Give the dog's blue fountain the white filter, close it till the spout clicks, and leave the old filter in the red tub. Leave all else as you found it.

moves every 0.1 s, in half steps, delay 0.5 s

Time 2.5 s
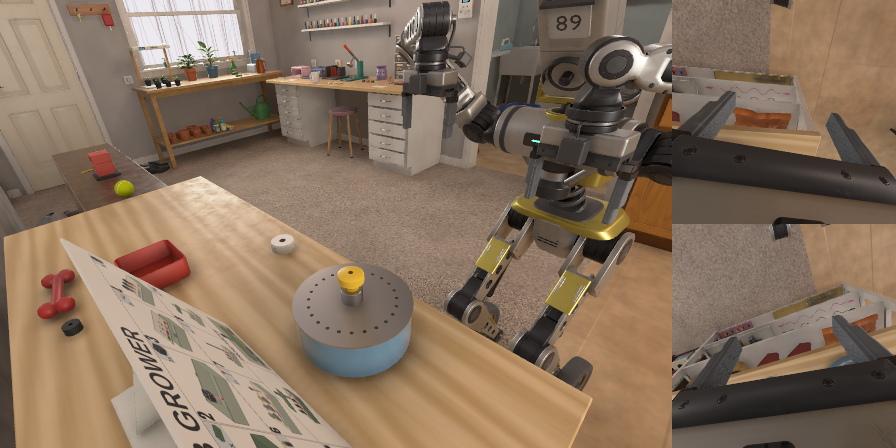C530 R548553444500600500556500417110e555512515 L590569375500600500556500417110e656527350

hold
B504500502
B513500508
B526500516
B539501523
L498502498 B549501529
B557502534
B562502537
B565502539
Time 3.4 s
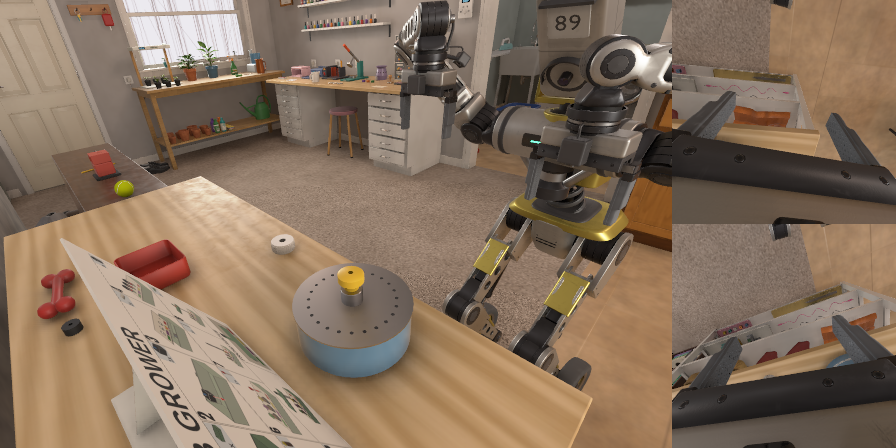C530 R546553441500600500557500418110e553512513 L589569372500600500557500418110e656527349

R500500498 B564502539
B560502536
B553502532
B545502527
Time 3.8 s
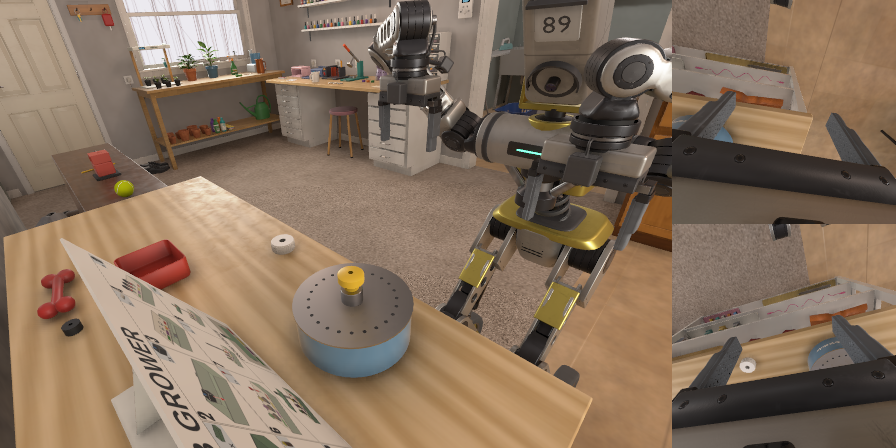C530 R531553419500600500564500423110e534512493 L580569354500600500564500423110e649527338

B534501521
B521500513
B508500506
R501498504
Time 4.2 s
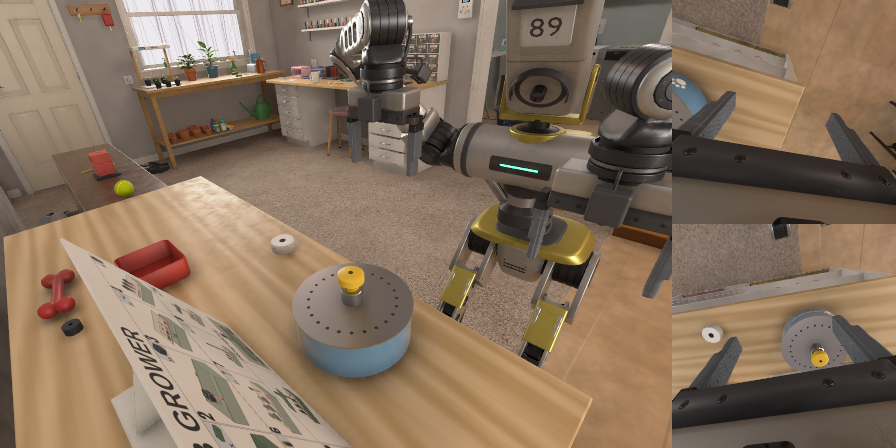C530 R515553390500600500572500431110e509512464 L571569331500600500572500431110e642527323

hold
hold
hold
hold
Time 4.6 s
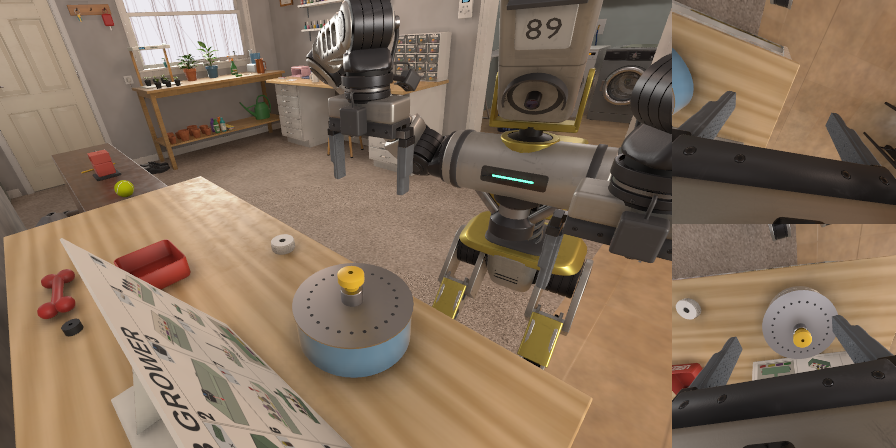C530 R509553375500600500576500435110e497512446 L568570320500600500576500435110e639527314

R500502498 L491502504497502503500
R499504496500502500500 L479504510494502509493
R495508493500506500500 L463508518488506516500
R494510490500508500491 L449510528483508521492
R493514486500510500500 L439512534480508524500
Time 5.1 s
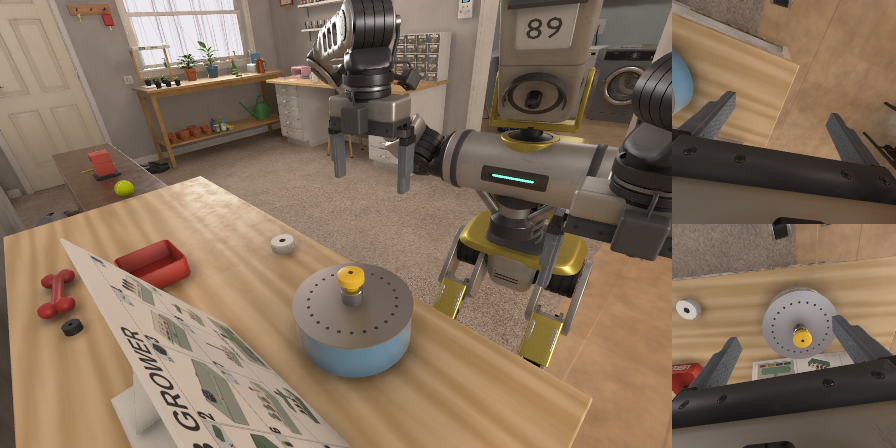C530 R509553376500600500576500435110e497512446 L568569320500600500576500435110e639527314

R492518482500512500493 L435512535479508528494e477484509
R490522479500516500500 L437512535477510528500
R489524477500518500493 L438512537477510528494
R487526477500518500500 L440512540479510528500
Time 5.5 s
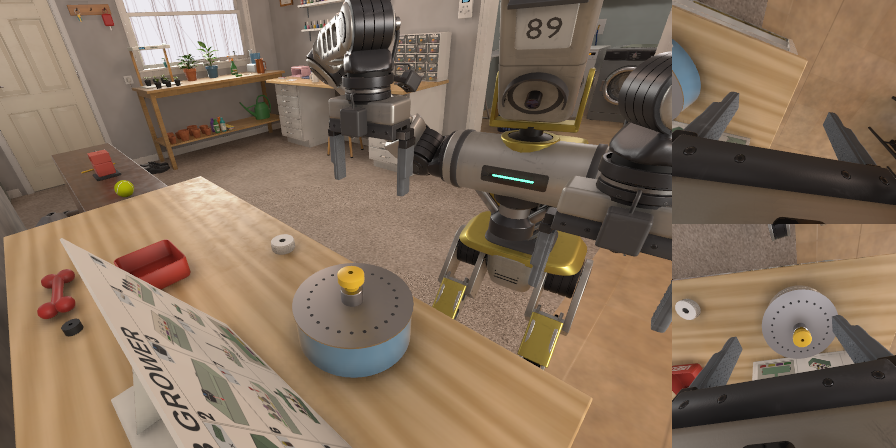C530 R509554375500600500575500433110e497512445 L564570322494600495574502433103e638527314

R487524475500518500494 L442510540479510528494
R489524475500518500500 L446510541477510528500e465480519
R489526475500518500493 L448510542477510528495e460478522
R487524477498518500500 L450510542477510528500e454482523
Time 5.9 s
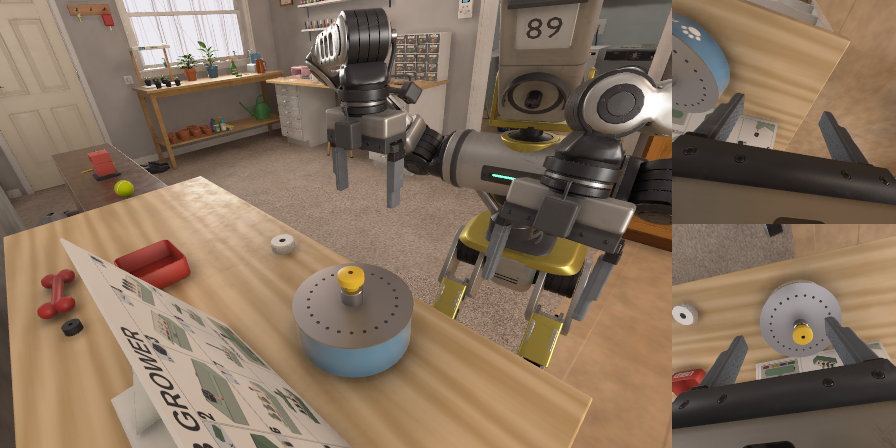C530 R507557371500600500568500427094e497512442 L551573329474595481569504428091e633523316

R487524477500516500493 L449510544479510528494e447484525
R489524475500516502500 L451510546479510528500
R489524475500518502491 L453508547477510528495
R488522479498516500500 L457508548477510528500
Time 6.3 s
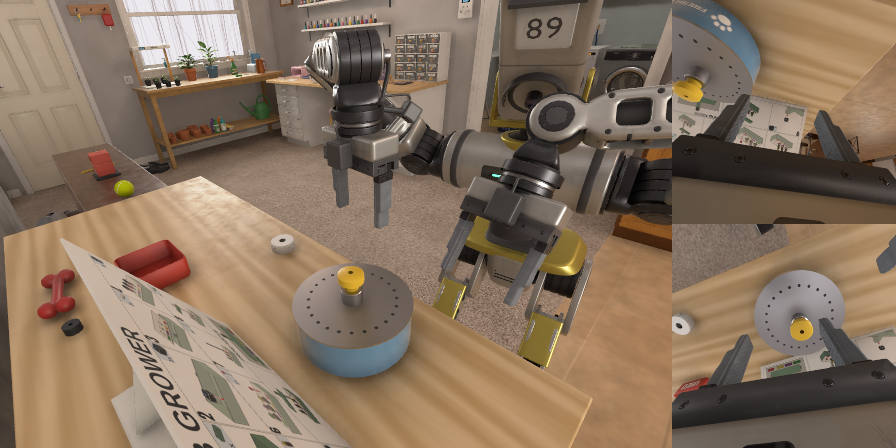C530 R504563366500600501558500418081e496514437 L538575338454583469563506422079e625520319

R490520481498514500500 L458508550479510528493
R493518484500512500500e505500485 L462508549480510526500
R495512487500508500500 L465506546480508524500
R496506491500506500500 L476504536485506519500
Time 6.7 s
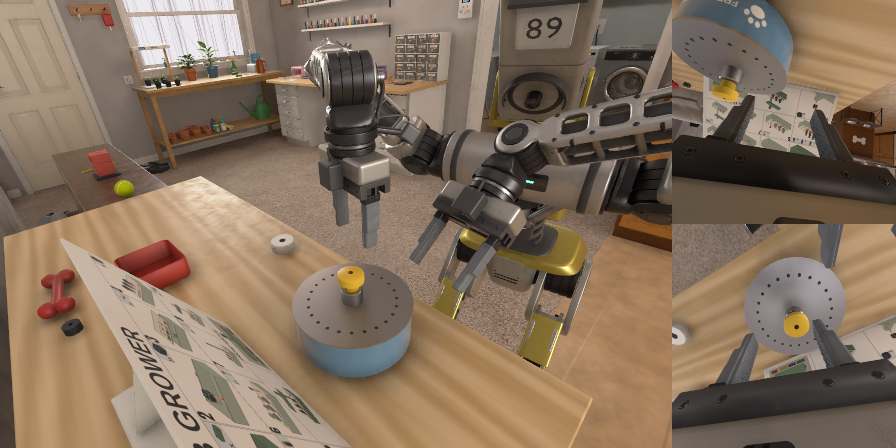C530 R502568361500600500547500412067e497515433 L527577348436566461556505417068e614517325

R497506495 L485504523491504512500
L494502509
R500500500 L498500502500502502500
hold
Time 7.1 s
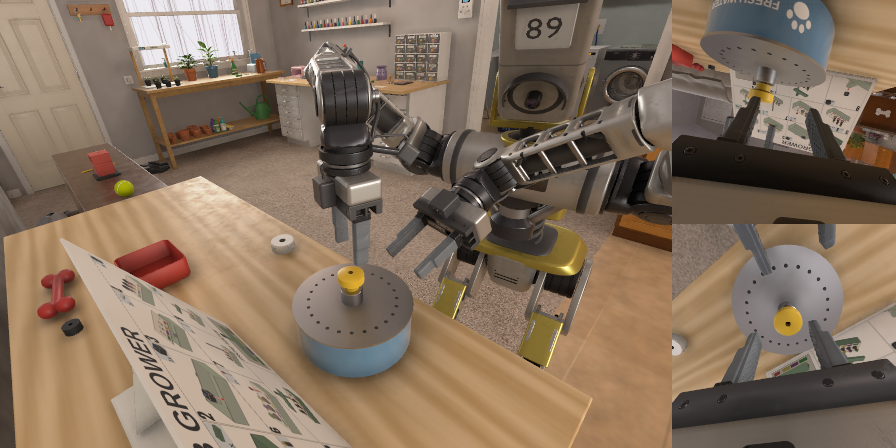C530 R500573357500600500537500407058e497516429 L519579358422546457549502413056e599517332

hold
hold
hold
R500514500 L491508496
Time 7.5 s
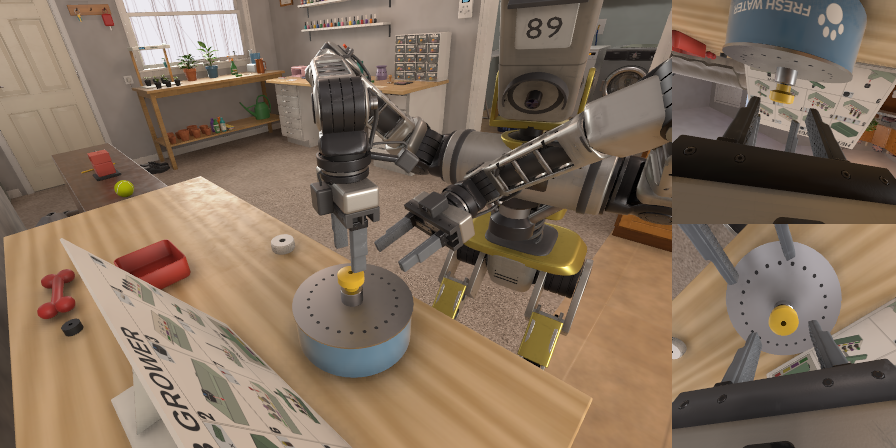C530 R499574355500600500534500406058e497516427 L515580364417535457546500411056e591518338

R502528500 L476516488
R500538500 L456530478
R500540500 L443538469
R500538500 L443538471
R500532500 L452532475
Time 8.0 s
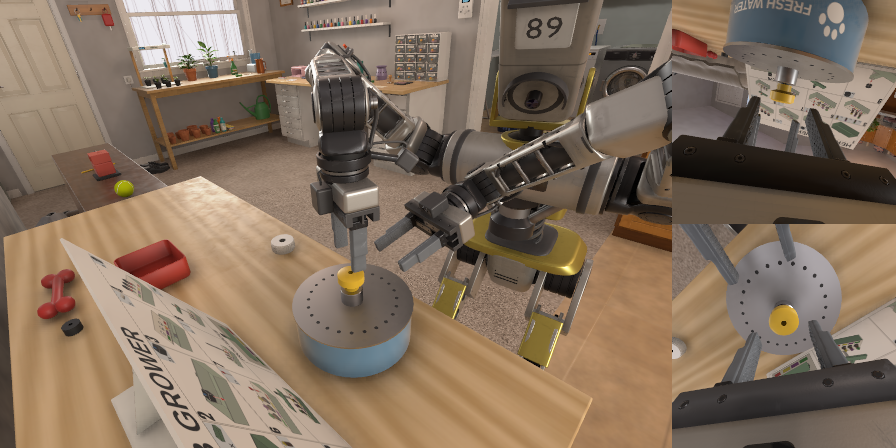C530 R499573356500600500534500406058e497516428 L515580364416534457546500411056e591519337

R502516500 L463522482
L472514486
R500500500 L485506493
hold
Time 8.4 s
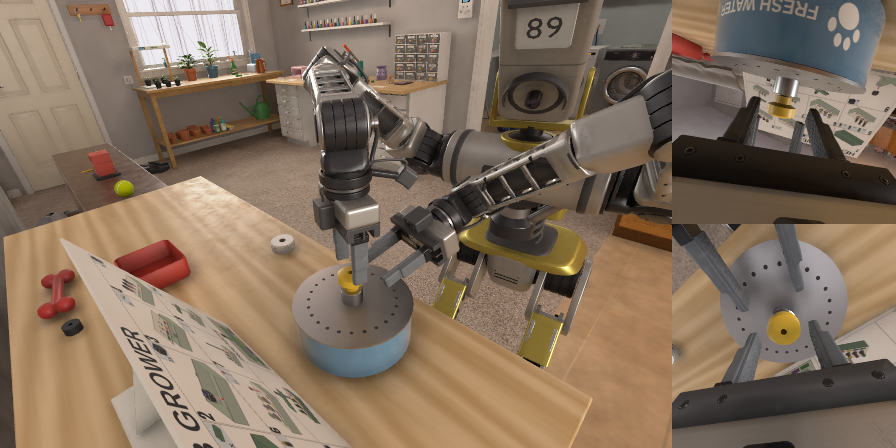C530 R499581356500600500534500406058e495518427 L507586359416534457546500411056e587524336

hold
R500500500500500500470 L500500500500500500470
hold
hold
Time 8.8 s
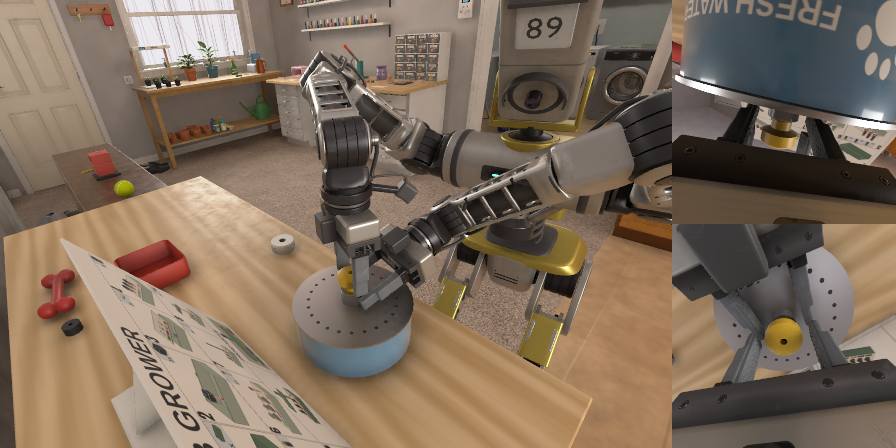C530 R499585356500600500534500406058e494520427 L498591355416534457546500411056e583529336

hold
hold
hold
hold
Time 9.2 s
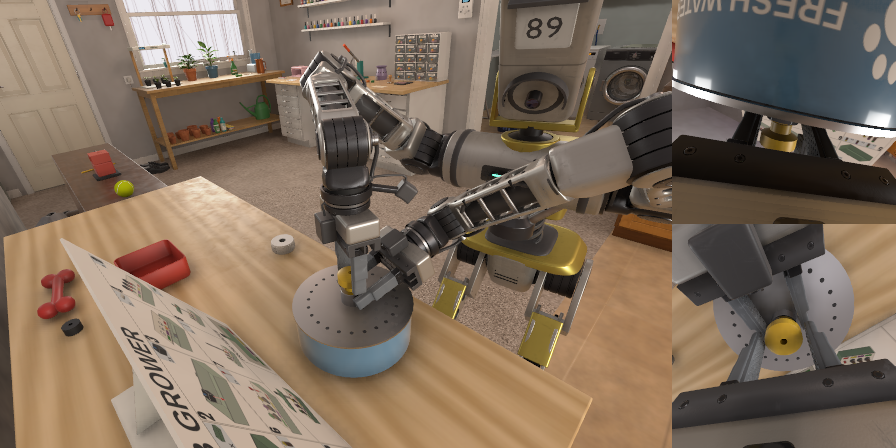C530 R499585356500600500534500406041e494520427 L497591355416534457546500411034e583529336

hold
L502500502
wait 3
R500496500 L500506500
R500490500 L500510500
R500482500 L500512500
R500472500
R500468500
R500474500
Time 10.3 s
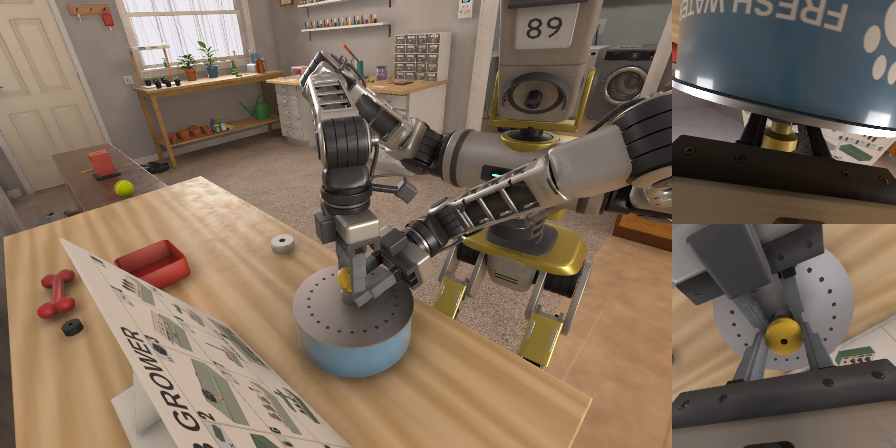C530 R499585356500600500534500406040e494520427 L497591355416534457546500411034e582529336

R500474500
R498478500
R498486500
hold
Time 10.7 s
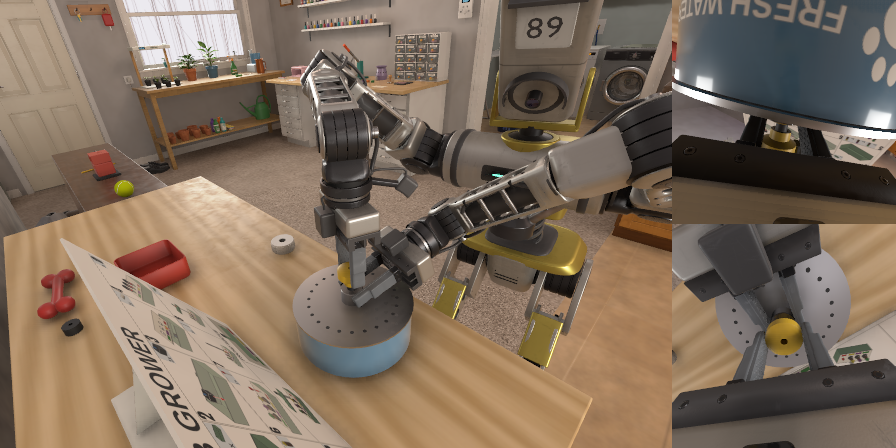C530 R499582356500600500534500406040e495519427 L497591355416533457545500411034e582529336

hold
hold
R486504509
R471506520
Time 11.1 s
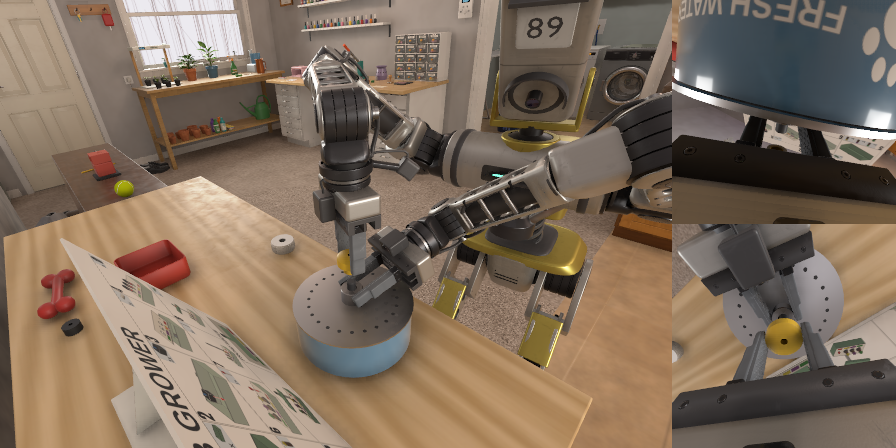C530 R500576356500600500534500406040e496518428 L497591355416533457545500411034e582530336

R448510540
R430514556 L500510500
R415516567e459536567 L500496500
R413518569e463538565 L500480500
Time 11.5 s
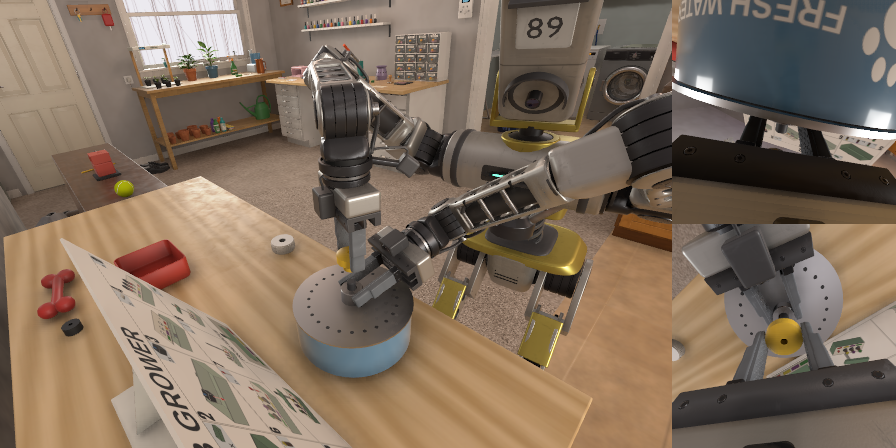C530 R499575356500600500534500406040e496518428 L497591355416533457545500411034e582530336

R415522569e465542564 L500452500
R420528566e467546558 L503428497
R435556553e471550547 L510420484
R455584537502502500500e472558533 L522420464
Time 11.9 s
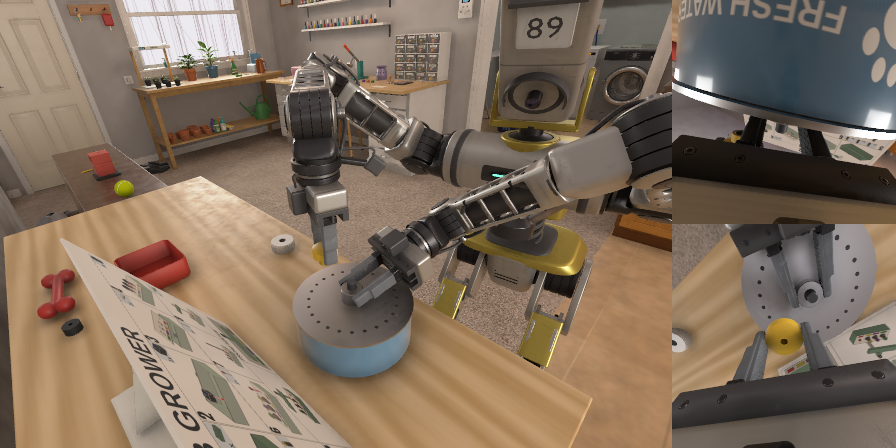C530 R487578365500600500534500406040e491520436 L497591355416533458545500411034e582530336

R477598520 L539438437
R492596507 L547460416500498500500e587480458
R500576500 L553474407e592492457
R500552498 L556474406e595498460
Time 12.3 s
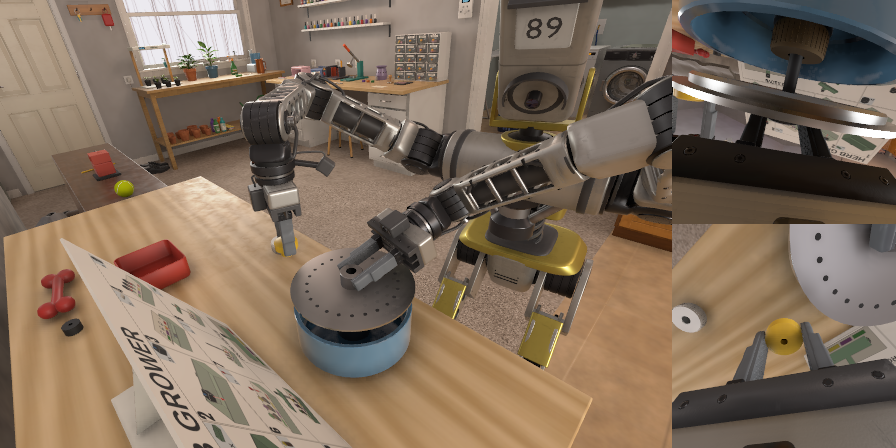C530 R470583380500600500534500406040e483530450 L498581354416535458545500411034e587524336

R500530500 L556474406498498502500e597504462
R500520500498500500522 L555474408e597508470
L553476411500498500500
L549476419e585522478
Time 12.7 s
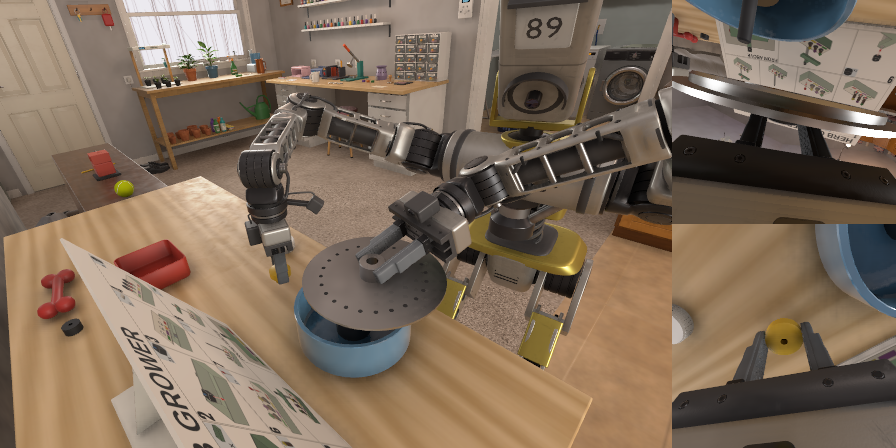C530 R465603384500600501534501406040e478540454 L506569340417535457546500411034e603517329

L536480438500498500500e562530477
R500500500 L523488460
L510494482
hold
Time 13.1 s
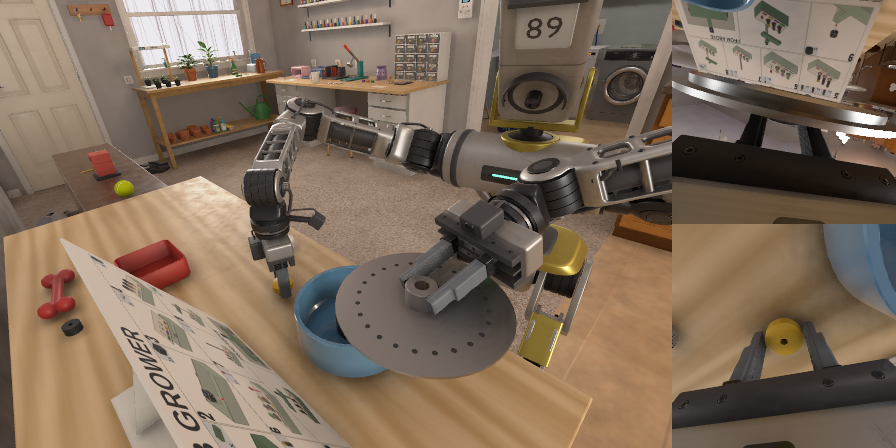C530 R465610383500600500534500406060e477543454 L518564320417534456546500411034e624518321

hold
hold
R500484500
R500464500
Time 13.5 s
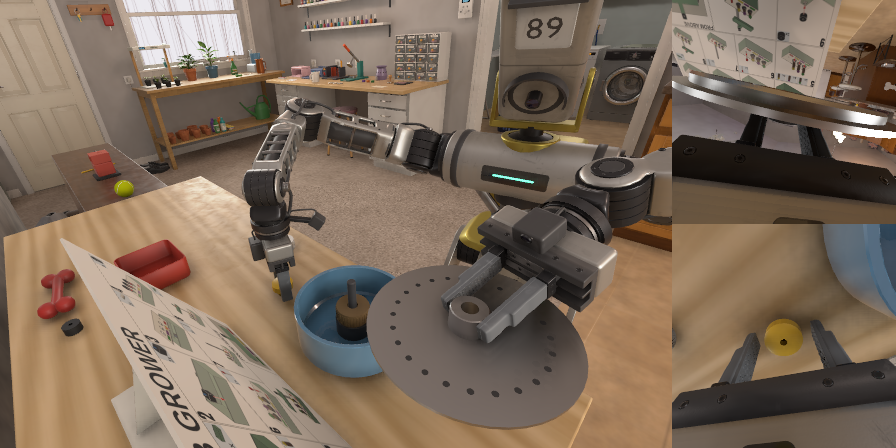C530 R465610383500600500534500406062e477543454 L525561309417534456547500412034e638523317

R502432498
R505410497500500502500
R522406482498500510500
R542418468494500519505e520452484
R562434452492500527500e526446475
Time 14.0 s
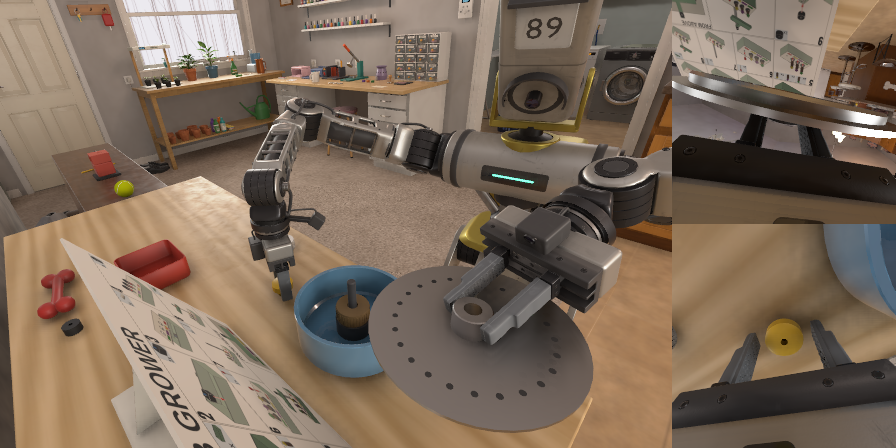C530 R465609383501600500534500406062e477543454 L525560308417534456547500412034e638523317

R572450442489500532507e529446463
R578462435488500536500
R580470434486500536500
R578486433486498534500
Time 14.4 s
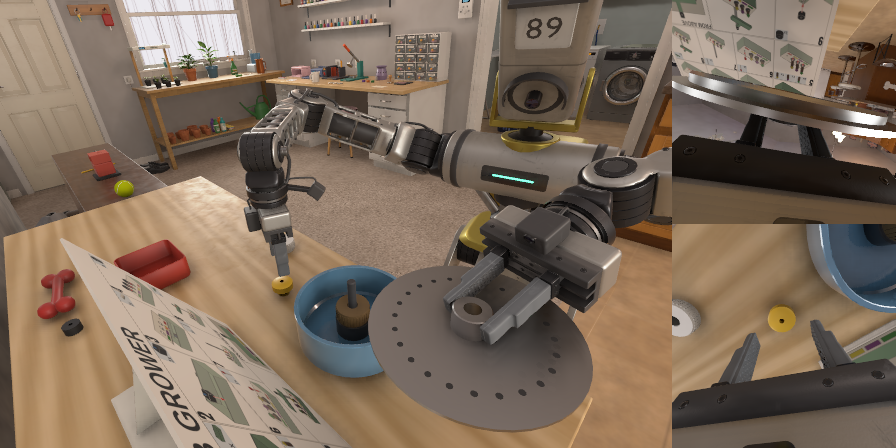C530 R467592382498600499533500406062e479537454 L525560308417534456547500412034e638523317

R572498436487498530500e547460426
R554504449491500523500
R536506469495500515500
R516506485496500507500
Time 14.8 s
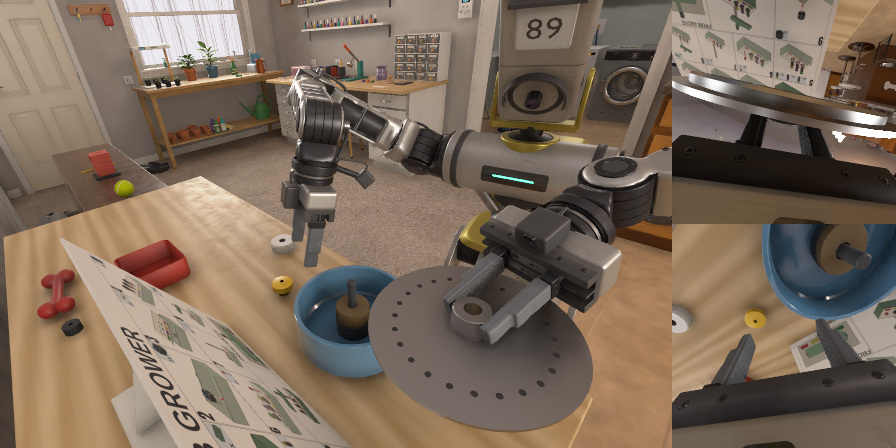C530 R482580370475596492533501406074e485526446 L525560308417534455547500412034e638523317

hold
R500500500
hold
hold
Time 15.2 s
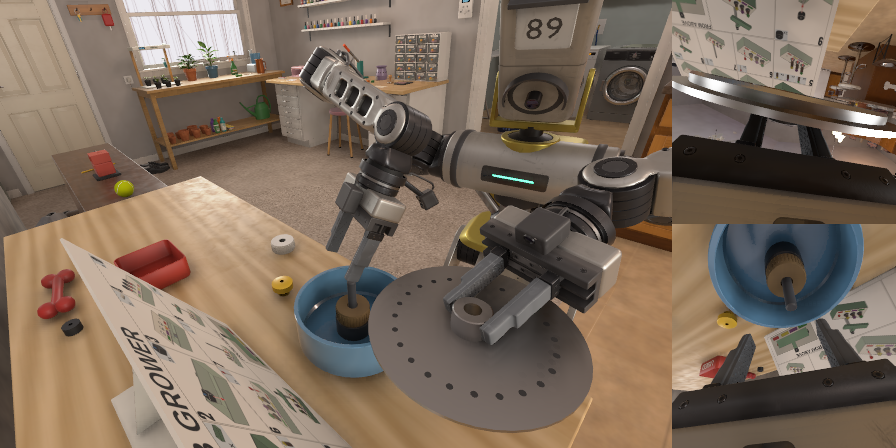C530 R496579357454587484534500406074e495517432 L525560308417534455547500412034e638523317

hold
R500512500
R500530500
R500556502
R500576502
R500578500
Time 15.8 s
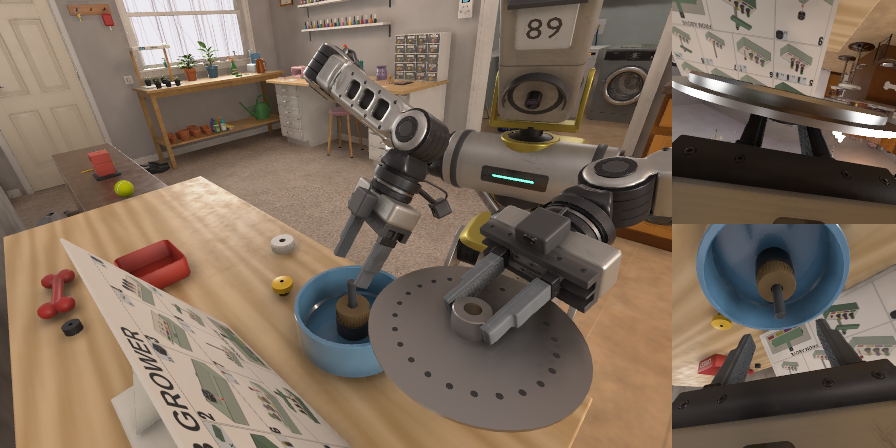C530 R499579355451585482534500406074e496517429 L525560308417534456547500412034e638523317

R500564500e495518478
R500546500e500510484
R500530500
R502516500
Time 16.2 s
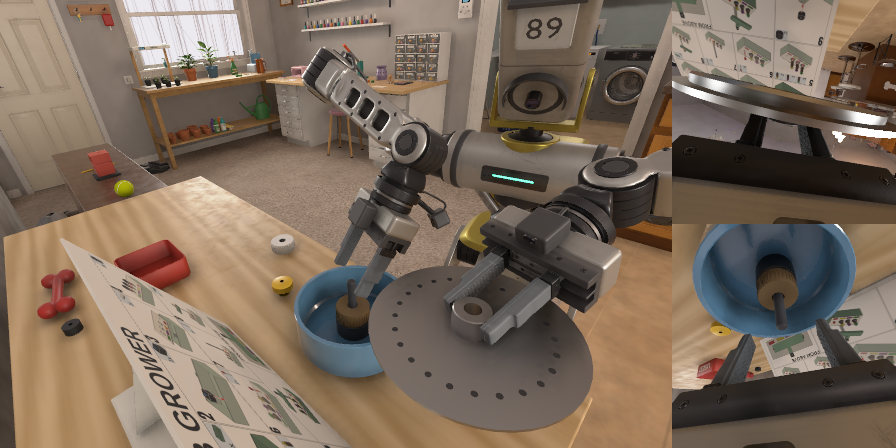C530 R498585355451585482534500406074e495519427 L525560308417534456547500412034e638523317

hold
hold
R500498500500500500477
hold
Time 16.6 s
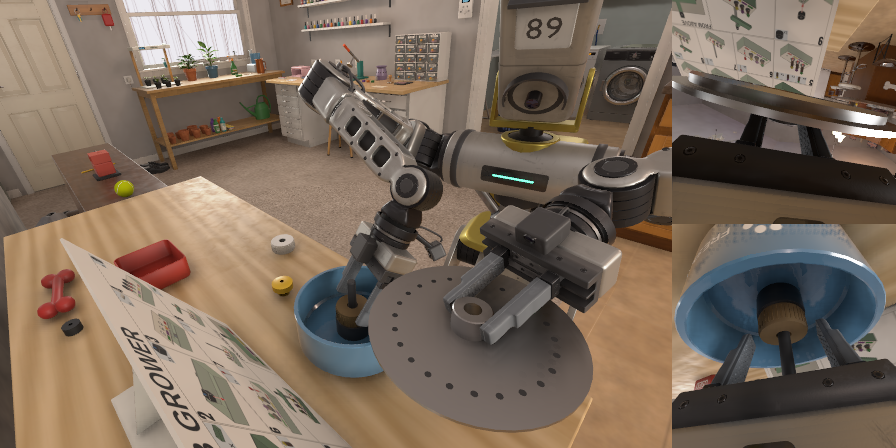C530 R498599355451585482534500406074e494523423 L525560308417534456547500412034e638523317

hold
hold
hold
R500500500500500500496
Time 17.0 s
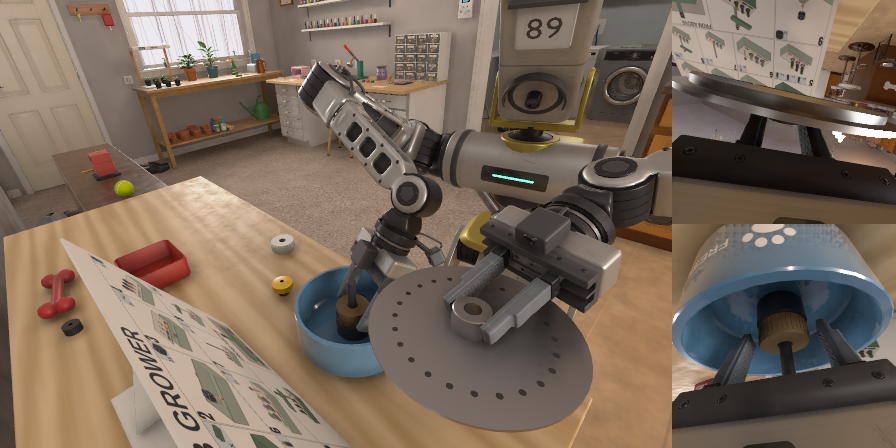C530 R499601355451585482534500406074e493524422 L525560308417534456547500412034e638523317

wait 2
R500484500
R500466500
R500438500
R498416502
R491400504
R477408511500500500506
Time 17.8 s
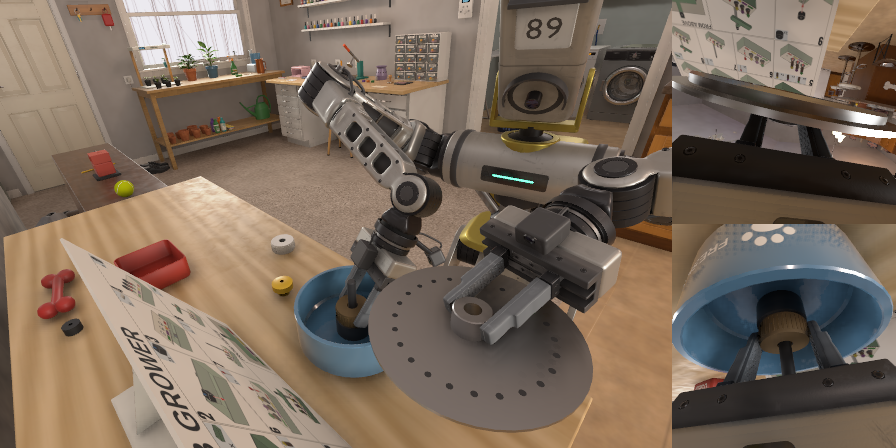C530 R499601355451586482534500406055e493524422 L525560308417534456547500412034e638523317

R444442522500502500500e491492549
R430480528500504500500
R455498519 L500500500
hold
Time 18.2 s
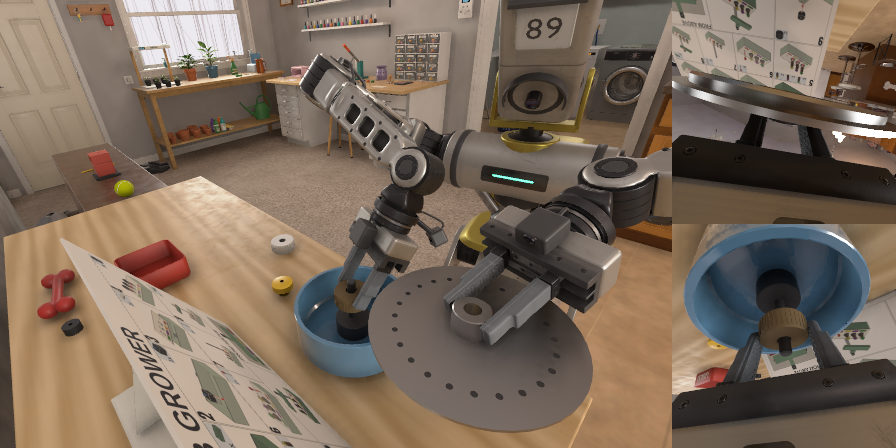C530 R498589355451586482534500406055e494520426 L525560308417534456547500412034e638523317

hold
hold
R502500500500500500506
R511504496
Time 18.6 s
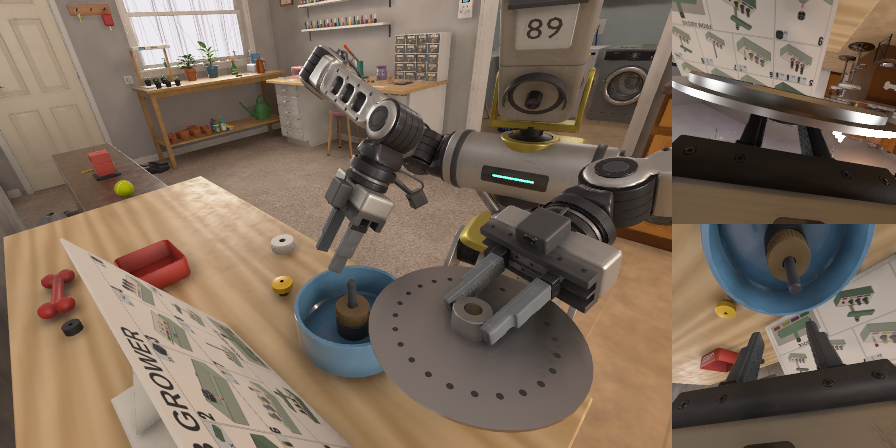C530 R489576359451586483533500406051e493518436 L525560308417534456547500412034e638523317

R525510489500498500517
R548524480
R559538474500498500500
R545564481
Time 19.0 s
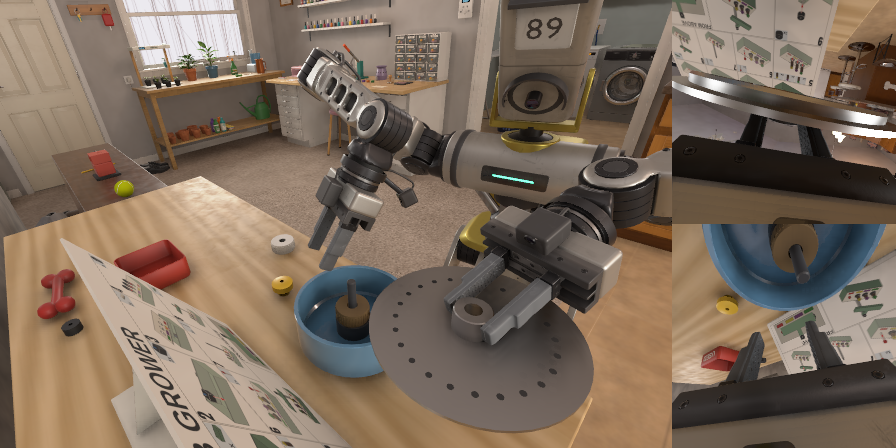C530 R487576360451586483532500405051e492518437 L525561308417534456547500412034e638523317

R520584492
R504584499500500500500e494522470
R502566500e497516475
R502546500
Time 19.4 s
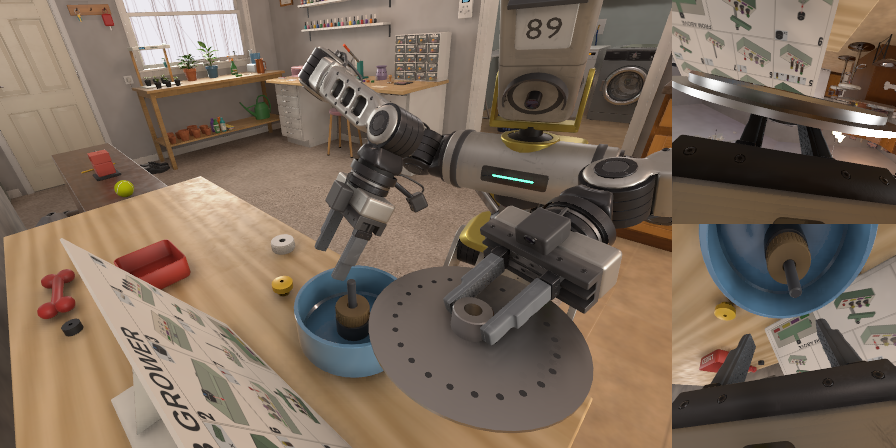C530 R492579358451586482533500406074e493518434 L525561308417534456547500412034e638523317

R500530500
R500516500
hold
hold
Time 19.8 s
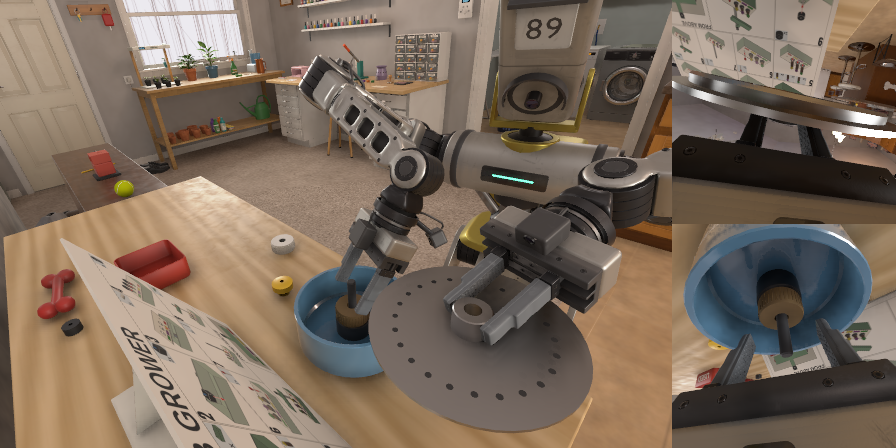C530 R498594355451585483534500406074e494521425 L525561308417534456547500412034e638523317

R500498500500500500477
hold
hold
hold
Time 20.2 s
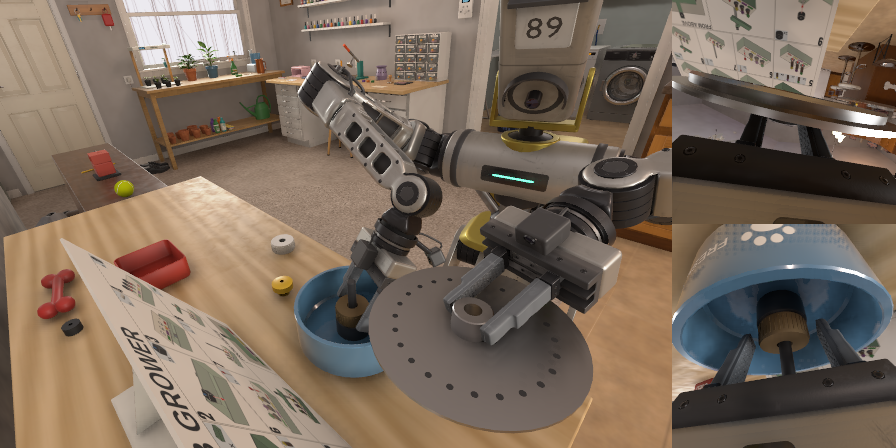C530 R499602355451585483534500406074e493524422 L525561308417534456547500412034e638523317

hold
R500500500500500500497
hold
hold
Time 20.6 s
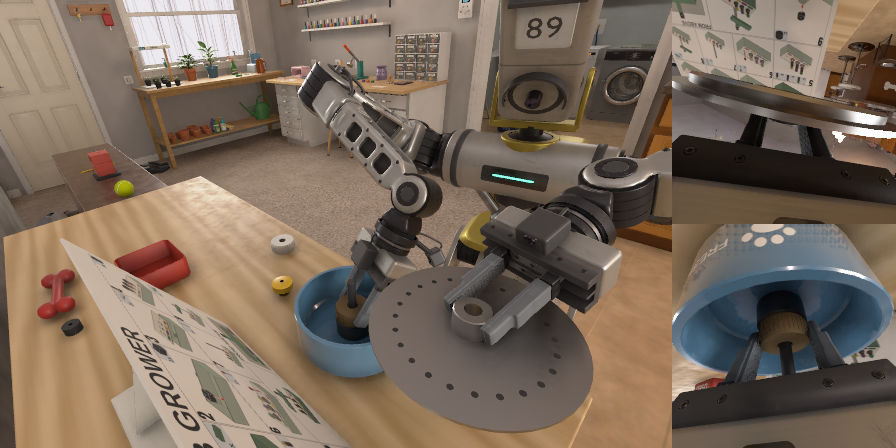C530 R499601355451585483534500406054e493524422 L525561308417534456547500412034e638523317

R500484500500500500497
R500464500500500500497
R500434500
R500410502500500500497
R500394502500500500497
R491396504500500500497e517468535
R460428516
R423466532500504500497
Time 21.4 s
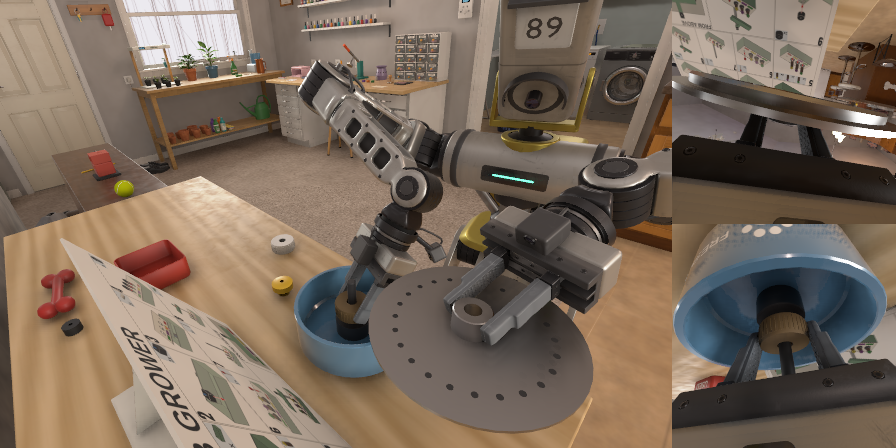C530 R499598355451586482534500406054e493522423 L525561308417534456547500412034e638523317

R401496541500506500497
R398510543500504500497
R398516543500504502497e469530557
R396516544500504502497e476528552
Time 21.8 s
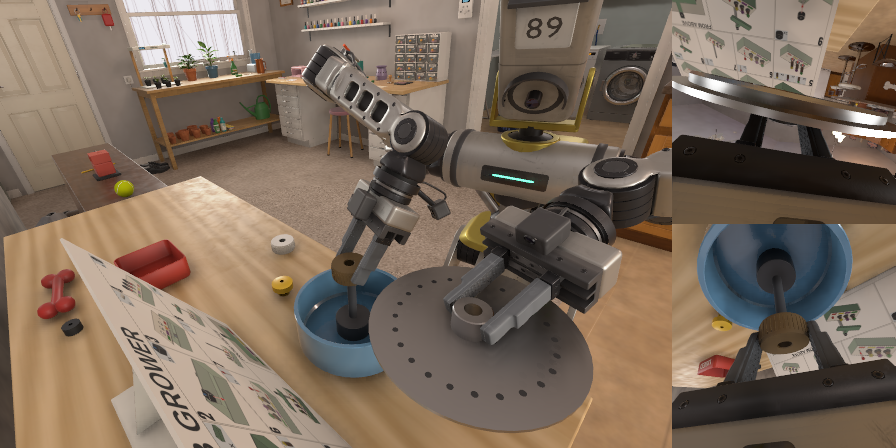C530 R498577356451586482534500406054e496516430 L525561308417534456547500412034e638523317

R398514543500504502497e477534548
R398516543500504500497e470550542
R398518543502504500497e473550539
R398516545500506500497
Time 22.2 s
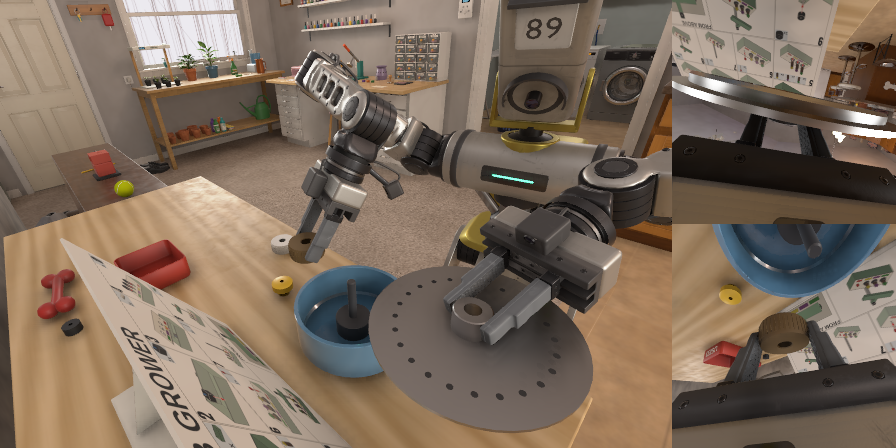C530 R479574363451586484531500405054e489520442 L525560308417534456547500412034e638523317

R398516543500506502497
R398516543500504502497e485540523
R398516543500504500497e486538515
R398516543500504500497
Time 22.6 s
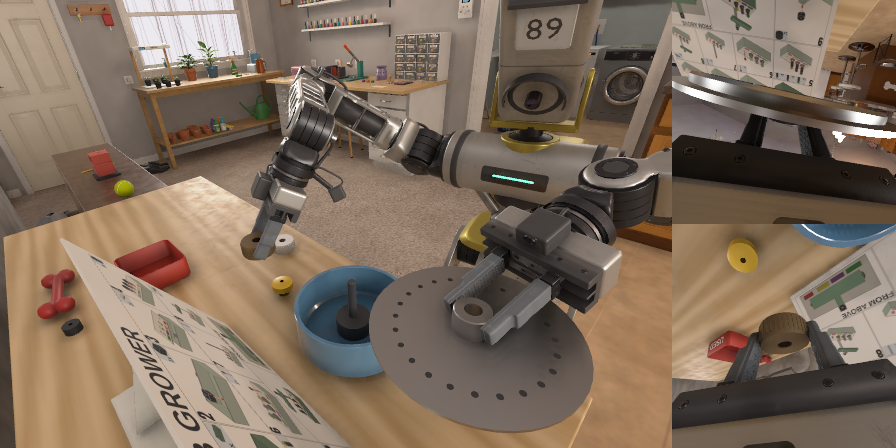C530 R457577373451586485529500404054e484529453 L525561308417534456547500412034e638523317

R399514541500504502497
R398514543500504502497
R398516543500504500497
R401516541500504500497
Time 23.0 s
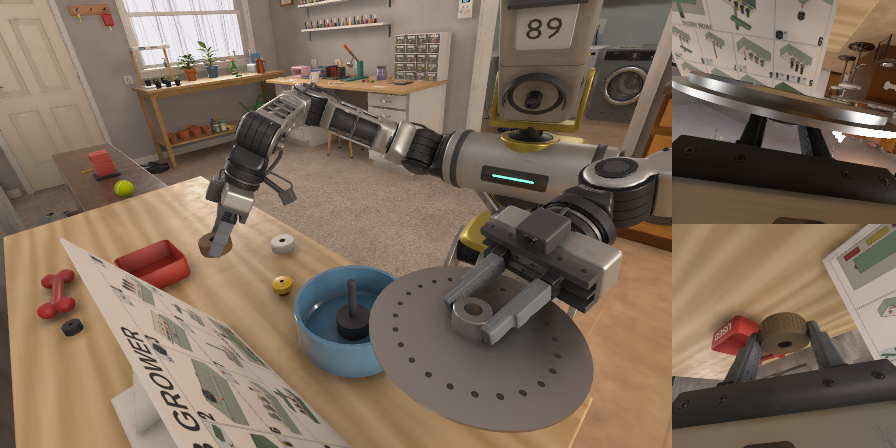C530 R436581382450585487525500403054e480537460 L525560308417534456547500412034e638523317

R403514538500504502500
R410512535500504502500
R433510526500504502500
R458504515
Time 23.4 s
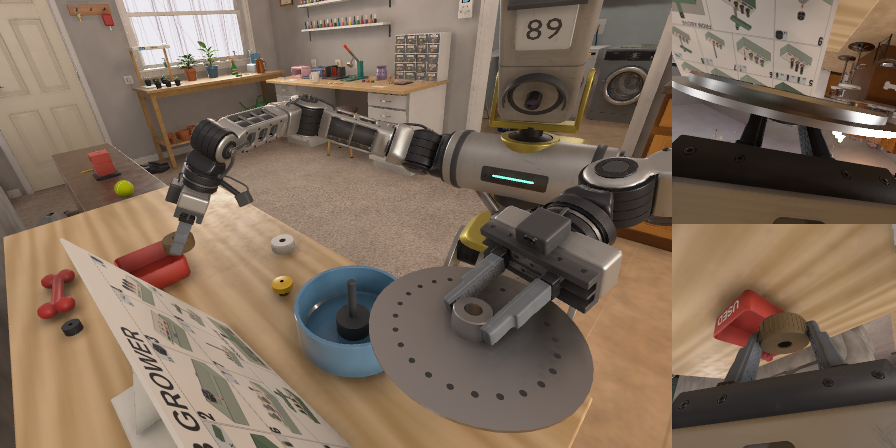C530 R414585392450586488522500403054e478543460 L525560308417534456547500412034e638523317

R480500506
hold
hold
hold
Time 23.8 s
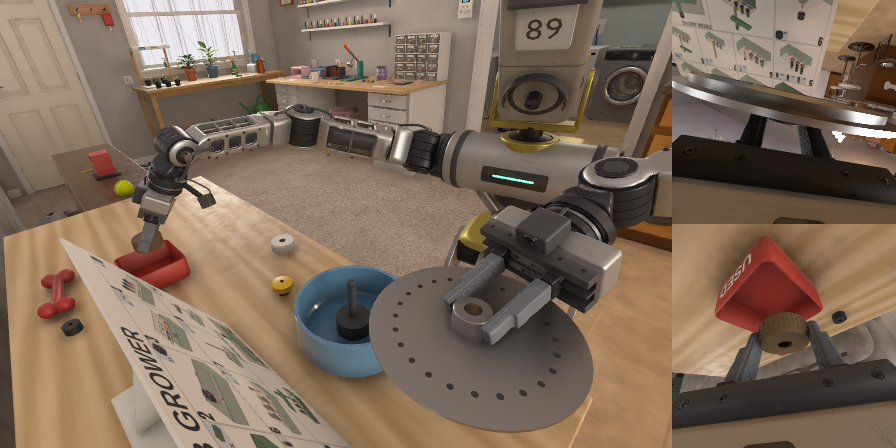C530 R393588401450586490519500402054e476547452 L525560308417534456547500412034e638523317

hold
R500512500
R500530500
R500558500
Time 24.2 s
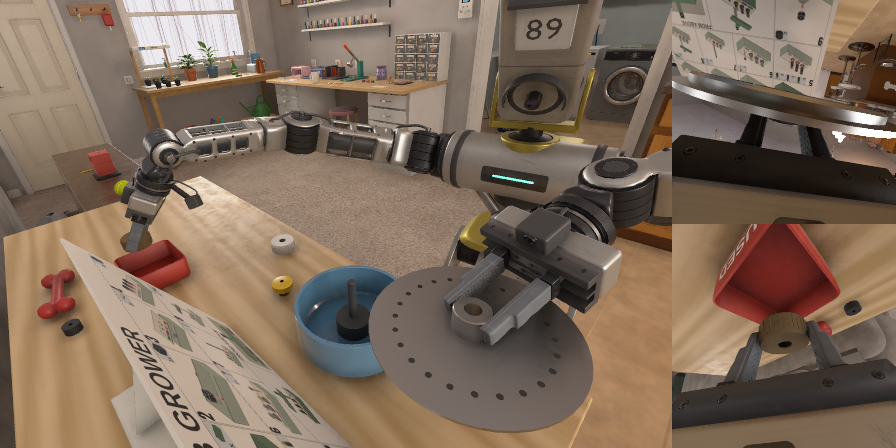C530 R387589403449585490518500402054e475549448 L525561308417534456547500412034e638523317

R500574498
R502572498
R502556498
R502536500e498508502
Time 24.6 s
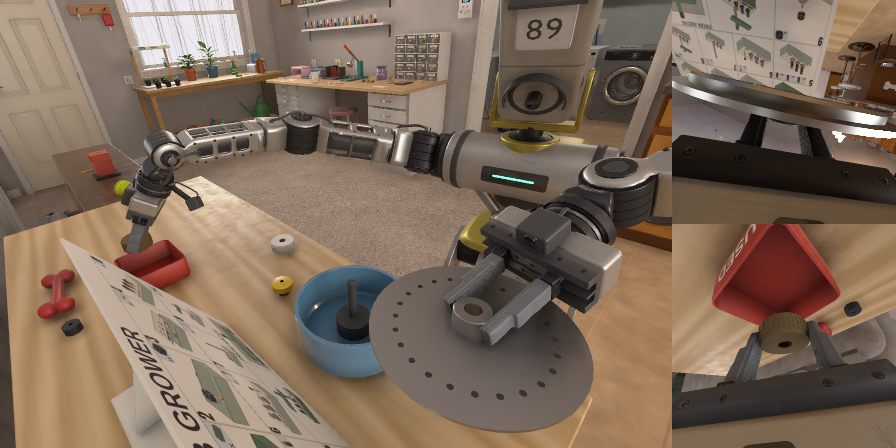C530 R387591403449585490518500402054e475549448 L525561308417534456547500412034e638523317

R500522500500500500510e498504498
R500508500e500498498
hold
hold
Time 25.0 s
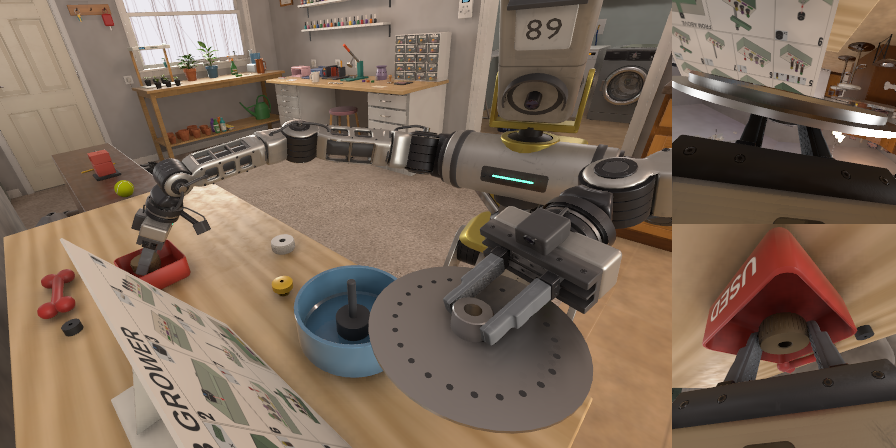C530 R387605403449585491518500402054e474554450 L525561308417534456547500412034e638523317

hold
hold
R500486500
R500470500
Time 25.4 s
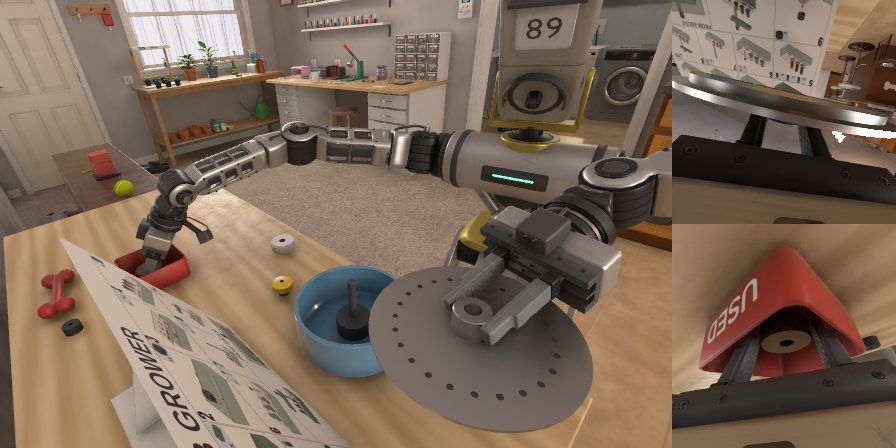C530 R387609403449585491518500402064e474556450 L525561308417534456547500412034e638523317

R500442500
R506422501500500498500
R529422508501498494500
R556438517505496489500
R580470526506496483500
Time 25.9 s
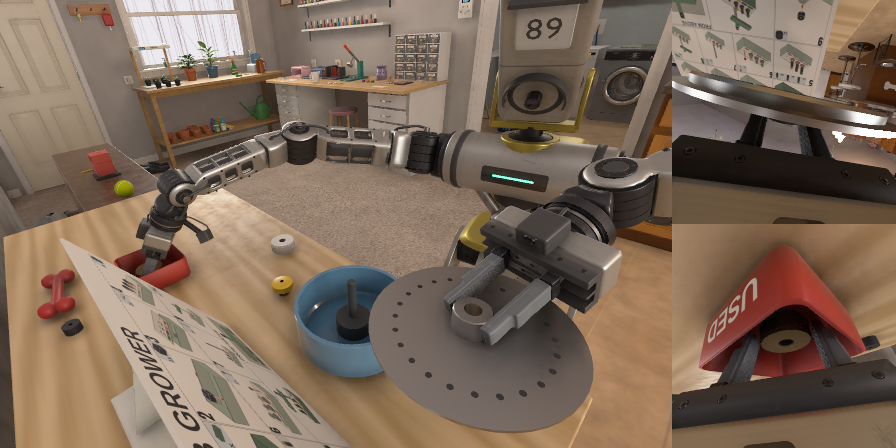C530 R388608403449585491518500402064e474555450 L525561308417534456547500412034e638523317

R598498530505494479506
R605512534505494477500
R608512532507494477500
R608512530507494477500
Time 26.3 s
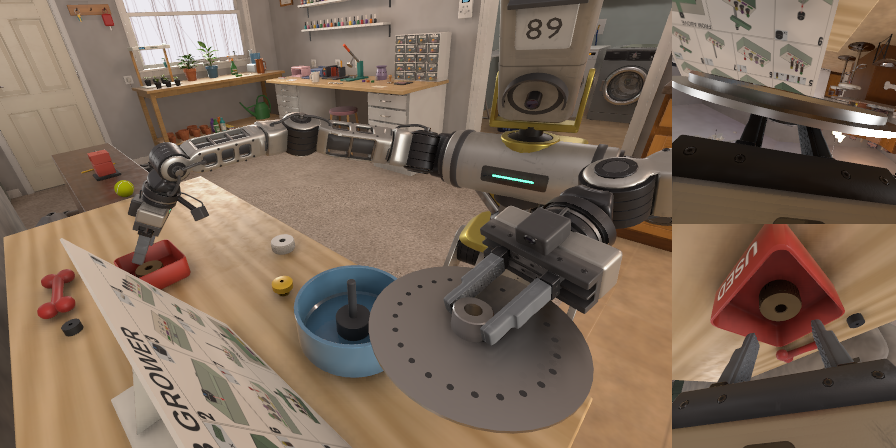C530 R390594403450586490519500402064e475549451 L525561308417534456547500412034e638523317

R608512532506494475505
R608512532506492475500
R608512532507492477505e516518547
R608510532507494477500
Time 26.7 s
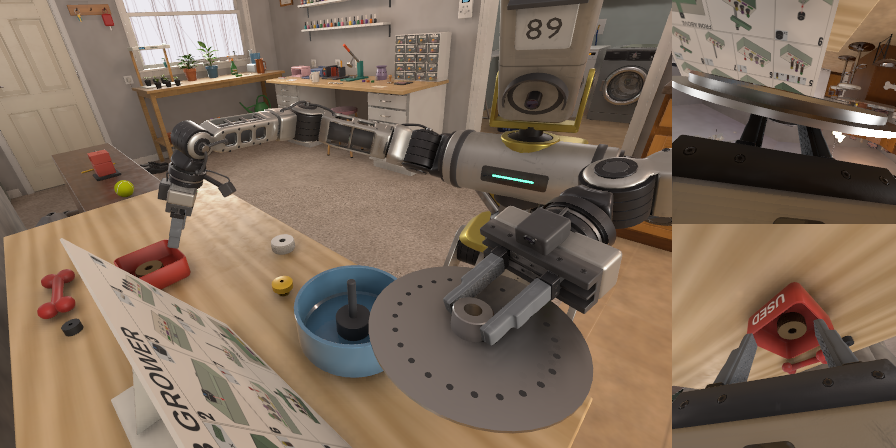C530 R409591409463592492523501403070e478547467 L525561308417534456547500412034e638523317

R606512530508494475500
R598520528505494477500
R587528525504494480500
R556532517503496486500
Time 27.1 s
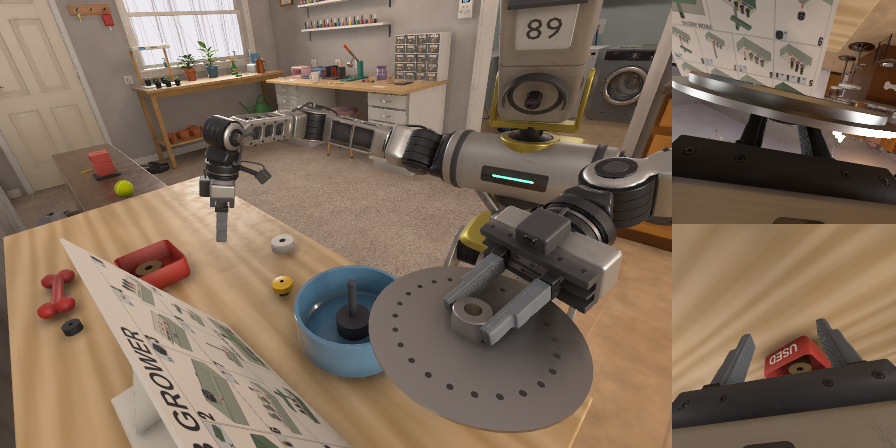C530 R432593416479598495528501404075e481551479 L525561308417534456547500412034e638523317

R523530507
R506520501
hold
hold
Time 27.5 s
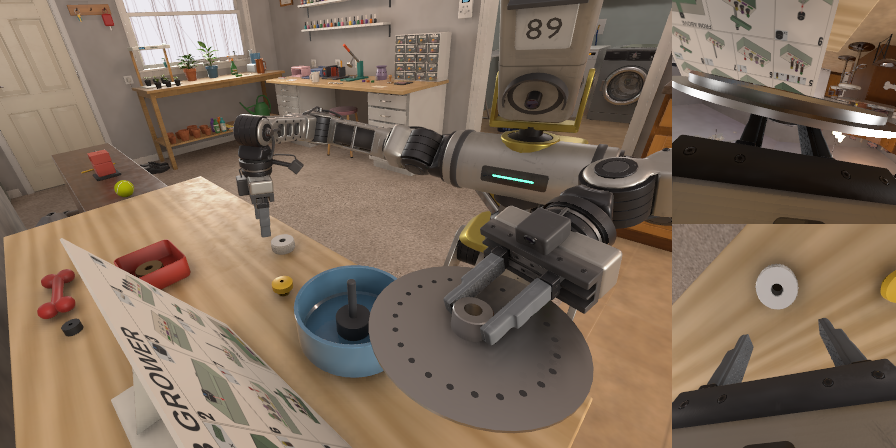C530 R453595422494600498533500406080e484557487 L525561308417534456547500412034e638523317

hold
R498512502
R498524502500500500490
R498536502
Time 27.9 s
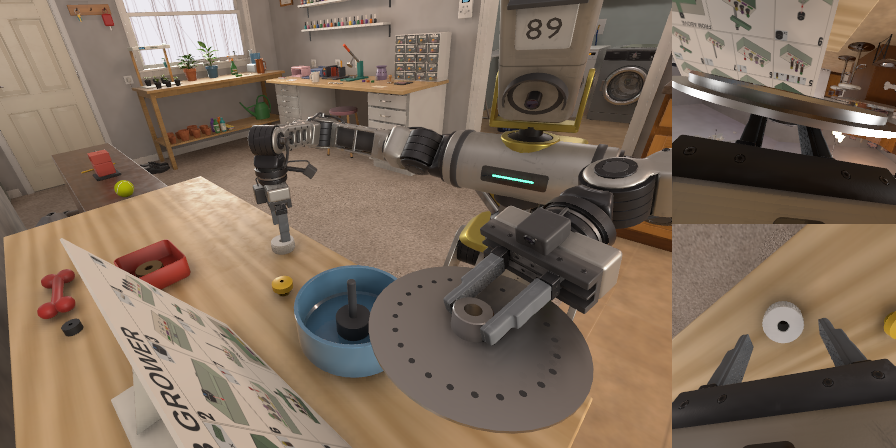C530 R461601424500600500535500406080e486560490 L525561308417534456547500412034e638523317

R498540500
R498538502
R500528502
R500516500
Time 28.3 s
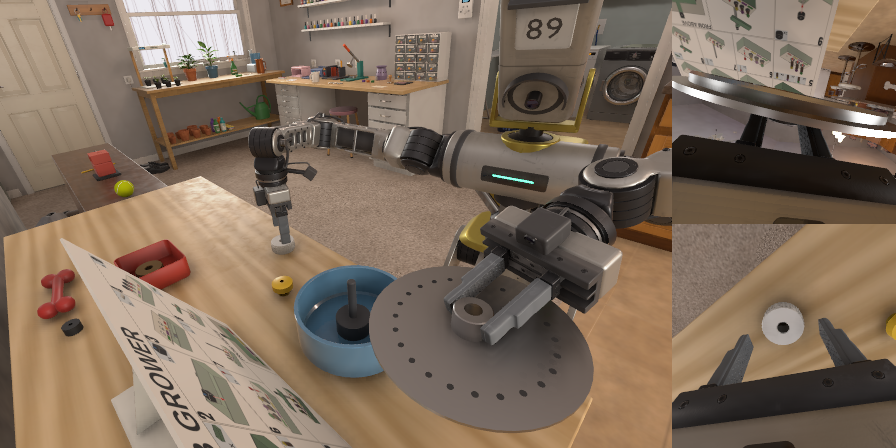C530 R460603424500600500534500406080e486561490 L525561308417534456547500412034e638523317

hold
hold
R500500500500500500481
hold
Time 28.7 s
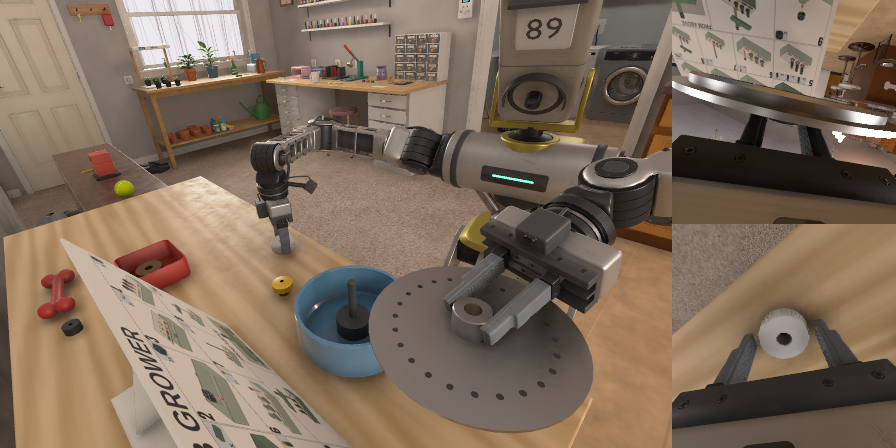C530 R460611424500600500534500406070e486562491 L525561308417534456547500412034e638523317

hold
hold
hold
R500500500500500500496
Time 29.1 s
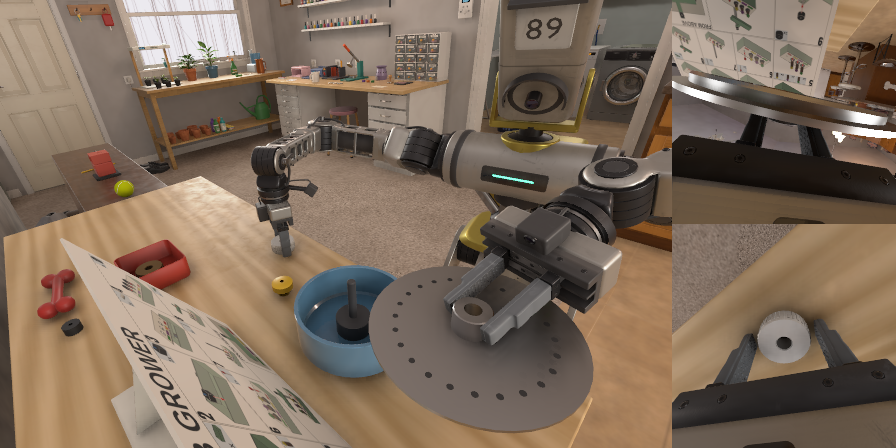C530 R460612424500600500534500406070e486563491 L525561308417534456547500412034e638523317

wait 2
R500484500
R500464500
R503436495
R509416486
R523418460
R538434433
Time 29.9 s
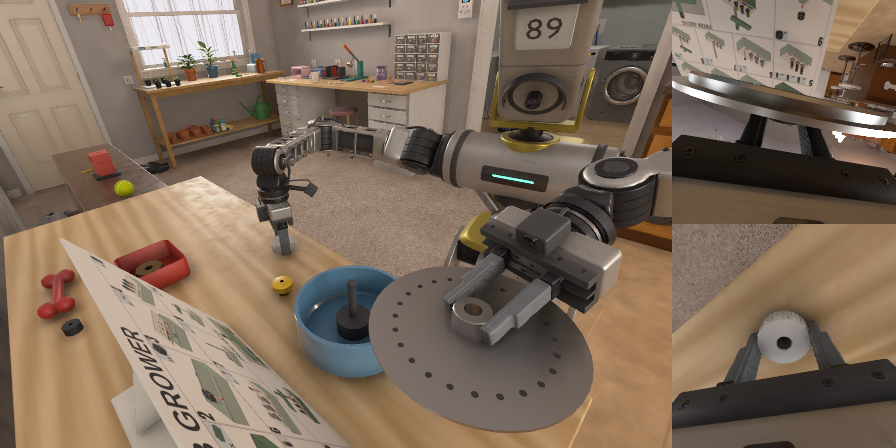C530 R460612424500600500534500406054e486563491 L525561308417534456547500412034e638523317

R550454415
R553466409e483438429
R553472407
R553470407
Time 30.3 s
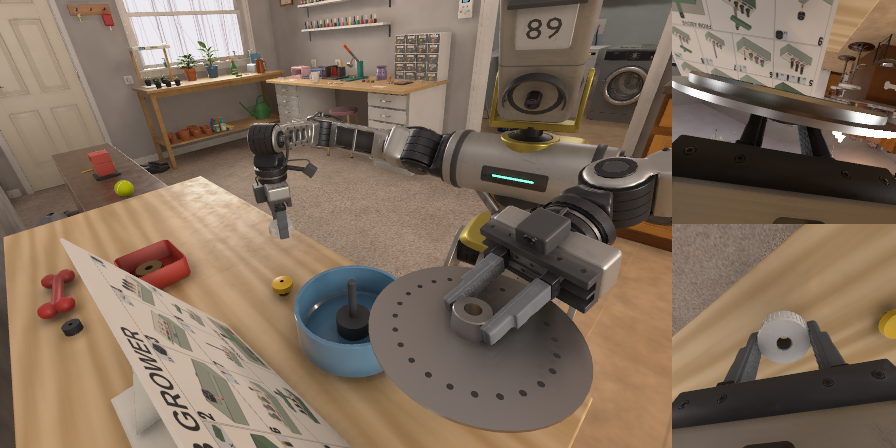C530 R461597422500600499534499406054e485560489 L525560308417534455547500412034e638523317

R553472407
R553472407
R553472407e512452408
R554472405
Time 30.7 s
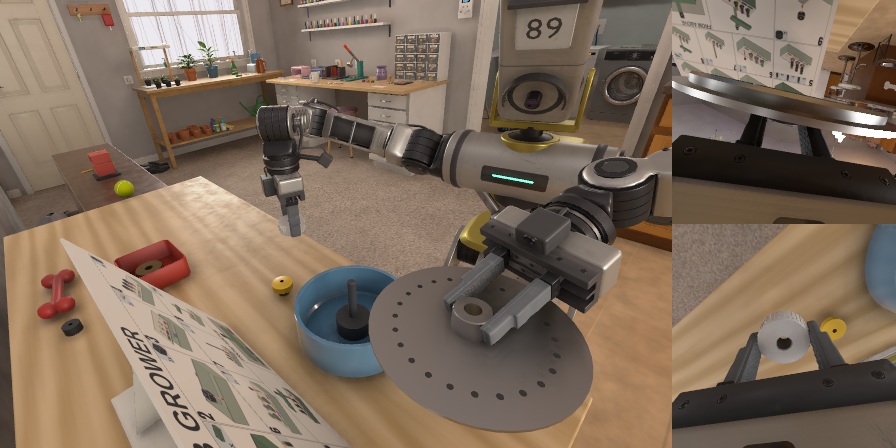C530 R472588404500600500534500406054e481548476 L525560308417534455547500412034e638523317

R556478406
R555486408
R550498415
R541508427e526490428
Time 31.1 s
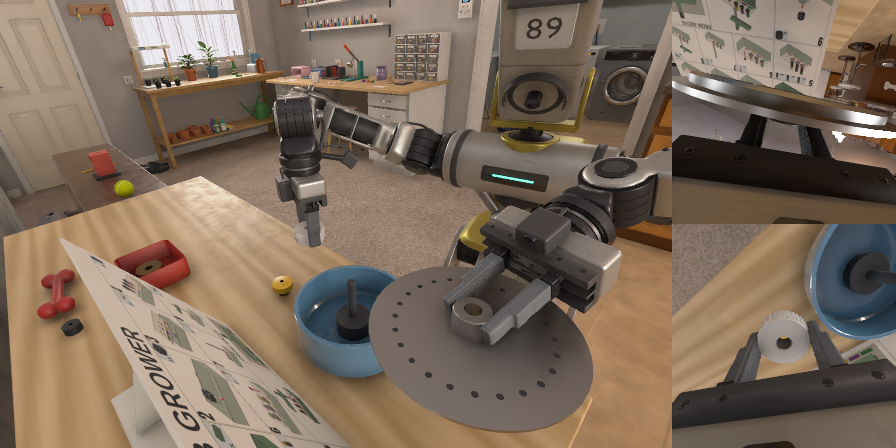C530 R483582384500600500534500406054e480537458 L525561308417534455547500412034e638523317

R525520454
R510526482
R502520498500502500500
hold
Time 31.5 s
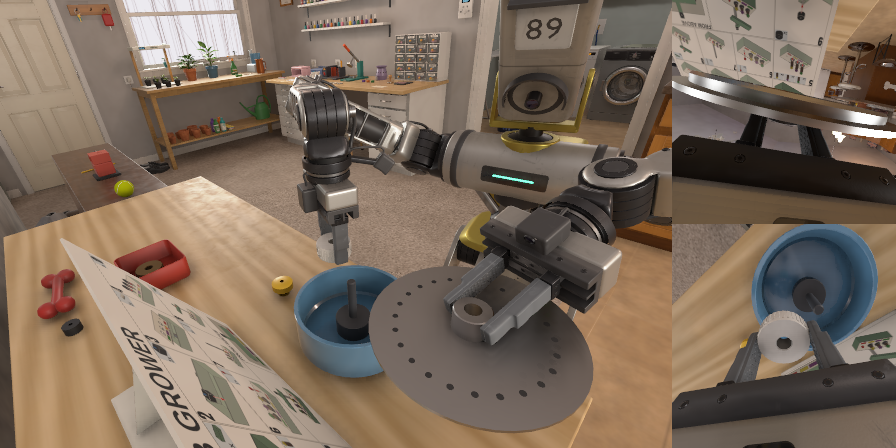C530 R495578364500600500534500406054e484530437 L525561308417534455547500412034e638523317

R500500500500500500500
hold
hold
R500504500
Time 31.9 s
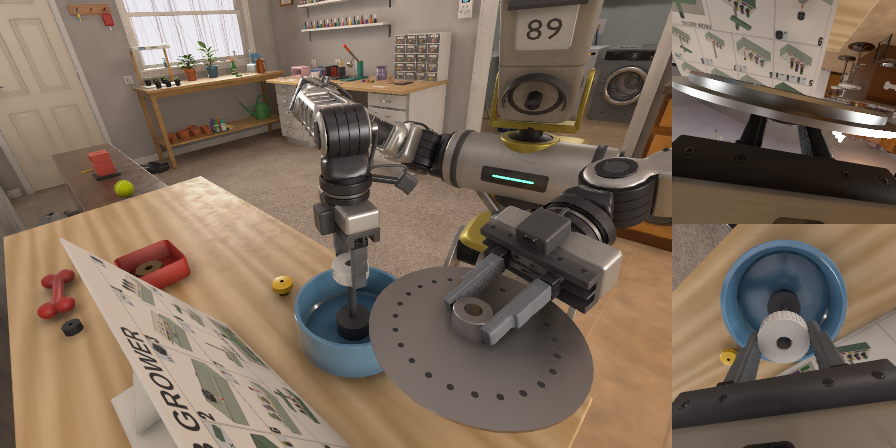C530 R499582356500600500534500406054e487529427 L525561308417534456547500412034e638523317

R500512500
R500520500
R500526500
R500542500
R500558500
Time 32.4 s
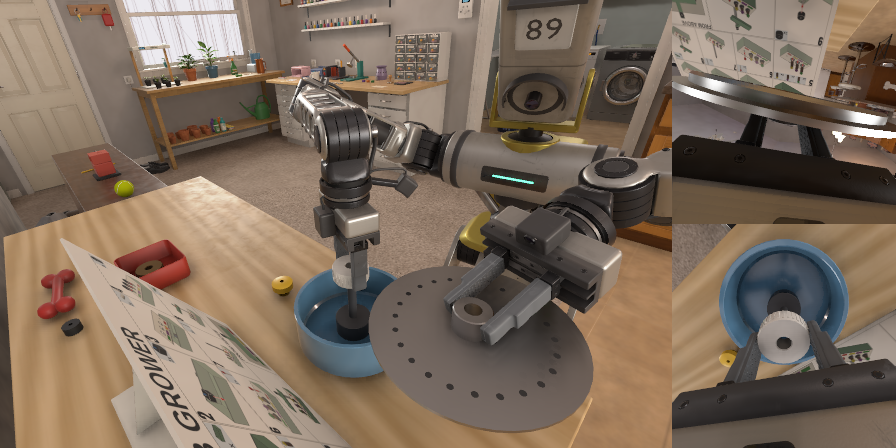C530 R499583356500600500534500406054e487530427 L525560308417534456547500412034e638523317

R498564500
R500562502
R500546500
R500528500500500500518e498504498
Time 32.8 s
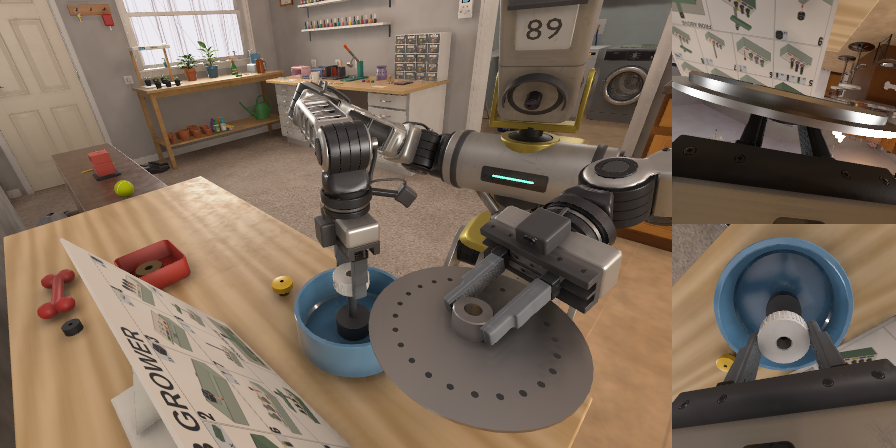C530 R499587355500600500534500406054e486531427 L525561308417534456547500412034e638523317

R500512500
hold
hold
hold
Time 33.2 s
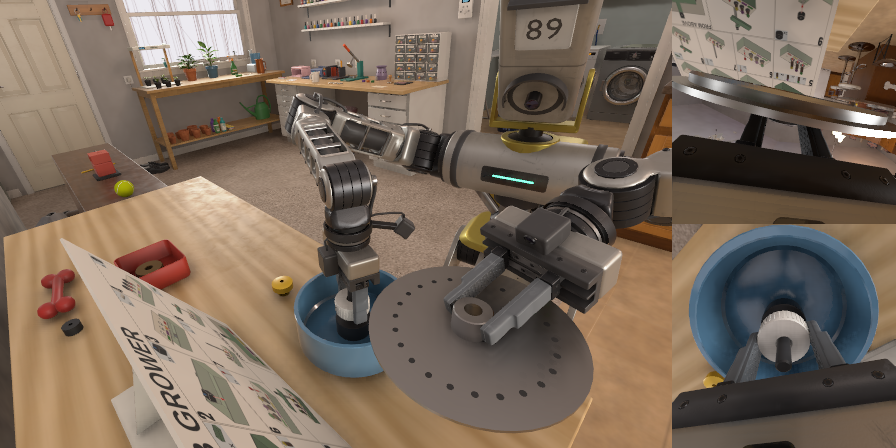C530 R499601356500600500534500406054e484537426 L525561308417534456547500412034e638523317

hold
R500484500
R500464500 L500500502
R500434500 L493502513
R498412502 L483506529
R490402510 L467512554
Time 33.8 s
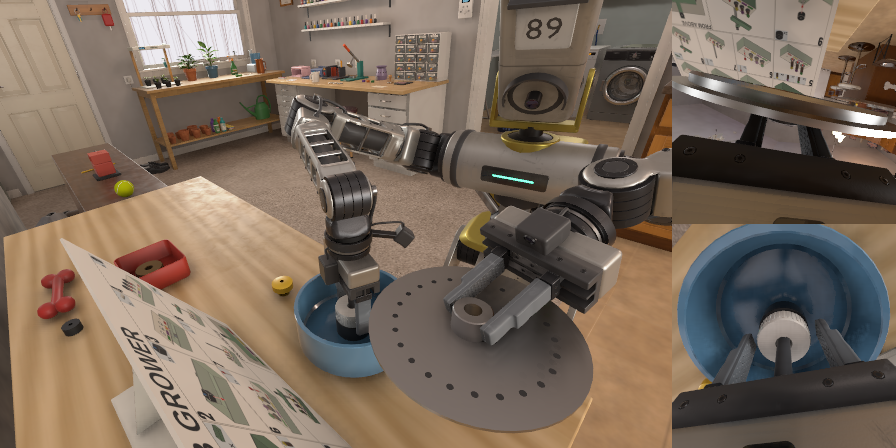C530 R499603355500600500534500406072e484537425 L525561308417534456547500412034e638523317

R477410520500500500491 L454518578
R450446540e494484546 L447524591500502500500e407484522
R427488562e480504563 L444524594e401486529
R417520570e472522572 L442524596e400492537
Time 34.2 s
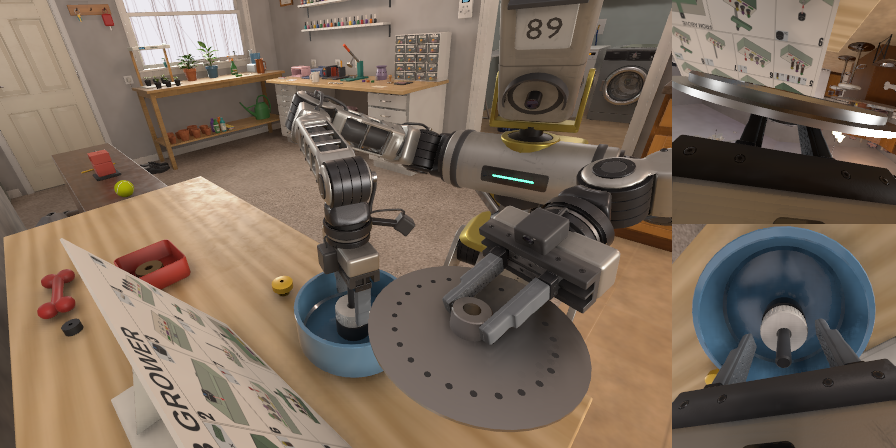C530 R499595355500600500534500406072e485535426 L524561309417534456547500412034e637523317

R417534568e473530568 L442524596500502500500e400498543
R420544564e477534565 L444524594e403502548
R424550563 L449526589500502500500e411508550
R437562554 L460536567e427516541
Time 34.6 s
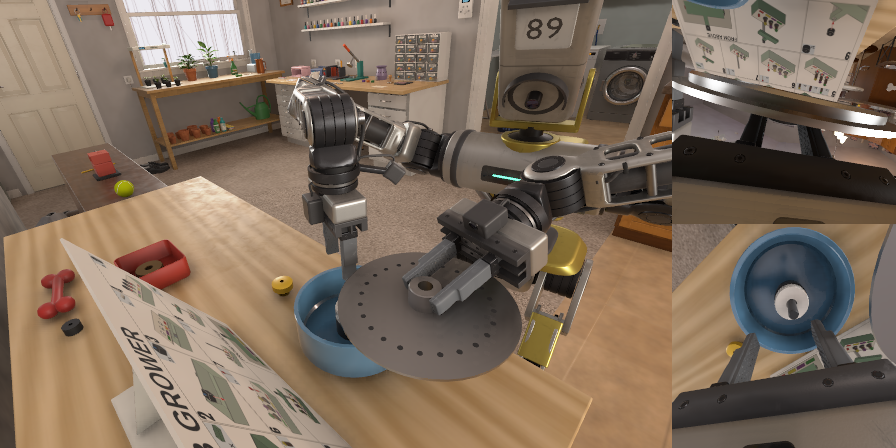C530 R494578360500600500534500406063e486530432 L516565324417534456547500412034e622520319

R450570540 L476544544
R472560523 L490540518
R490542508 L497532505
R500520500 L500530498
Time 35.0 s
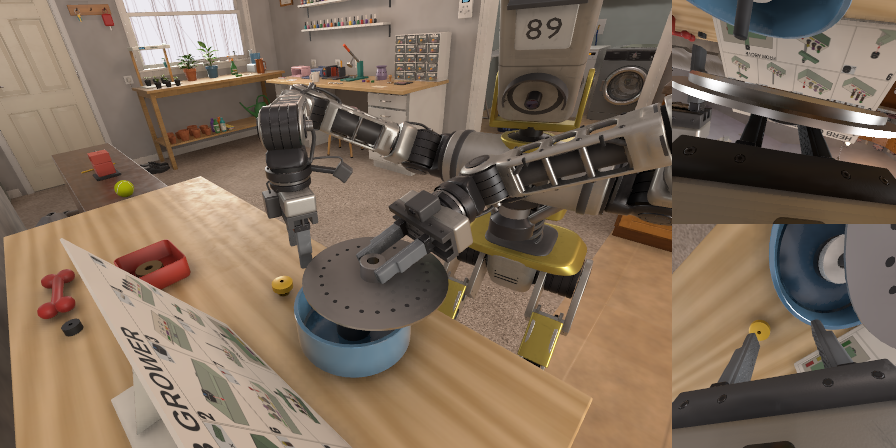C530 R476584374500600500534500406063e480535446 L503570344417534456546500411034e601519328

R500508500 L500536498
L500538500
L502534502
L502520500
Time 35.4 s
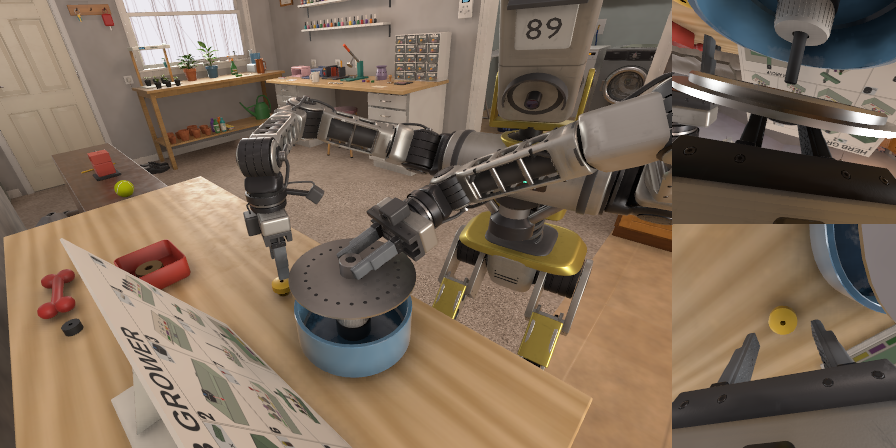C530 R465598383500600500534500406063e477543455 L497578355417534457546500411034e588523335

hold
hold
hold
hold
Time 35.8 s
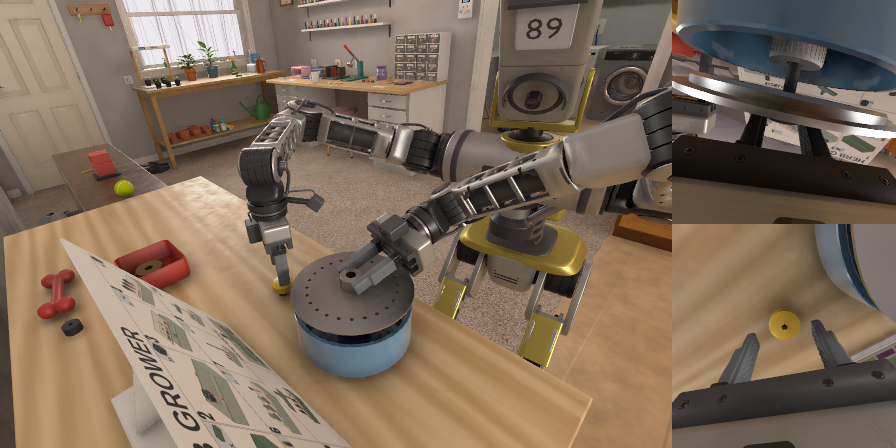C530 R465600384500600500534500406063e477544455 L497586355416534457546500411034e585528334

L498498498
hold
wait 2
R500510500 L500502500
R500520500500500500492 L500504500
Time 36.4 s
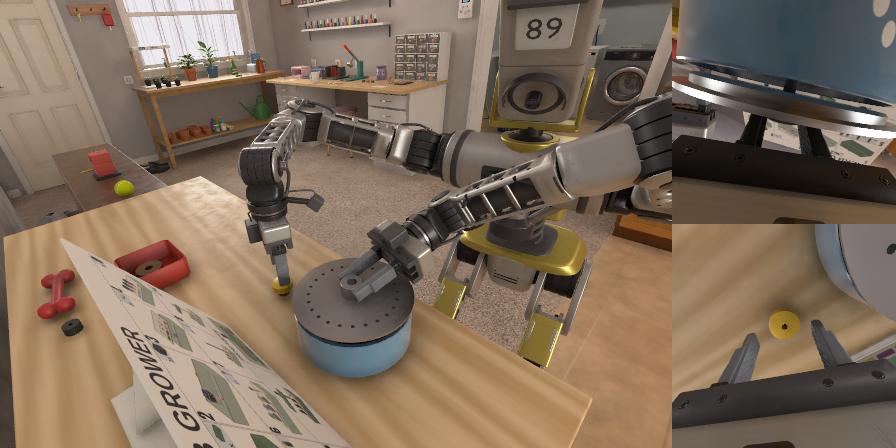C530 R465600384500600500534500406063e477544455 L498588355417534457546500411034e584529334

R500530500 L500508500
R500534498 L502510500
R500532500 L502512500
R500524500 L500512500
R500514500
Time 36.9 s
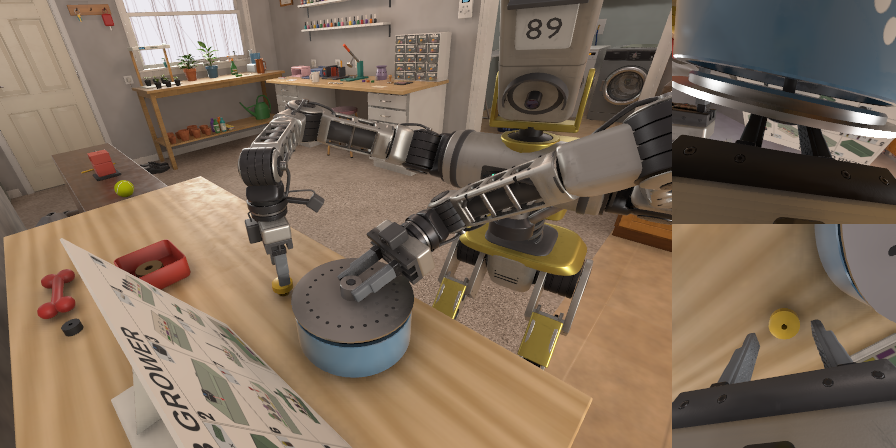C530 R465601384500600500534500406063e477544455 L497588354417534457546500411034e584529334

hold
hold
R500500500500500500473 L500502500500500500524
hold
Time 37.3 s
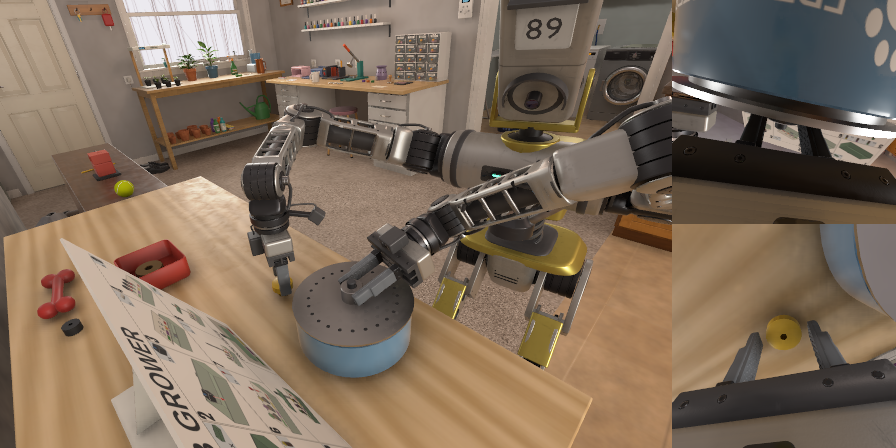C530 R465608383500600500534500406055e476547454 L498590354417534457546500411034e583531334

hold
hold
hold
hold
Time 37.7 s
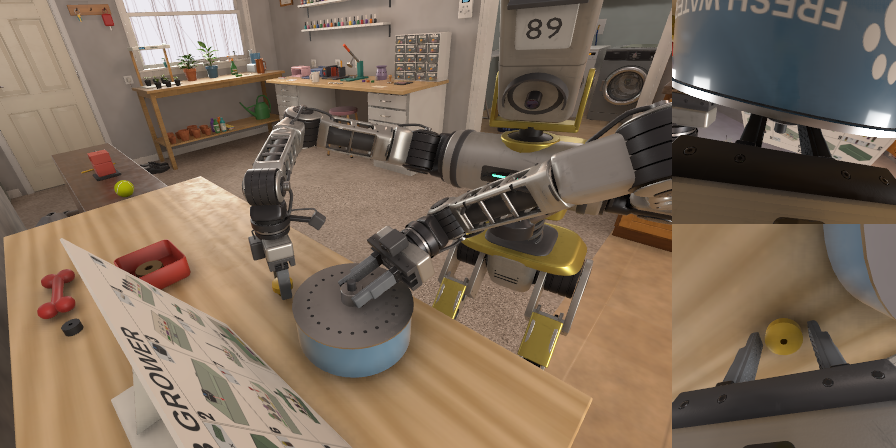C530 R465609383500600500534500406055e476547454 L497591354416534457546500411034e583531334

hold
hold
R500486500 L511492507
R500468500 L526484514
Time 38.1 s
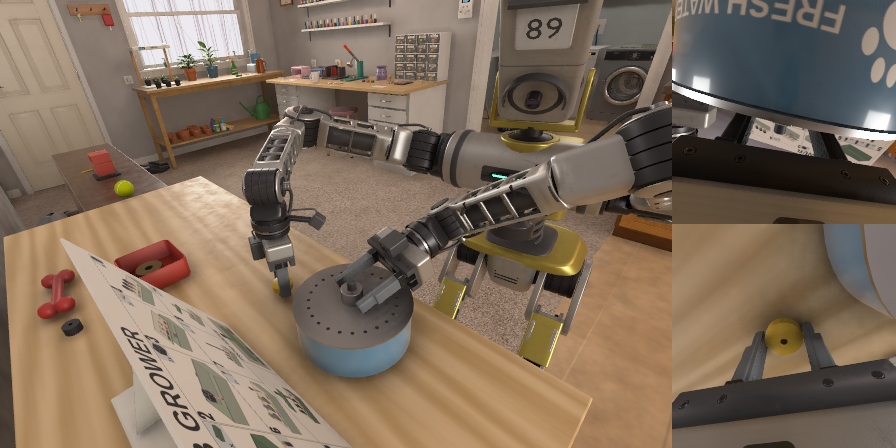C530 R465609383500600500534500406041e476547454 L497592354416534457546500411058e583531334

R500440500e508474502 L550472525
R503420497 L566464525
R517410487 L568454499
R532412476 L560452462
R550426460 L545456428
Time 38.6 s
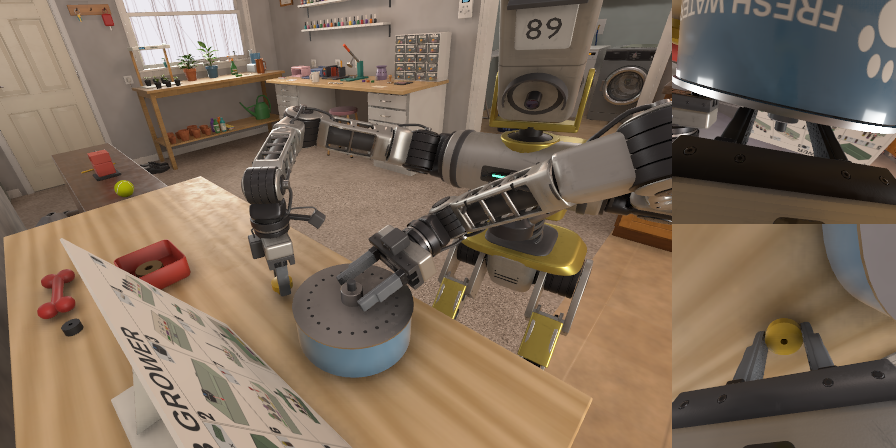C530 R465608383500600500534500406040e476547454 L499590355416534457546500411058e583531334

R563442448e517460451 L529460408500498500500
R570456442e521460443 L520464400
R573460440 L520466400
R577470437 L522466400e596500474
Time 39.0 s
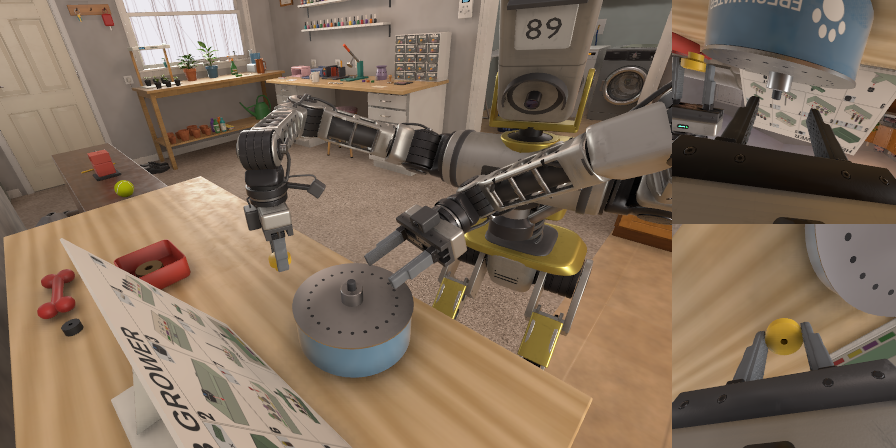C530 R467591382500600500534500406040e478541454 L512582357416534457546500411058e590524333

R577482437 L522464400498498500500e588502483
R570498444 L519464404e577506486
R557510455 L517468414e567518484
R533522472 L512476435e549526482
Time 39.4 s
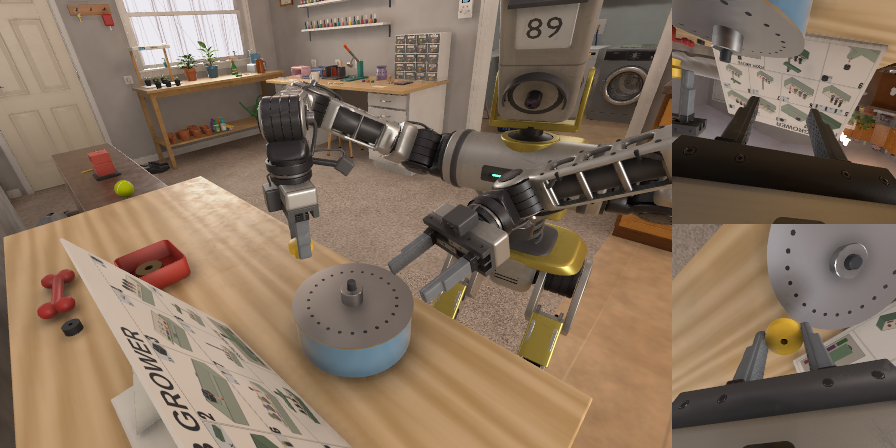C530 R481579371500600500534500406040e481533444 L518574338417534457546500411058e610521322

R513526489 L509486459e529520488
R500518498 L504494480e512508494
Le502502498
hold
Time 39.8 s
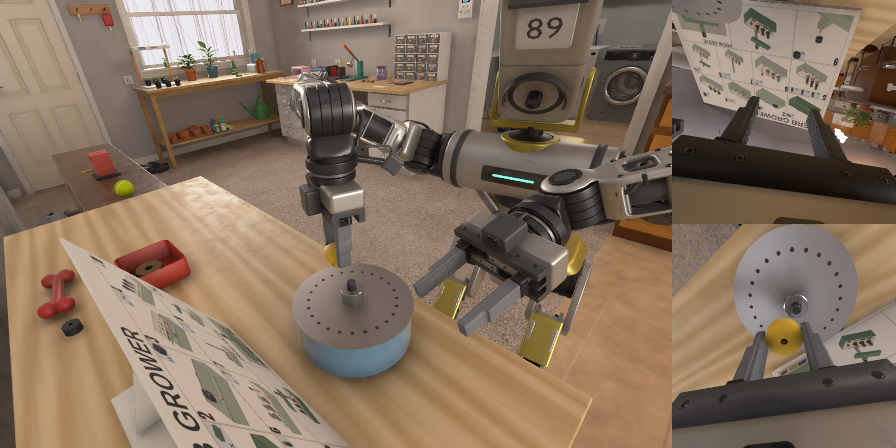C530 R496576358500600500534501406040e487528430 L522566317417534456547500412058e629522317

R500500500
hold
hold
R500506500
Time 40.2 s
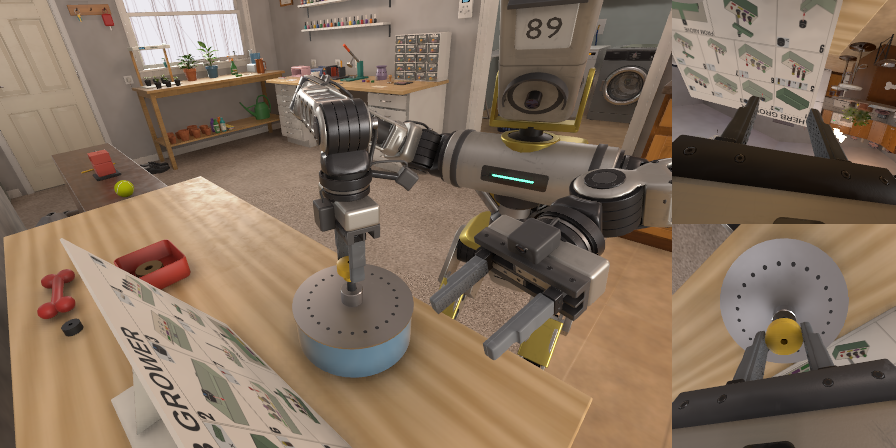C530 R499580356500600500534500406040e488529427 L524564309417534456547500412058e636525315

R500512500
R500516500
R500518500
R500520500
R500524500
R500526500
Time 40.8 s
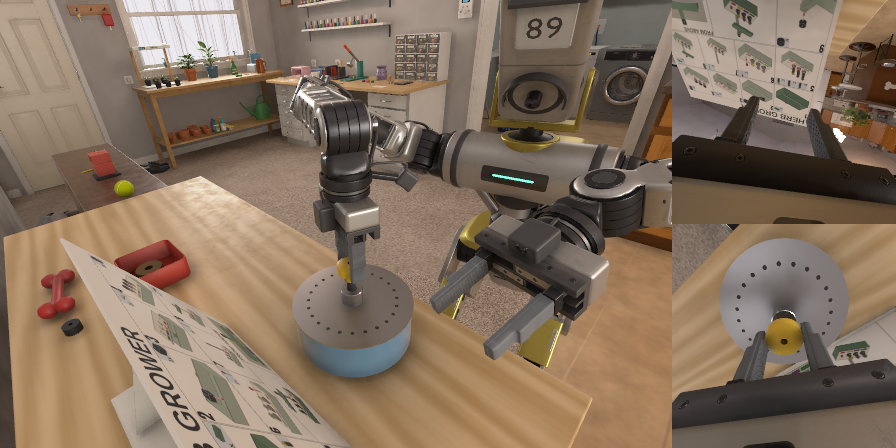C530 R499581356500600500534500406040e487529427 L524564310417534456547500412058e636525315

R498534498
R498542498
R497548497 L497502497
R497550497
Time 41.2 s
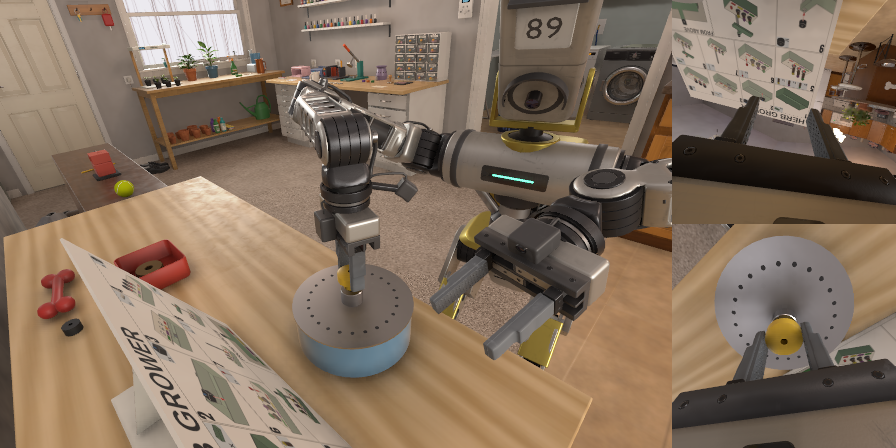C530 R499585356500600500534500406040e487531427 L524564310417534456547500412058e636525315

hold
hold
hold
R498534498
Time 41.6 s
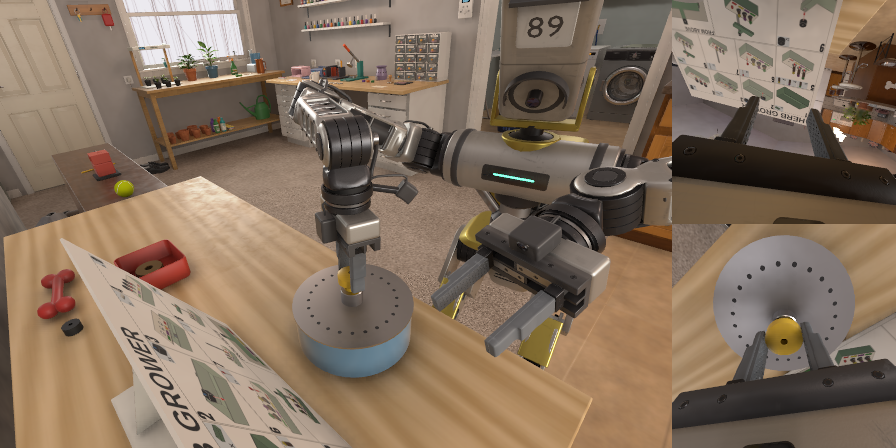C530 R499585356499600499534499406040e486531426 L524563310417534456547500412058e636525315

R498522500
R500510500
R500498500
R500496500e504492499
hold
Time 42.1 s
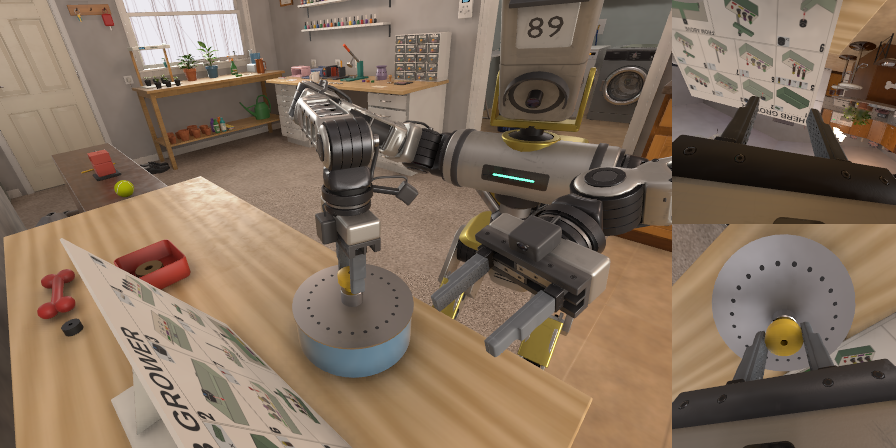C530 R499585356499600499534499406040e486532427 L524563310417534456547500412058e636525315

hold
hold
R500496500502500500530
hold
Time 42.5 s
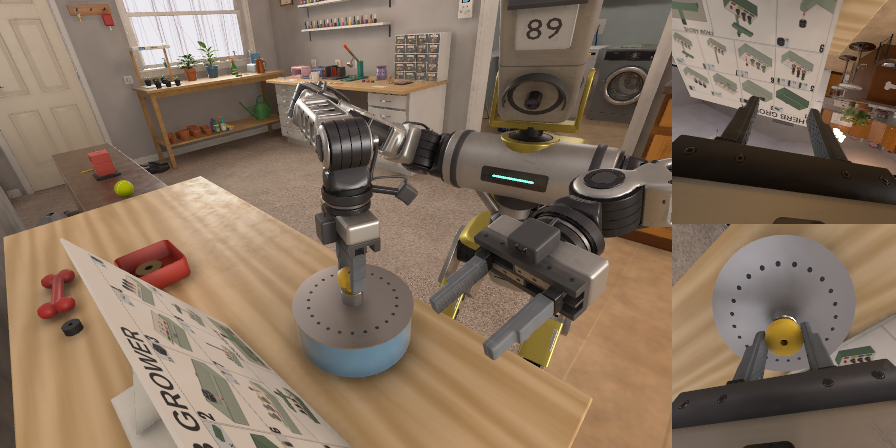C530 R499585356500600499534499406040e486532427 L524564309417534456547500412058e636525315

hold
hold
R502500500
R502490500
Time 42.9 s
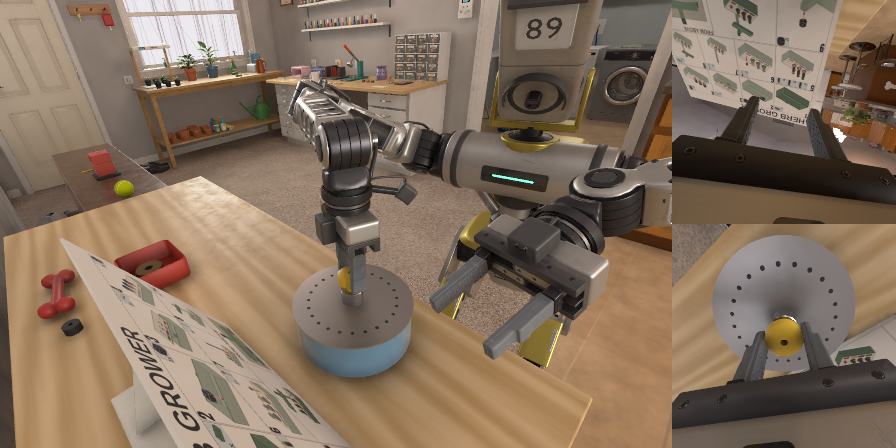C530 R499585356500600499534499406043e486531427 L524564309417534456547500412058e636525315

R500474500
R501450504
R501430513
R504428536
R507436559
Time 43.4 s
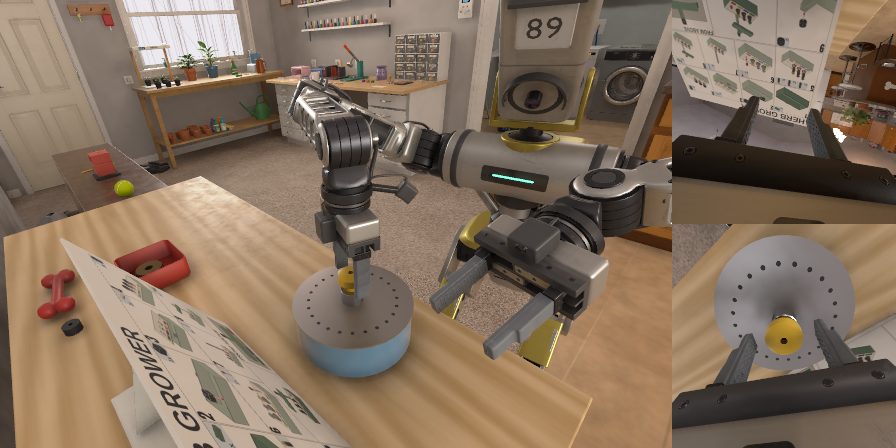C530 R499585356500600500534500406070e487530427 L524564310417534456547500412058e636525315

R508452574e495480567
R508466574e495486567
R506480557
R504488536
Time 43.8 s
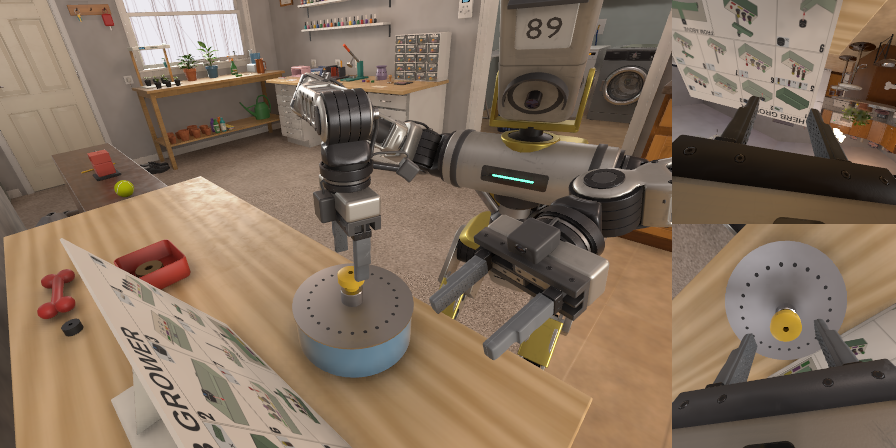C530 R500575357500600500534500406070e488527428 L524564309417534456547500412058e636525315

R503494515
hold
hold
R500502500
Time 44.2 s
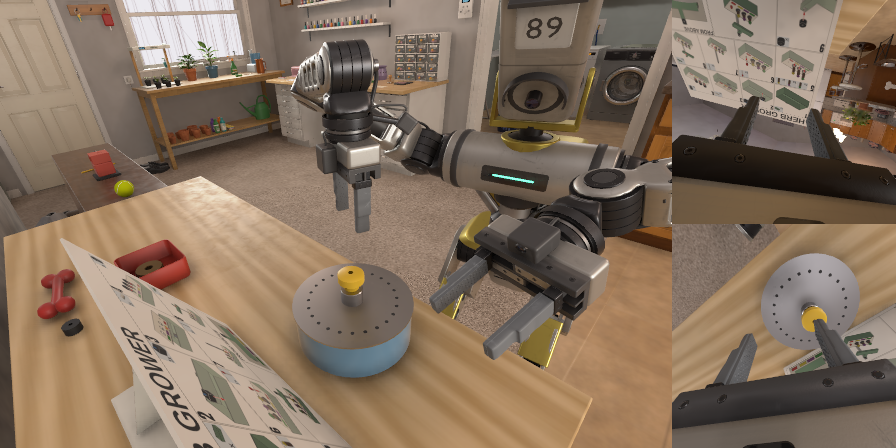C530 R501564371499600500534500406070e488523440 L524564310417534456547500412058e636525315

hold
hold
hold
hold
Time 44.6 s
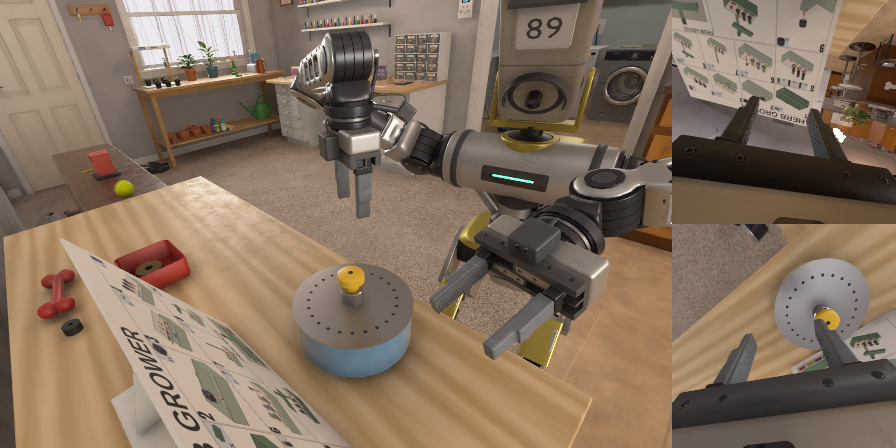C530 R502562375499600500534500406070e487523444 L524564309417534456547500412058e636525315

hold
hold
hold
hold
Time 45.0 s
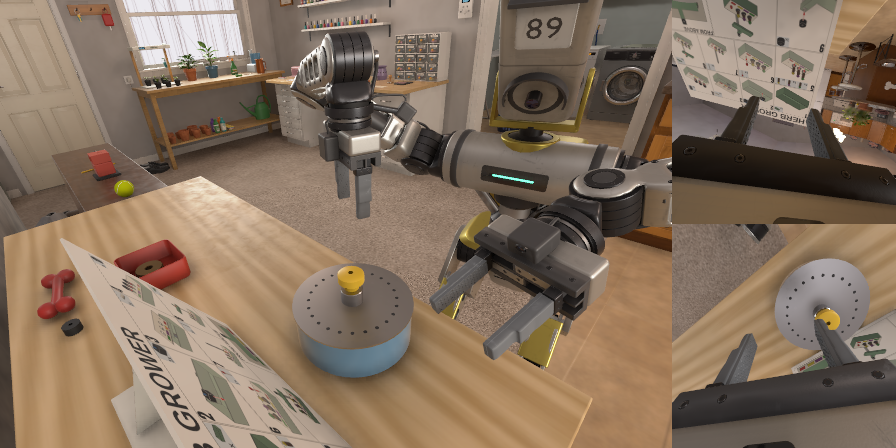C530 R502562375500600500534500406070e487523444 L524564309417534456547500412058e636525315

hold
hold
hold
hold
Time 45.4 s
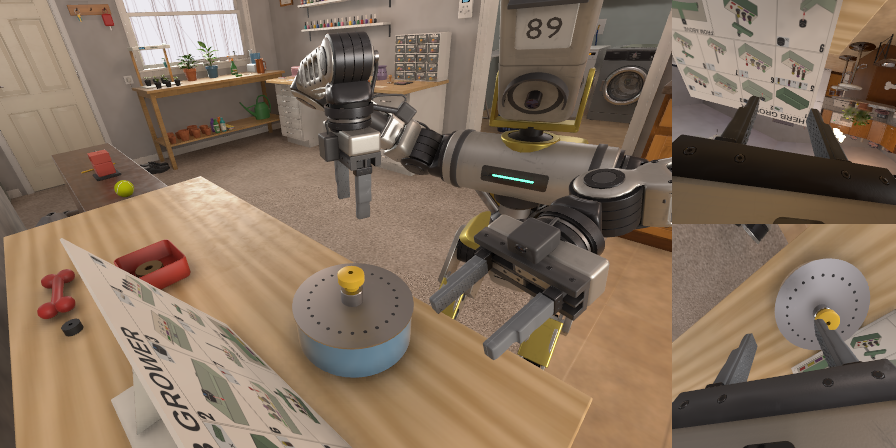C530 R502562375500600500534500406070e487523444 L524564309417534456547500412058e636525315

done
